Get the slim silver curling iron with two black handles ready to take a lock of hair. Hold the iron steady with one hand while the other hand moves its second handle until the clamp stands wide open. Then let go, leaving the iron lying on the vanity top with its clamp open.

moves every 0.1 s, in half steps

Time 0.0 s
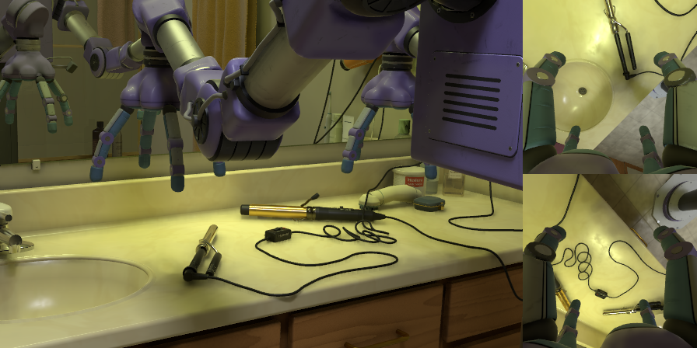C510 R564563622500600500416500445195t500390679i609500679m500609679r391500679 L456563577500600500592500539196t500610679i610500679m500390679r390500679

hold
Rt500509504i495500502m500495502r505500502
Rt500544512i477502509m500477509r523501509
Rt500583508i450504512m499450512r550502512
Rt500610488i439505510m499439510r561503510
Rt500594472i443504503m499444503r556503503
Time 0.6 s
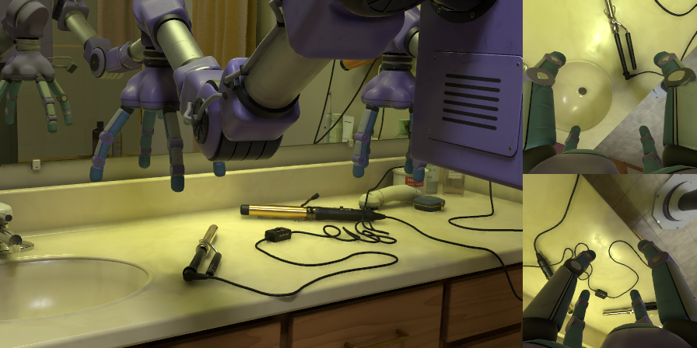C510 R564563622500600500416500445082t500468689i570504691m499570691r430502691 L456563577500600500592500539196t500610679i610500679m500390679r390500679

Rt500556474i465502499m500465499r535502499
Ri489501499m500490499r510501499
Rt500507495i498500499m500497499r503500499
Rt500496503i494498490m500493490r507499490
Rt500485510i490496469m501487469r515497468
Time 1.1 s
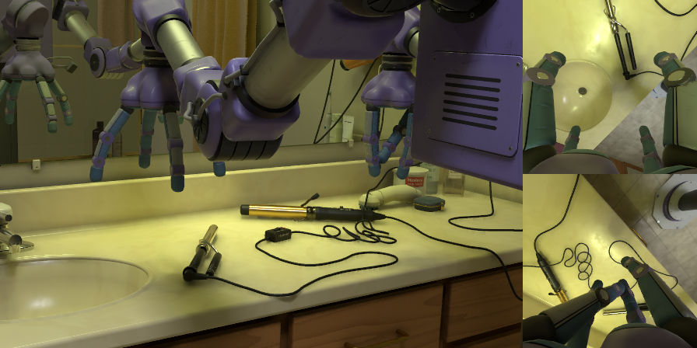C510 R564563622500600500416500445000t500524664i536505689m499536689r464503689 L456563577500600500592500539196t500610679i610500679m500390679r390500679

Rt500479514i497495448m501495449r505497449
Ri505496453m501504455r495497456
Rt500482511i509498472m501497465r488499472
Rt500492504i506500494m500505491
Ri503500497m500504496
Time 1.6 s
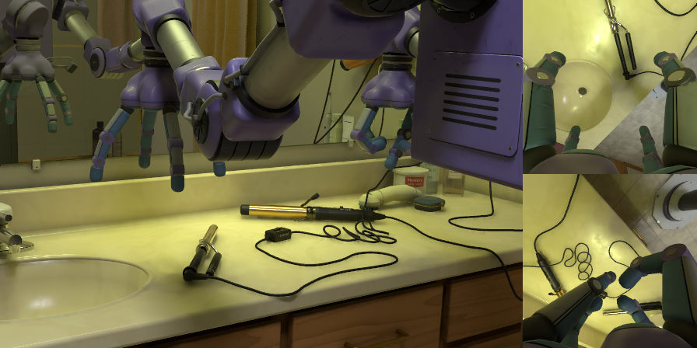C510 R564563622500600500416500445009t500503678i533500634m500531636r468500634 L456563577500600500592500539196t500610679i610500679m500390679r390500679

Rt500497501m500503496r498500498 Lt500499500i499500500m500501500r501500500
R502502506504496499500 L496504501501502504500t500488500i488500500m500512500r512500500
R504504513509490497500 L491510505502506512500i488500500m500512500r512500500
R506508523519484494500 L484518509504510524500t500489500i489500500m500511500r511500500
R508510535527476491500 L475520515507512534500t500494500i489500500m500511500r511500500
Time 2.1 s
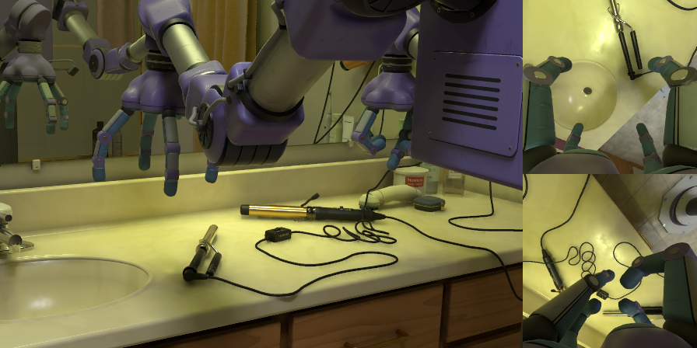C510 R565563625502600507420506440015t500500679i534500632m500534632r466500632 L454565578491600502593507535176t500598679i598500679m500402679r402500679

R507510546535472490500 L469522521510514541500t500495500i489500500m500511500r511500500
R504508556540468489500 L467518528513516546500t500495500i489500500m500511500r511500500
R500506557545468489500 L464514531516516549500t500494500i489500500m500511500r511500500
R498504558545470489500 L462510532519516551500t500493500i489500500m500511500r511500500
R498504556547472489500 L461508530519514551500t500492500i489500500m500511500r511500500
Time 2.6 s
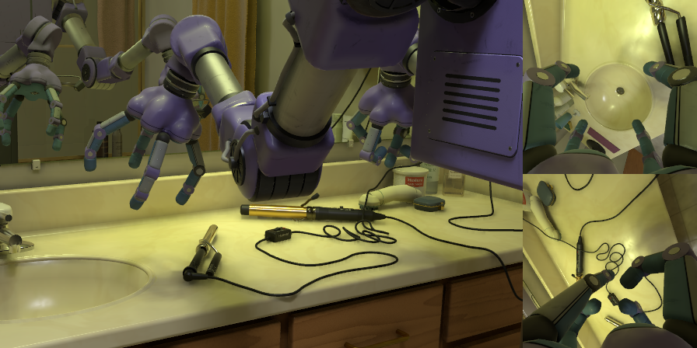C510 R566565640505591542441536428015t500500679i534500632m500534632r466500632 L443569586454587517588541526151t500589679i582500679m500418679r418500679

R495504554547472489500 L460506526519514551500t500491500i489500500m500511500r511500500
R496504550547474489500 L461504522518514549500t500491500i488500500m500512500r512500500
R497504547546474487500 L460504518519514551500t500491500i488500500m500512500r512500500
R497504541548474486500 L461506515519518551500t500491500i488500500m500512500r512500500
R494504534548476486500 L463506515519520551500t500491500i488500500m500512500r512500500
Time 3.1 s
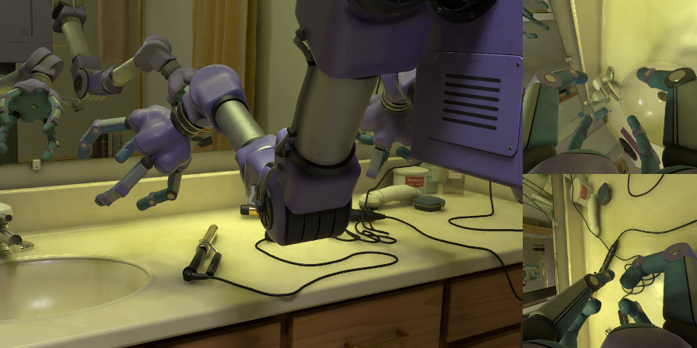C510 R565565655501567575464570438015t500499679i534500632m500534632r466500632 L432569592426556536566571525120t500575679i565500679m500435679r435500679

R496504527548476486500 L466504511516522549500t500489500i488500500m500512500r512500500
R496504520547476484500 L472506511514526548500t500488500i488500500m500512500r512500500
R496502512547474482500 L481504513511532547500t500488500i487500500m500513500r513500500
R493500504547474482500 L489504516509536546500t500488500i487500500m500513500r513500500
R492500496547474482500 L498502520506540544500t500487500i487500500m500513500r513500500
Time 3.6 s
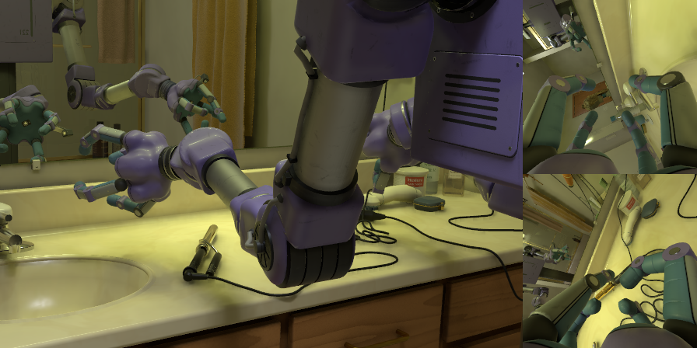C510 R563564660489532594487593467015t500499679i534500632m500534632r466500632 L425568597422518560538590521085t500558679i547500679m500453679r453500679

R489500487547472482500 L507502521505544540500t500487500i487500500m500513500r513500500
R486498477546470480500 L515504520499548536500t500487500i487500500m500513500r513500500
R486496471544470479500 L522504522496550533500t500487500i492500500m500508500r508500500
R487498475535476484500 L519500519496540527500t500487499i494500499m500506499r506500499
R492500484520484491500 L512502511496522514500t500487499i496500499m500504499r504500499
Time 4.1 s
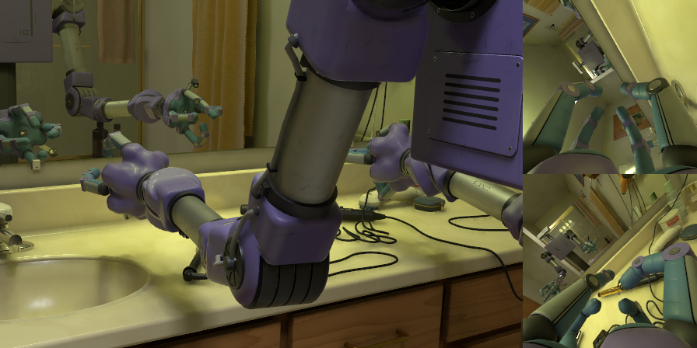C510 R559562655469500595508600503015t500499679i534500632m500534632r466500632 L431568604449498586515598511049t500537679i532500679m500468679r469500679

R495500491509492497500 L506502504498512507500t500497498i492500497m500508497r508500497
R497500492506494498500 L505500503497508505500t500491495i480500491m500520491r520500491
R496500493506494498500 L503502501497508503500t500498499i496500498m500504498r504500498
R498500494505496496500 L503502503497508503500t500489497i490500495m500510495r510500495
R496498495505496496500 L503502503497506503500t500485494i486500491m500514491r514500491
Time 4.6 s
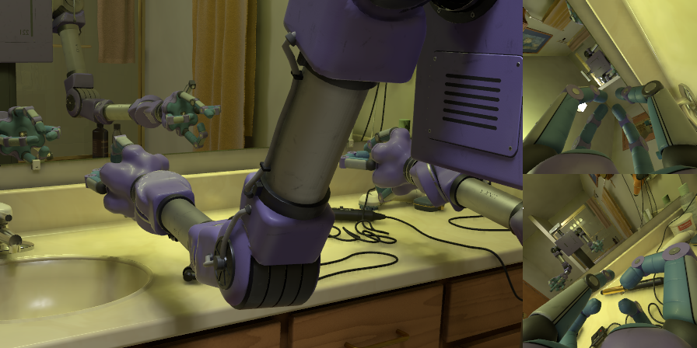C510 R558562653463495593511599510015t500499679i534500632m500534632r466500632 L432568605456497590511599508027t500527676i519500674m500481674r481500674

R496498495506496498500 L503498503499506504500t500504502i505500503m500495503r495500503
R498500494506496498500 L506496504499506504500t500501501i501500501m500499501r499500501
R497500492507494496500 L505496503499508504500t500510507i516499509m500484509r484499509
R498500494 L505500503497508503500t500504503i511500505m500489505r489500505
R498500494506496498500 L503502503497508503500
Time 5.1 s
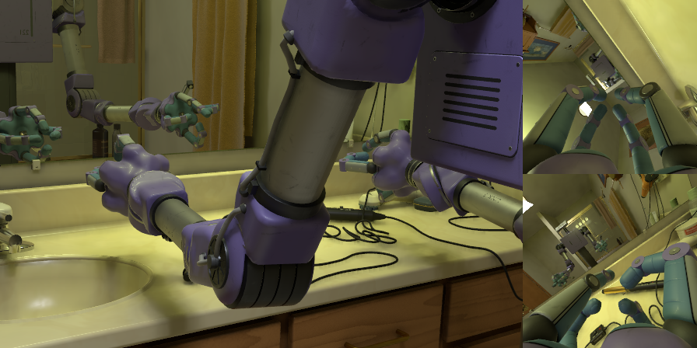C510 R557561651460491591513598515015t500499679i534500632m500534632r466500632 L434568606462497592507600506032t500527678i524500677m500476677r476500677

R496498495506494498500 L503502503497506503500
R496500495505494496500 L505500503497506503500
R495498491507494496500 L508500504495510504500
R487496473520484489500 L518500511489524512500
R477494457532472481500 L528502516481538519500
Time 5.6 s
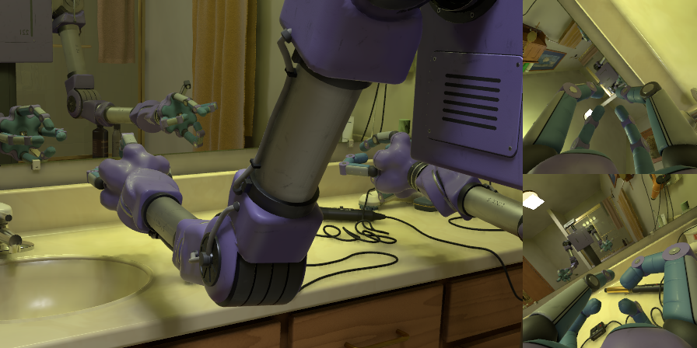C510 R556561649455487588515596522015t500499679i534500632m500534632r466500632 L436568607469499595504600503037t500528679i528500679m500472679r472500679

R472494446535466478500 L532502515474544523500
R470492442535464478500 L530504509468544523500
R469494439537464479500 L527506504463542523500
R466494437537462479500 L523508501461538522500
R466492436535462478500 L517510494459534522500
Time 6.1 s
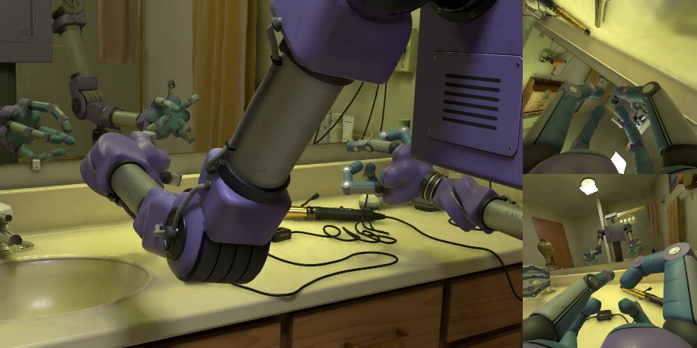C510 R546559632425474561521578559015t500499679i534500632m500534632r466500632 L445571609506525597478595476037t500528679i528500679m500472679r472500679

R466492436533462478500 L515512489454530522500
R468494435534460480500 L514514485452526520500
R468494435534460480500 L515518482452522520500
R467494433534460480500 L518522477452520520500
R466492431534460480500 L520524472449518519500
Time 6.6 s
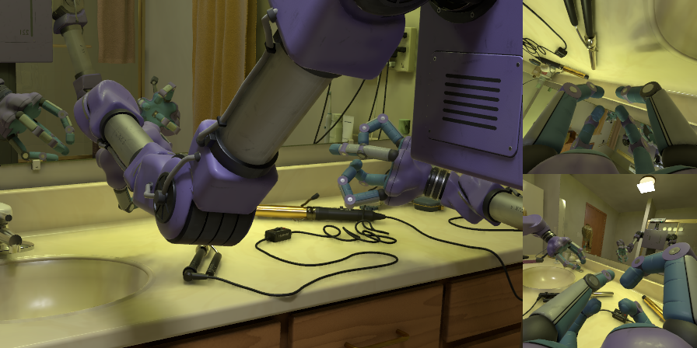C510 R536557613406476525509553584015t500499679i534500632m500534632r466500632 L450577604517564575454572449037t500528679i528500679m500472679r472500679

R469494432534460482500 L528526470449516517500
R471496432535460484500 L535530467449516517500
R473498431535458484500 L542532463451516516500
R473498431535458484500 L548532461451516516500
R477500432535460486500 L553528457449516517500
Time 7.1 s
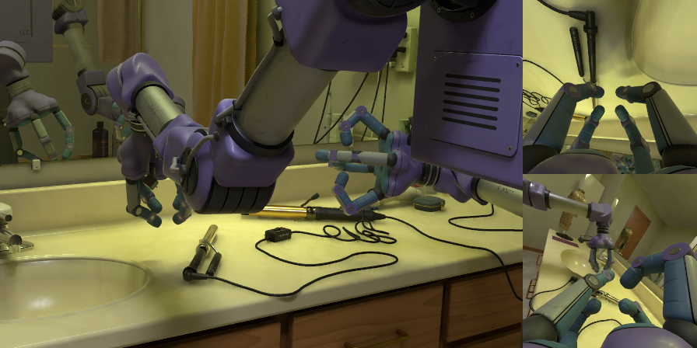C510 R528557593402490486483526595015t500499679i534500632m500534632r466500632 L458586593512592538437537432037t500528679i528500679m500472679r472500679

R478502436535460486500 L556522458451516516500
R484506444532464487500 L551516462457516516500
R490504457528470490500 L542510467463516515500
R494504470521478493500 L530504477473512509500
R496502482513486496500 L521500487483506506500
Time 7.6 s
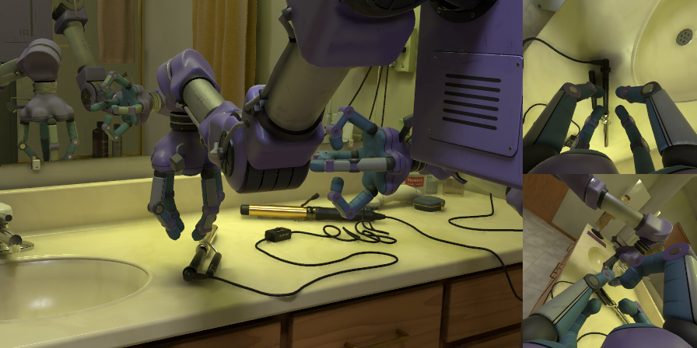C510 R525559579409506459459504591015t500499679i534500632m500534632r466500632 L469590583501600504425504433037t500528679i528500679m500472679r472500679

hold
R499500498
L503500501500502500500
hold
hold
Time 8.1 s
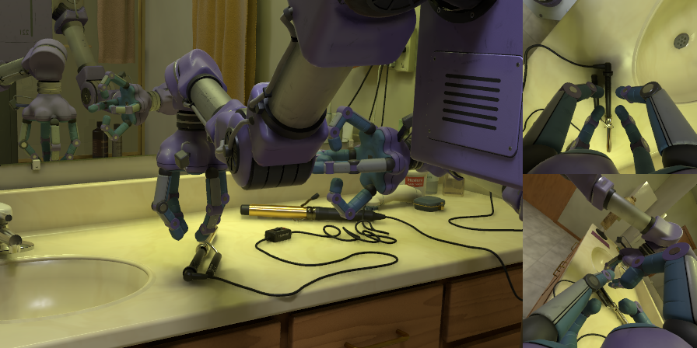C510 R525559578410508456456502590015t500499679i534500632m500534632r466500632 L470590582500600500424500435037t500528679i528500679m500472679r472500679

hold
L503504514m500501500
L504510526t500496499i495500498m500506498r505500498
L504512532t500499500i499500500m500501500r501500500
L503512528t500495498i493500497m500506497r507500497
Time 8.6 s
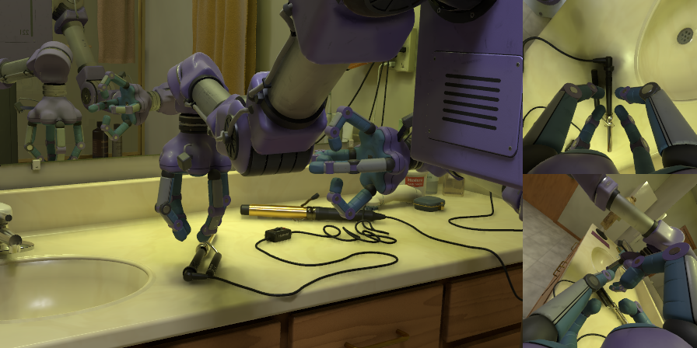C510 R525559578410508456456502590015t500499679i534500632m500534632r466500632 L471591586500600500424500435032t500526678i526500678m500475678r474500678

L503512527t500501501i502500501m500498501r498500501
L501514523t500497499i496500499m500504499r504500499
L503514520t500495498i493500497m500508497r507500497
L503516516500502500500t500501500i502500501m500498501r498500501
L502516512i504500502r496500502
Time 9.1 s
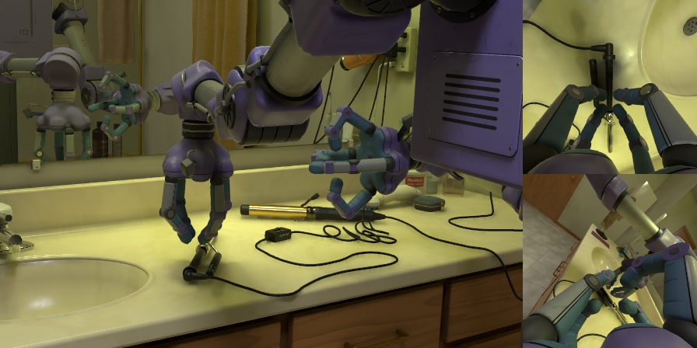C510 R525559578410508456456502590015t500499679i534500632m500534632r466500632 L471595592500600499424500435023t500522677i521500676m500480676r479500676

L501518508t500504502
L499524504t500502501
L499530503
L498532501
L500530500
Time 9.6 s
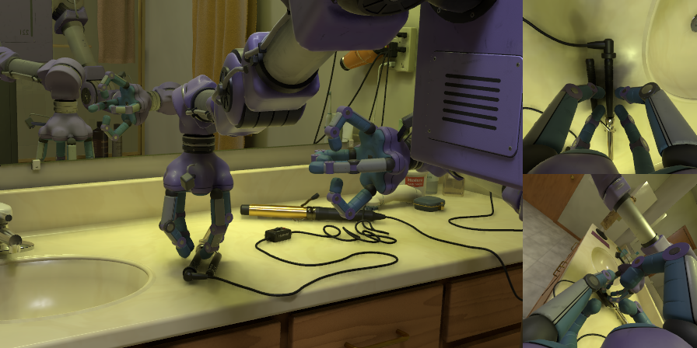C510 R525559578410508456456502590015t500499679i534500632m500534632r466500632 L471601593500600499424500435033t500527679i526500679m500474679r474500679

L500526500
L500522500
L500518500
L500514500
hold
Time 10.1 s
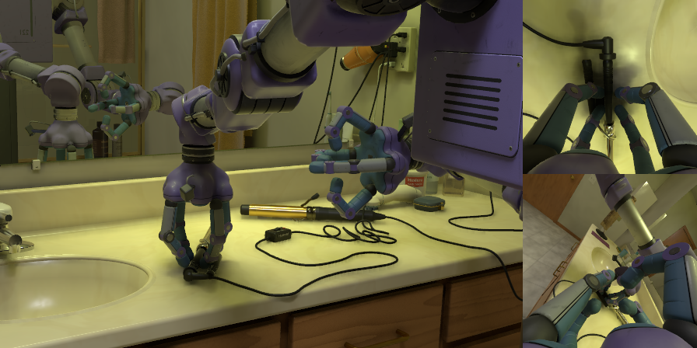C510 R525559578410508456456502590015t500499679i534500632m500534632r466500632 L471606593500600500424500435032t500527679i527501679m500475678r474500679

L501514497i500499500
Lm500497502
Li500498500
L501512497m500496502
L503504497
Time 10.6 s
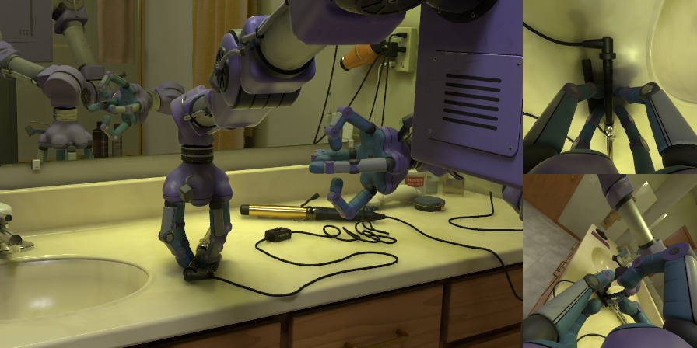C510 R525559578410508456456502590015t500499679i534500632m500534632r466500632 L471606593501600500424501435032t500527679i527501679m500475678r474500679

L504498499t500495500i501498500r505500500
L504496499i501499500m500498501
Lt500495500i501500500r505500500
Lt500495500m500499500r505500500
Lt500495500r505500500
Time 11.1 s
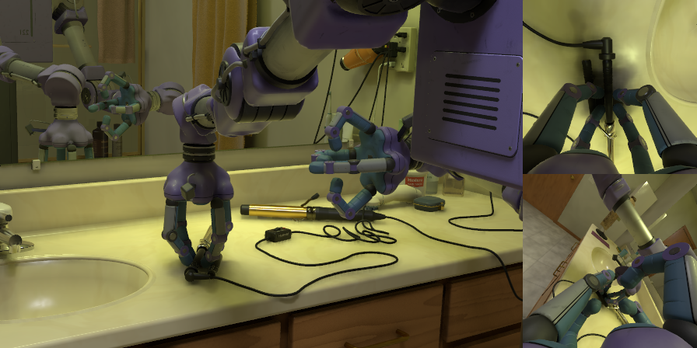C510 R525559578410508456456502590015t500499679i534500632m500534632r466500632 L472605593500600500424500435027t500521679i527500679m500474679r478500679

Lt500495500r506500499
Lt500496497i493500497m500507497r508500496
Lt500487492i478501489m500522489r520499487
Lt500479485i466501479m499534479r531499477
Lt500484490i474502485m499527485r525498484
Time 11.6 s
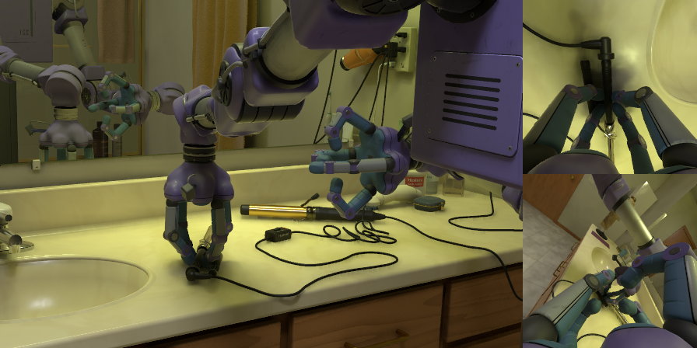C510 R525559578410508456456502590015t500499679i534500632m500534632r466500632 L472606593500600500424500435018t500516677i522497676m503479677r486503676

Lt500486491i480505488m496521487r518495488
Lt500485491i481508489m495522487r517493490
L500500500t500486492i482508490m495521488r516492491
Li482509490r516491491
Lt500486491
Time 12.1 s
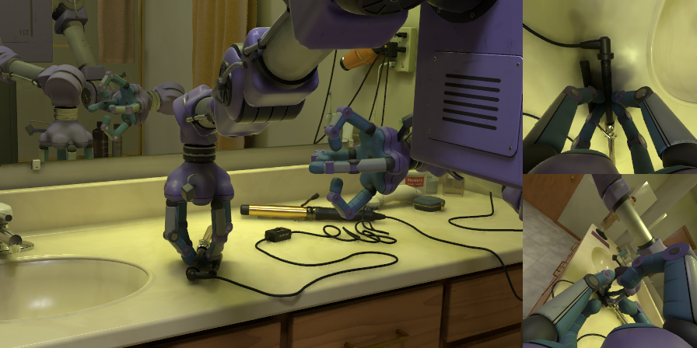C510 R525559578410508456456502590015t500499679i534500632m500534632r466500632 L472606593500600500424500435018t500516677i521496676m503479676r487504676

Li482510490m494520488r516490490
hold
Lt501485491i482511490r516489490
hold
Lt501485491i482512490m493521488r516487490
Lt501485491i482513489
hold
Lt500492495i491504495m496511494r508496495
Lt500499500i500499500m500501500r501500500
Lt500502500i502500500m500498500r498500500
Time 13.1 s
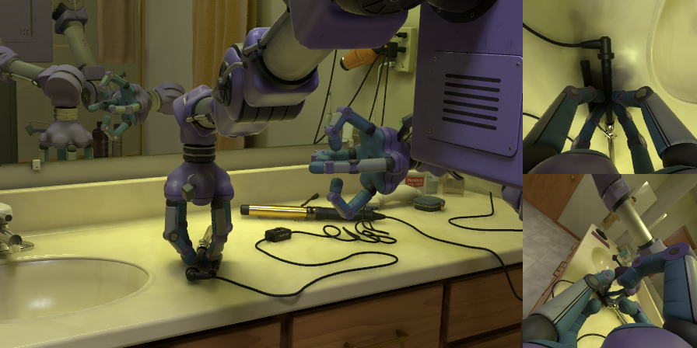C510 R525559578410508456456502590015t500499679i534500632m500534632r466500632 L472606593500600500424500435019t500517678i522496676m503479677r486505676

Lt500504500i504501500m500496500r496499500
Lt500513500i511502501m498488501r484498501
Lt500519500i520504502m497480501r476496502
Lt500515501i516504502m497478502r480497502
Li509503502m498480502r489497502
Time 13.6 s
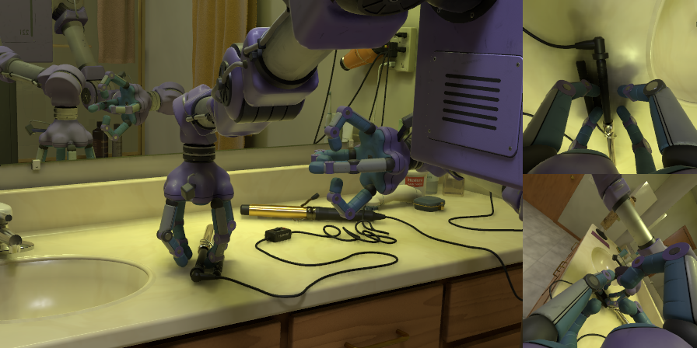C510 R525559578410508456456502590015t500499679i534500632m500534632r466500632 L472606593500600500424500435046t500533678i535498678m501467677r470502677

Lm499484502
hold
Li499503500m500492502
Li499504500m501494502
Li498504500m502496503
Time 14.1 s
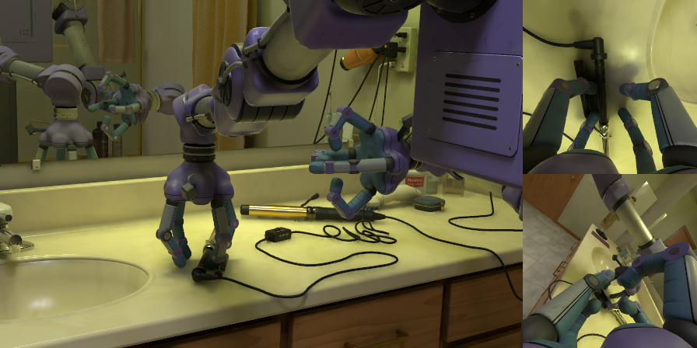C510 R525559578410508456456502590015t500499679i534500632m500534632r466500632 L472605593500600500424500435063t500537679i542498679m498455678r463500679

Li498505500
Li498505499m503497502
Li497505499m503498502
Lm504499502
hold
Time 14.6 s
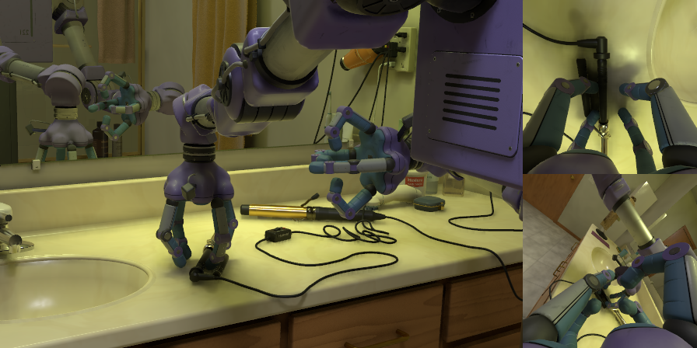C510 R525559578410508456456502590015t500499679i534500632m500534632r466500632 L472605593500600500424500435062t500537679i541500679m499456679r463500679

Lm503499501
Li497503499m503500501
L499496498m504500500
L500484500m504500500
L500468500t500495500i499499499m501502499r505500500
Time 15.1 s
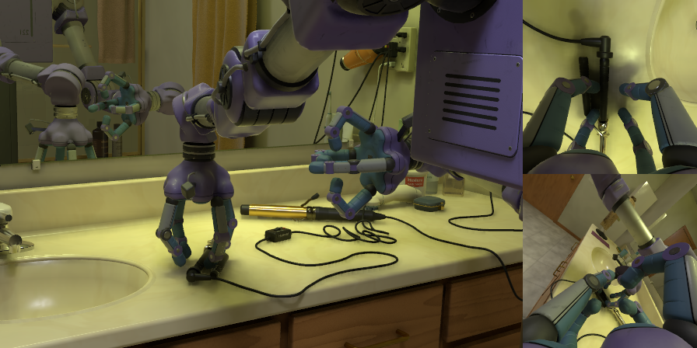C510 R525559578410508456456502590015t500499679i534500632m500534632r466500632 L472604593500600500424500435060t500537679i540503679m501457680r463500679

L501454502i500498500m499502499
L502460499m498502499r505500500
L502474499t500495500r505500500
L500488500500500500500t500498499i497499499m499504499r503500499
Lt500491496i485499495m500516494r514500494
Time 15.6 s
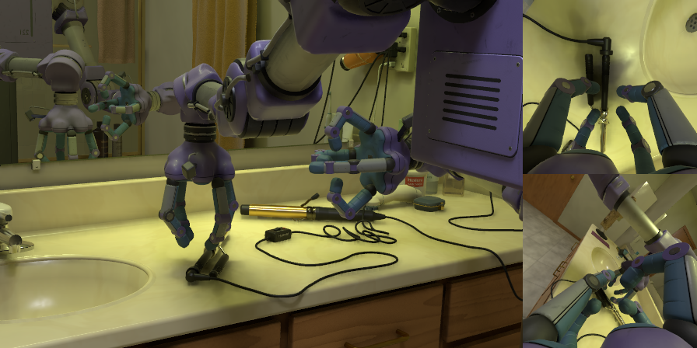C510 R525559578410508456456502590015t500499679i534500632m500534632r466500632 L472596593500600500424500435051t500530679i539501679m500460679r470500679

Lt500498500i490499500m500511500r502500500
Lt500496499i494500498m500506498r507500498
Lt500488495i485500493m500515493r517500492
Lt500500502i499500502m500502502r498500502
L504504499500504500500t500503503i502500504m500498504
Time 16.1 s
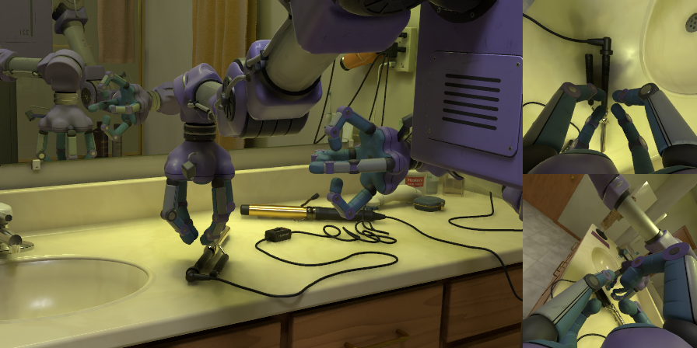C510 R525559578410508456456502590015t500499679i534500632m500534632r466500632 L472596593500600500424500435022t500519675i522500673m500478673r485500673

L510508499500508500500i506500505m500494505
L514510497500508500500i501500501m500499501
L512508498500506500500i499500500
L506506500500504500500
L503502501
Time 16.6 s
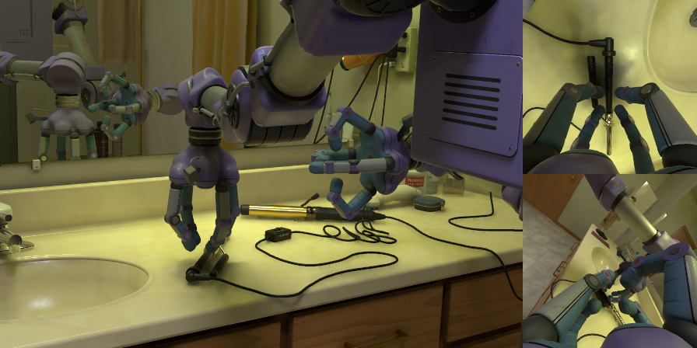C510 R525559578410508456456502590015t500499679i534500632m500534632r466500632 L474598592500600500420500440034t500527679i527500678m500473678r473500679

hold
hold
L500512500
L500524500
L500530500
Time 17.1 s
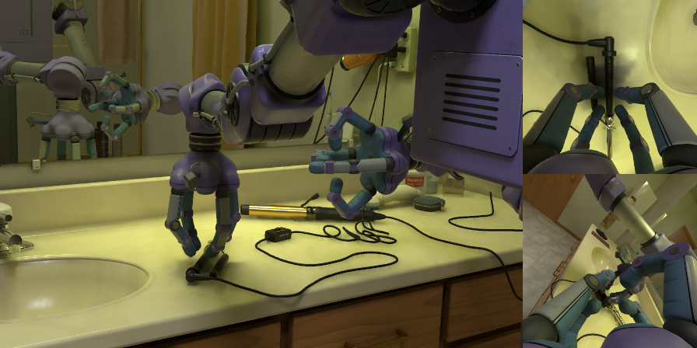C510 R525559578410508456456502590015t500499679i534500632m500534632r466500632 L474601592500600500420500440034t500527679i527500678m500473678r473500679

L500526500
L500522500
L498516501
L500510500
L500506500m500500501
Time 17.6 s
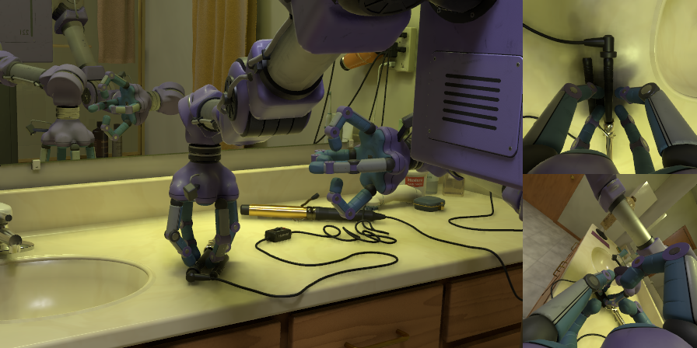C510 R525559578410508456456502590015t500499679i534500632m500534632r466500632 L474606592500600500420500440034t500527679i527500678m500473678r473500679

hold
L500504500
Li500500501
hold
hold
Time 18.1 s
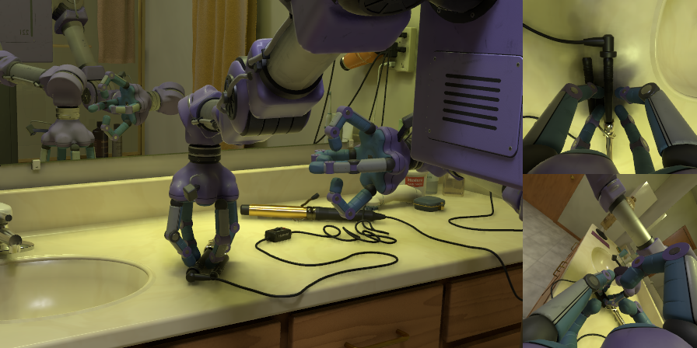C510 R525559578410508456456502590015t500499679i534500632m500534632r466500632 L474606593500600500420500440033t500527679i527500679m500474679r473500679

hold
Lt500494500i499500500r505500500
hold
Lt500494500r505500500
Lt500494500r506500500
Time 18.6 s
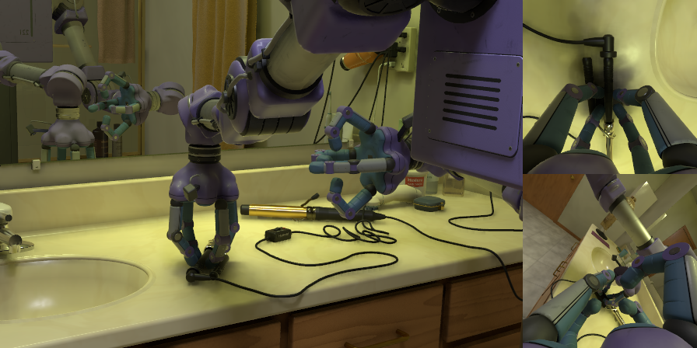C510 R525559578410508456456502590015t500499679i534500632m500534632r466500632 L474606593500600500420500440027t500521679i526500679m500474679r478500679

Lt500494500r505500500
Lt500500499r506500500
Lt500494497i493500497m500506498r507500497
Lt500485491i479500489m500521489r520500488
Lt500476485i466500479m500533480r531499478
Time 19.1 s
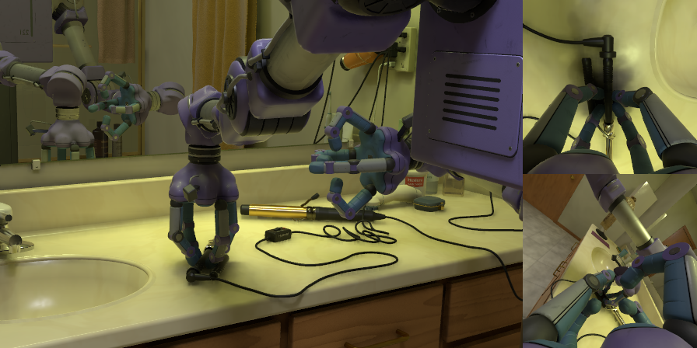C510 R525559578410508456456502590015t500499679i534500632m500534632r466500632 L474606592500600500420500440021t500517678i524498678m502476678r485502678

Lt500474483i464502476m499535476r533498475
Li467506478m495532478r528495479
Li473512483m491527483r525492482
Li473513483m490527483
Li474514482m490527482r526491481
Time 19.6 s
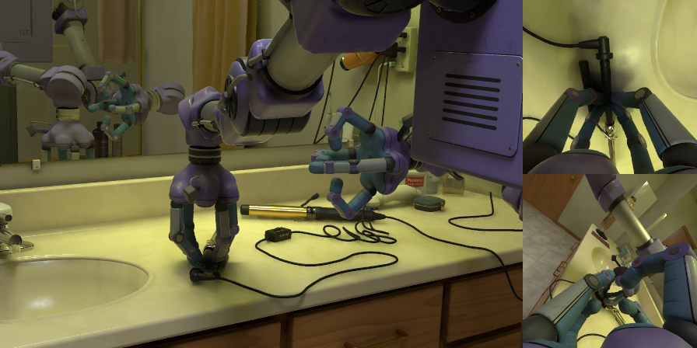C510 R525559578410508456456502590015t500499679i534500632m500534632r466500632 L474606592500600500420500440014t500515677i518493675m506481675r488505675

Li473515482r526490481
Lt501476484i474517482m489527482
hold
L500496500t501476484i474519482m488527482r526488481
L500488500t501477485i474520482r526487481
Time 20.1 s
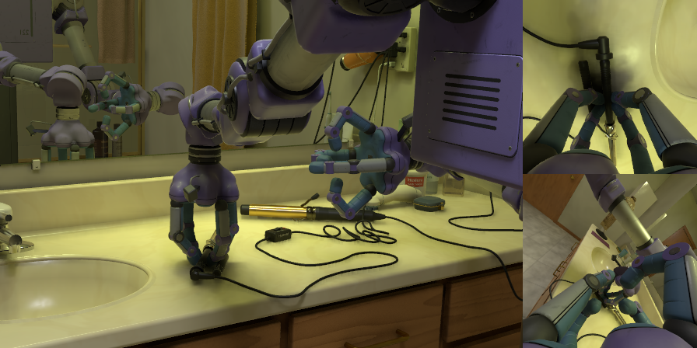C510 R525559578410508456456502590015t500499679i534500632m500534632r466500632 L474606592500600500420500440014t500515677i518493675m505481675r488504675

L500476500
L500466500t501477484i474522481m487527481r527486480
L500460500t501476485i474523482m486527482r527485480
L500456500t501476484i474524481
L501460502t502476484m485527481r527484479
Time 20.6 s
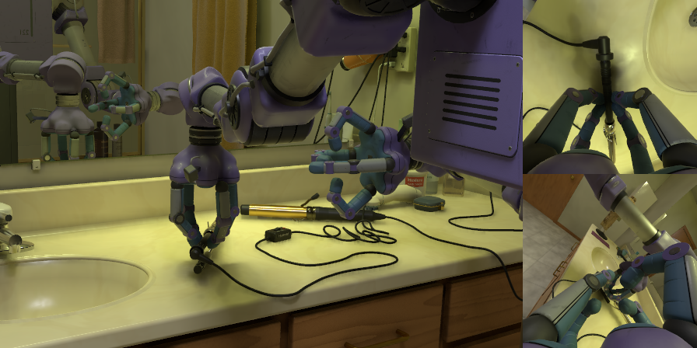C510 R525559578410508456456502590015t500499679i534500632m500534632r466500632 L474596592500600500420500440014t500515678i518493675m505481676r488504676

L501472502t502476484r527483479
L500484500t502476484
Lt502476483m484527481r527482479
Lt502476484
Lt502476484m483527481r527481479
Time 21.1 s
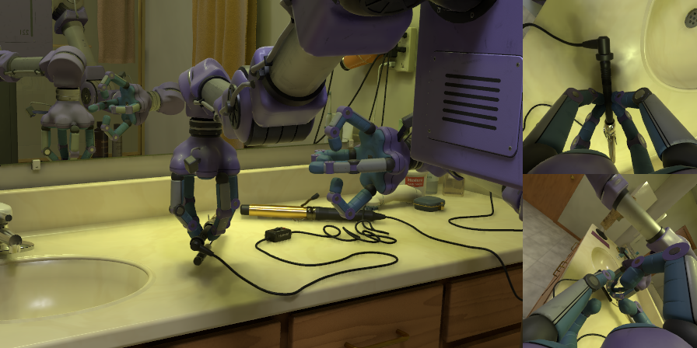C510 R525559578410508456456502590015t500499679i534500632m500534632r466500632 L474594592500600500420500440014t500515677i518493675m505481676r488504676

Lt502476484
R498500501 L500492500501500497500t502476484i475524482m482528481r527480479
R496500499 L500484500503498495500t502476483m482528480
R490500501 L501470502503496491500t502476483m481528480r527479478
R484500501 L502456499503494484500t502476483
R480502503 L504442501503490476500t502476483
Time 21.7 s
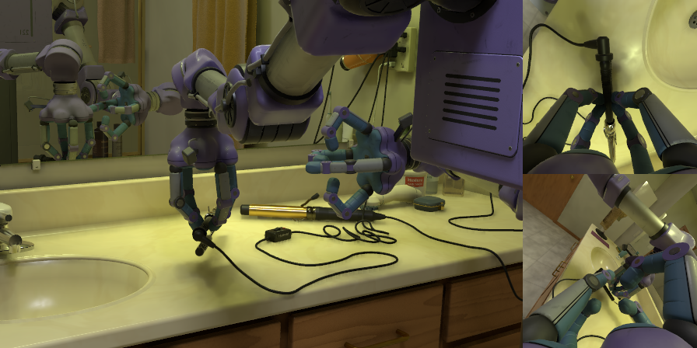C510 R523559579410508456456502590015t500499679i534500632m500534632r466500632 L475588592507600501422506438014t500515677i518493675m504481676r488504676

R475502502 L508434497503484470500t503476483m480529479
R472502503 L511432496504482463500t503476483
R468502504 L516432497504482456500t503476483m479529479
R468502504499500498500 L520436496506480454500t503476483
R468502504 L523442494505478452500t503476483
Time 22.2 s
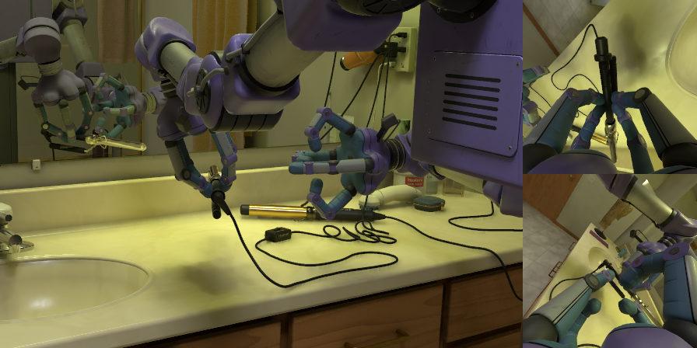C510 R515560580411508456456502590015t500499679i534500632m500534632r466500632 L480571592538592508439531427014t500515677i518493675m504481676r487504676

R472502503 L527450493504478450500t503476483
R472502503 L530456494506478448500t503476483
R475502502 L530466494504478450500t503476483i476525483
R480502503 L527476493504480456500t503475483
R488502502 L524484496503486465500t503475483
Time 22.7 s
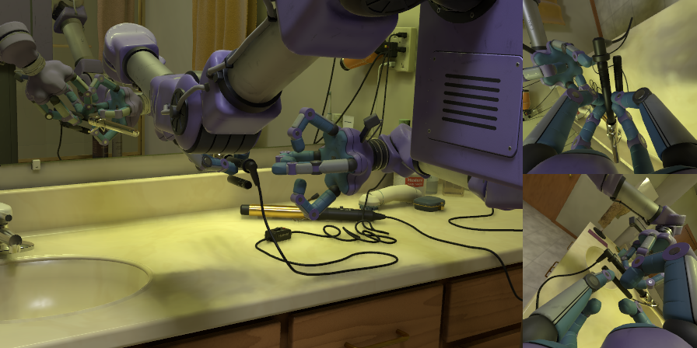C510 R509561580411508456456502590015t500499679i534500632m500534632r466500632 L487560591567571520470552420014t500515677i517493675m503481676r487504676

R492500503 L516494497503492476500t503475483
L508498497502496487500t503475483
R498500501 Lt503475483
Lt503475483
Lt503475483
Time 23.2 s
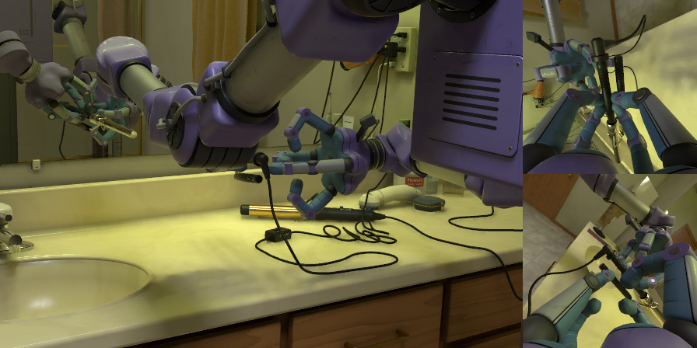C510 R507561581411508456456502590015t500499679i534500632m500534632r466500632 L491559591576560525483556419014t500515677i517492675m502481676r487505676

Lt503475483
Lt503475483
Lt503475483
R491498499 Lt503475483
R477498499 Lt503475482
R465498501 L500498500t503475482
R461502504 Lt503475482
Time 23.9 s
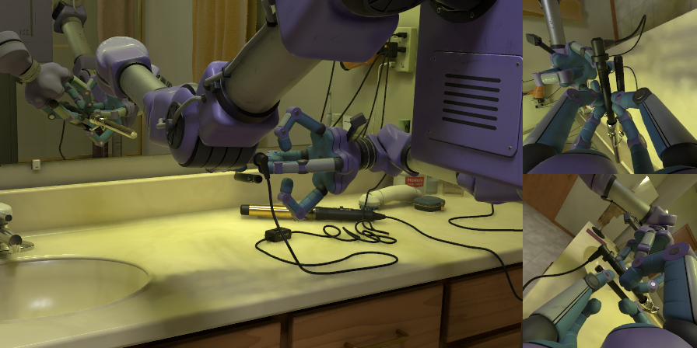C510 R502561581411508456456502590015t500499679i534500632m500534632r466500632 L491559591576560525482556419014t500515677i517492675m502481676r487505676

R464502506 Lt503475482
R470502504 Lt503475482
R478506503502500499500 Lt503475482
R486510503t500501500 Lt503475482
R492518503505502503500 Lt503475482
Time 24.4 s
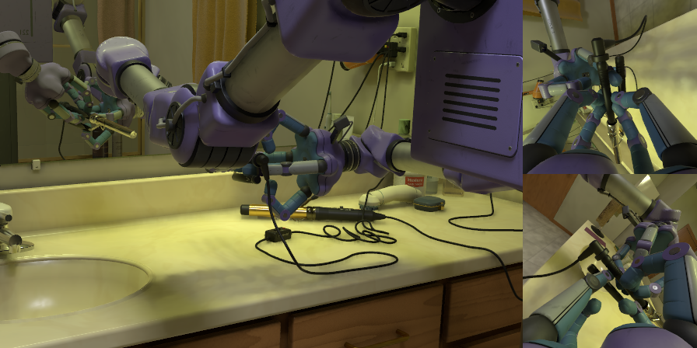C510 R496562582411508456456501590015t500499679i534500632m500534632r466500632 L491559591576560525482556419014t500515677i517492675m502481676r487505676

R496528501512502504500 Lt503475482
R498538501518502504500 Lt503475482
R497546503525502506500 Lt503474482
R497548503530502509500 Lt503474482
R496548506531504511500 Lt503474482
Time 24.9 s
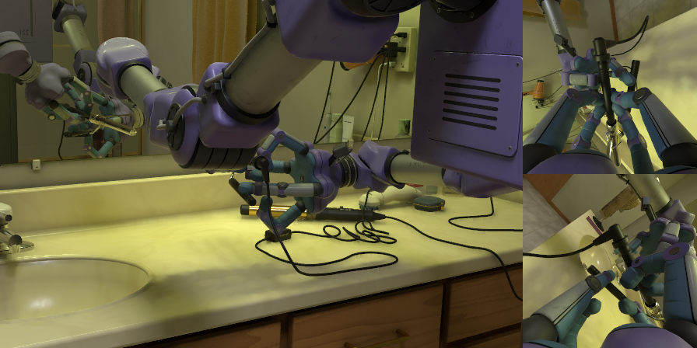C510 R494571583409510459458479588013t500501678i534500632m500534632r466500632 L491559591576560525482556419014t500515677i517493675m502481676r487505676

R498544507528504508500 Lt503474482
R498538507523502505500 Lt503474482
R497528505516502503500t500498501 Lt503474481m481528479
R499520503509502501500t500497502 Lt503474481
Rt500496502 Lt503474481
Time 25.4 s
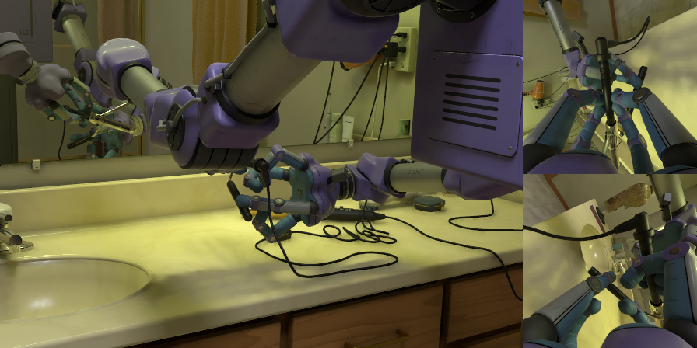C510 R493577584408511462461464585011t500503677i534500632m500534632r466500632 L491560591575561525482556419015t500515678i517493675m503481676r487505676

Rt500495503 Lt503474481
Rt500496502 Lt503473481
Rt500494503 Lt503473481
Rt500495502 Lt503473481
R504512499t500493503 Lt503473481
R504516499 Lt503473481
Lt503473481
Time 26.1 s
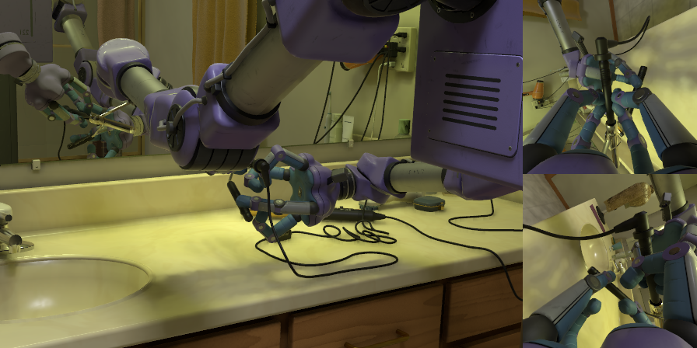C510 R493577585408511463461464585012t500502677i534500632m500534632r466500632 L491560591575561526482557420015t500515678i517493675m503481675r487505676

Lt500476484i473507481m497528481r529495478
hold
hold
hold
R503512497
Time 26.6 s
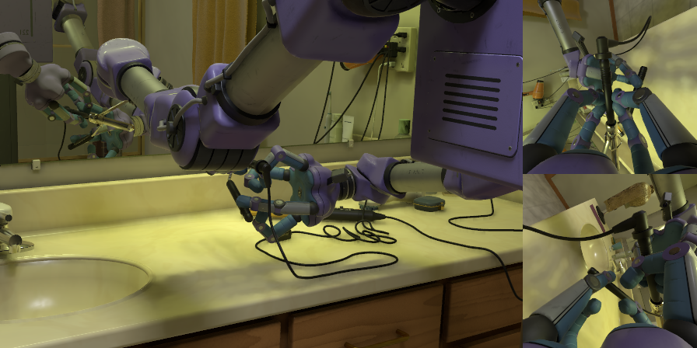C510 R493577585408511463461464585012t500502677i534500632m500534632r466500632 L491560591575561526482557420014t500516678i517493675m504483675r488506675

R503500497497500497500t500493504
R506488494494498496500
R514482491492498496500t500493504
R524484490491500497500t500494504 L499500498499500503500
R543488490489500497500 L508506497500508513500i475509483m499527481r529492478
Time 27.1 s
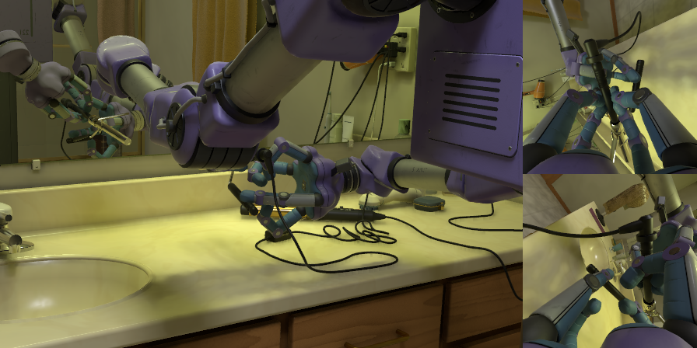C510 R496573583408512462460469586018t500496681i534500632m500534632r466500632 L491558591575561526482557420013t500515678i515491674m501483675r487508675

R559490487488498496500t500498501 L521512499500518525500
R573490486491498497500t500504498 L534526501500528538500i477512485m503527481r530490478
R581492484491498499500t500506497 L540542501501534546500
R589496483494498500500 L540554499501536548500i478513485r530489478
R592498484496498499500 L538558500501534546500
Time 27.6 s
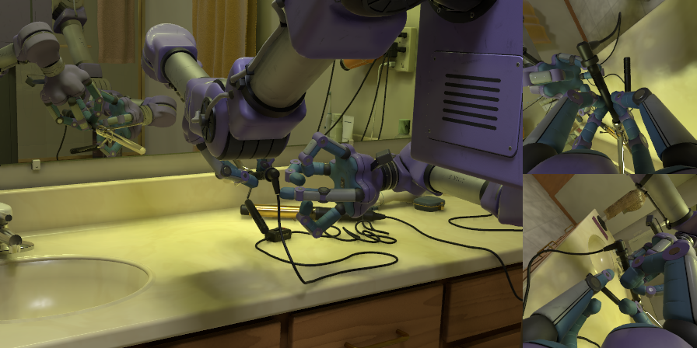C510 R515571580409512461459477588016t500499680i534500632m500534632r466500632 L499567590556582509446545429013t500515678i514490673m500483675r487509675

R592496484496498499500t500501499 L531554498500528538500
R590496485494498500500 L525546500502520531500t499476484i478514485m504527481r530488477
R580498488 L515532499501514521500
R568498490 L510520499502508512500t499477484i478515485
R554498490498498501500 L500520500503504508500
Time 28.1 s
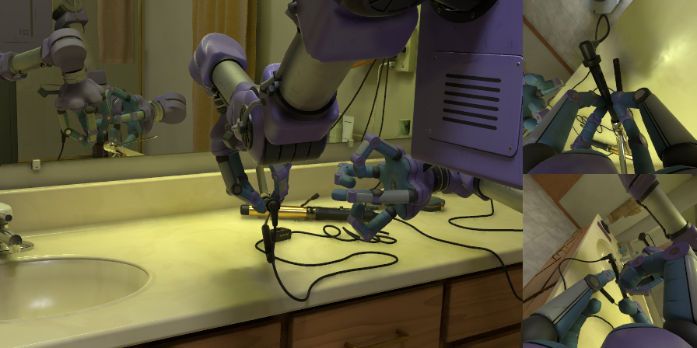C510 R537570576409511460459480589015t500500679i534500632m500534632r466500632 L504578590536593501425529441012t500515678i515490673m501483675r487508675

R538498494 L494526500502500506500t499477485i478516486m504527481r530488478
R520498497 L484522503t499477484r530487477
L472516503501500504500t499477485
L459508503501500504500t499477485i477517485r531487477
L454506503501500504500t499477485
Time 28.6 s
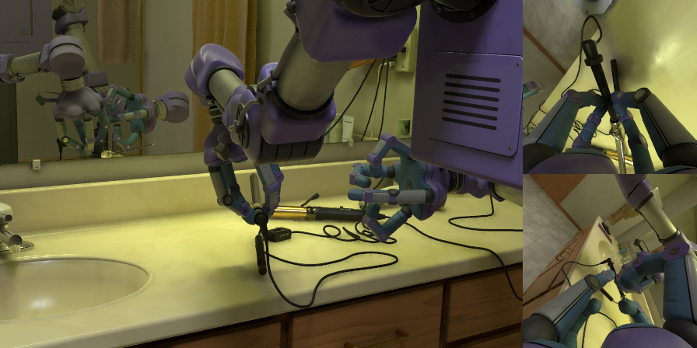C510 R542570575409511460458481589015t500500679i534500632m500534632r466500632 L498584590532595501424527441013t500515678i515491674m502483675r488507675

L451506504503500508500t498477485
L451506504504500511500t498477485
L453506503503498514500t498476484r531487476
L453508503503498516500t498477484m503528480
L455512504503500516500t498477485i477518485
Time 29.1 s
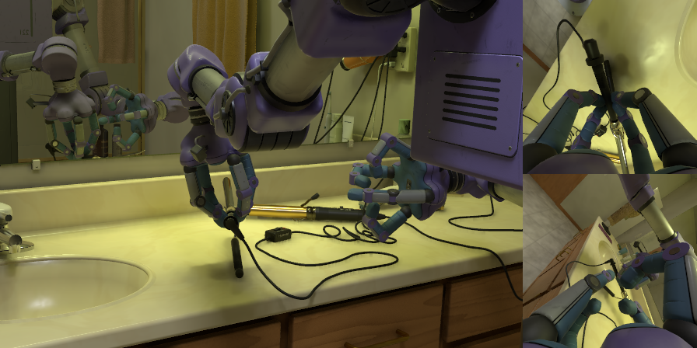C510 R542570575409511459458481589015t500500679i534500632m500534632r466500632 L486586591524597502422521441013t500515678i515491674m503483675r488507675

L461518504503500516500t498477485r531486476
L467524503503500516500t498477485
L472534503503500514500t498477484
L477542501503500514500t498477484i476517484r530487476
L482546502503500516500t498477485
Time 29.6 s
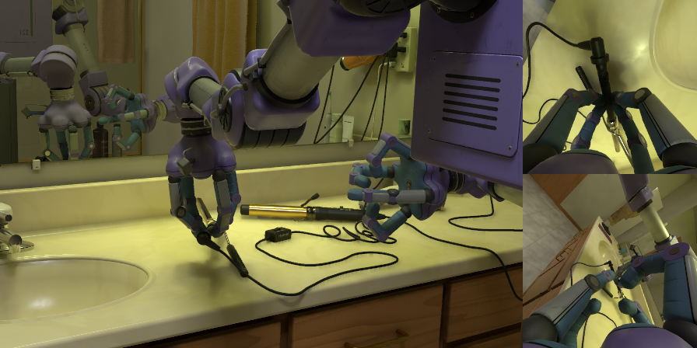C510 R542570575409511459458481589015t500500679i534500632m500534632r466500632 L476594592510599503420510441012t500515678i517492675m505483675r488506675

L486548503503500516500t498477485
L486546503503500514500t498477485
L486540503503500509500t498477485m499527481r529488477
L487532500t498477484i474516483
L490520501t498477484
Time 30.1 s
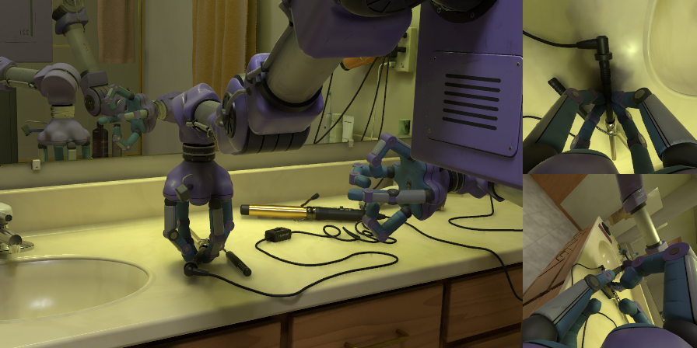C510 R542570575409511459458481589015t500500679i534500632m500534632r466500632 L472605592501600504419503442012t500515678i518493675m507483674r489506675

L494510502t498476484
L498504501t499476484r528488478
Lt499476484i473515482m496527482
Lt499476485
Lt499476485r528489479
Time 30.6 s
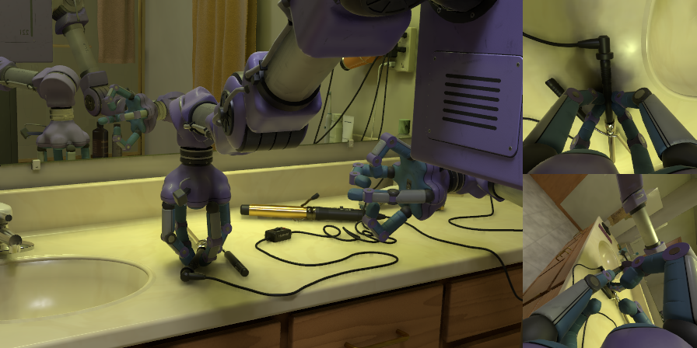C510 R542570575409511459458481589015t500500679i534500632m500534632r466500632 L471606593500600505419503442012t500515678i518493675m507483674r489505675

L500500500500500500500t499476484
hold
hold
hold
L500500500500500500500t499476484m495527482
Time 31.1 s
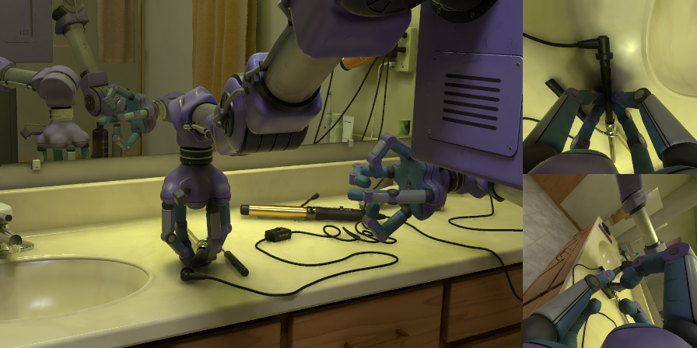C510 R542570575409511459458481589015t500500679i534500632m500534632r466500632 L471606593500600506419504442012t500515678i518493675m507483674r489505675

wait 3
Lt500478485i474512482m495525483r527492480
Lt500489494i488505493m496512493r513495492
Lt500501500i501501500m499499500r499499500
Lt500503500i504502500m499497500r496499500
Lt500505500i505502500m499495500r494498500
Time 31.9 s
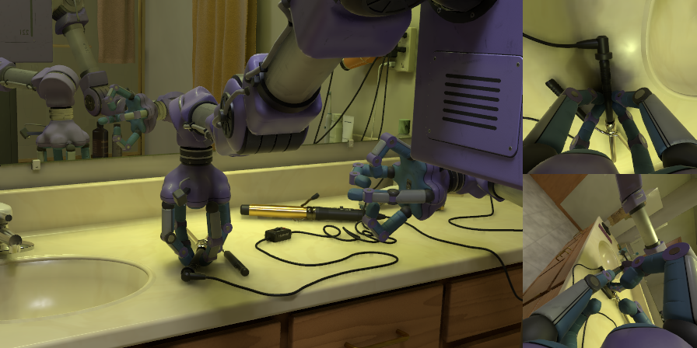C510 R542570575409511459458481589015t500500679i534500632m500534632r466500632 L471606593500600506419504442016t500517679i520492676m507481675r487506675

Lt500516500i514504501m496485501r484496501
Lt500526500i526506502m494472503r472495502
Lt500526499i524506503m495478504r475496503
Lt500520499i511504503m497490503r485497503
Lt500511499i499502502m498501502r496499502
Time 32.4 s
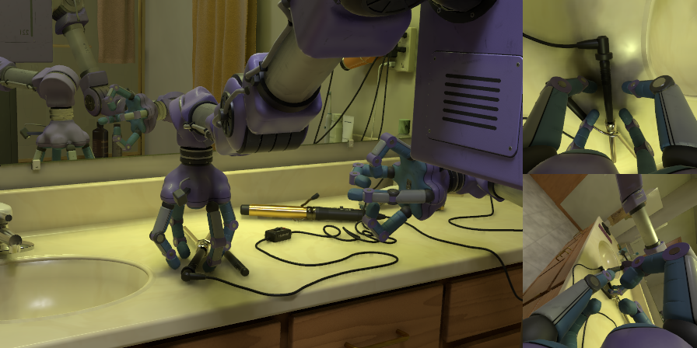C510 R542570575409511459458481589015t500500679i534500632m500534632r466500632 L471606593500600506419504442070t500546678i544499678m501457678r460500678

Lt500501499i497501499m499504499r503500499
Lt500484497i482500493m500517493r518500493
Lt500473492i471500485m500529485r530500485
Lt500474491i470500485m500530484r531500484
Lt500482493i479500490m500521489r522500489
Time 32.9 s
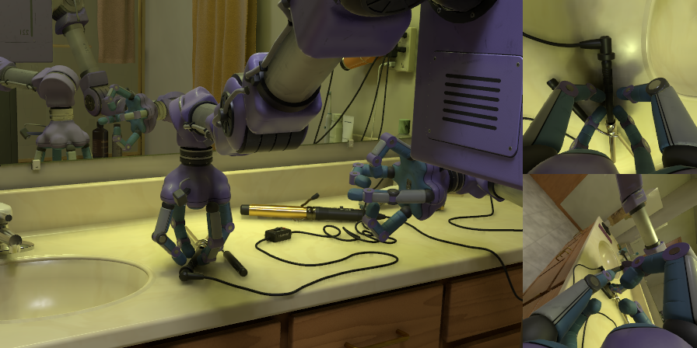C510 R542570575409511459458481589015t500500679i534500632m500534632r466500632 L471606593500600506419504442026t500526671i520499668m501481668r481503669

Lt500514508i521501511m498477511r478497510
Lt500519510i529503514m496470514r472495512
L500492500498500501500t500535510i546503512m495453513r454494511
L501482497496500499500t500523502i527501503m499473503r471499503
L501466497t500513500m500489499r487500499
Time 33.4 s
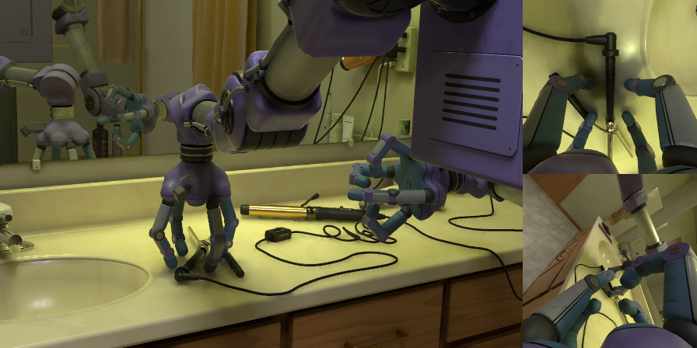C510 R542570575409511459458481589015t500500679i534500632m500534632r466500632 L471604593500600504419503442089t500553680i555501681m499445681r445499681

L501448497t500502499i501499498r500501498
L499436492i497499499
L497428484
L496432476t500499500
L497438472i499500500
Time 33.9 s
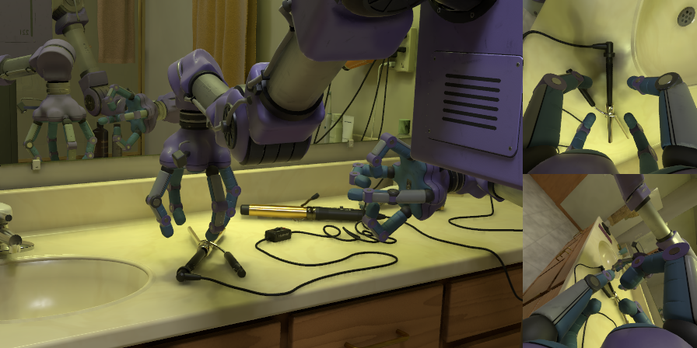C510 R542570575409511459458481589015t500500679i534500632m500534632r466500632 L471588590500600504419503442092t500556679i555500679m499444679r444500679

L497452472
L496466476
L497482484
hold
hold
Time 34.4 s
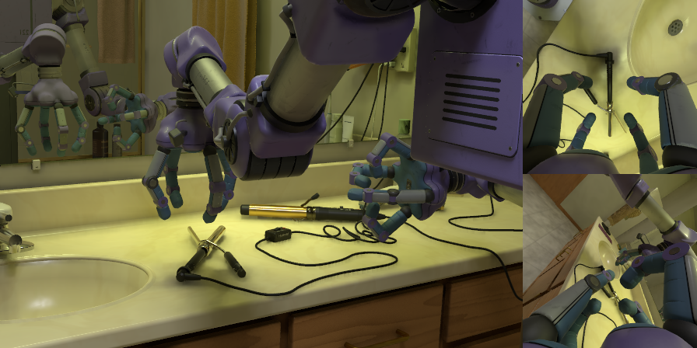C510 R542570575409511459458481589015t500500679i534500632m500534632r466500632 L470580585500600504419503442091t500555679i555500679m499444679r444500679

hold
hold
L502500499
hold
hold
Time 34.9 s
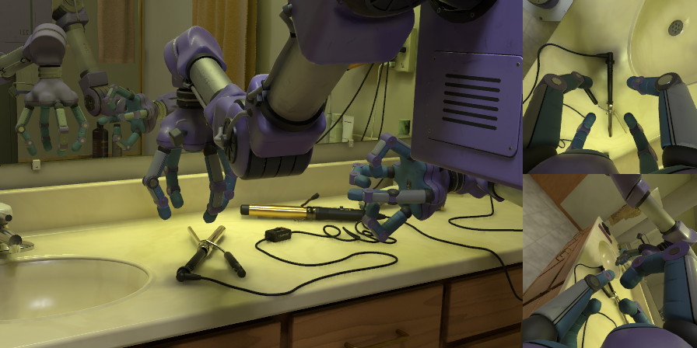C510 R542570575409511459458481589015t500500679i534500632m500534632r466500632 L470580585501600504419503442091t500555679i555500679m499444679r444500679

hold
hold
hold
hold
hold
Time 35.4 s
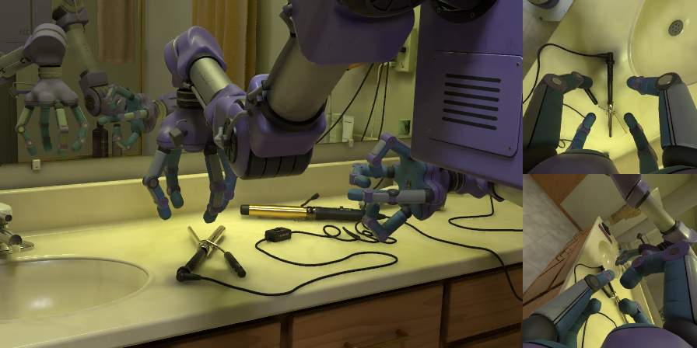C510 R542570575409511459458481589015t500500679i534500632m500534632r466500632 L470580585501600504419503442091t500555679i555500679m499444679r444500679

done
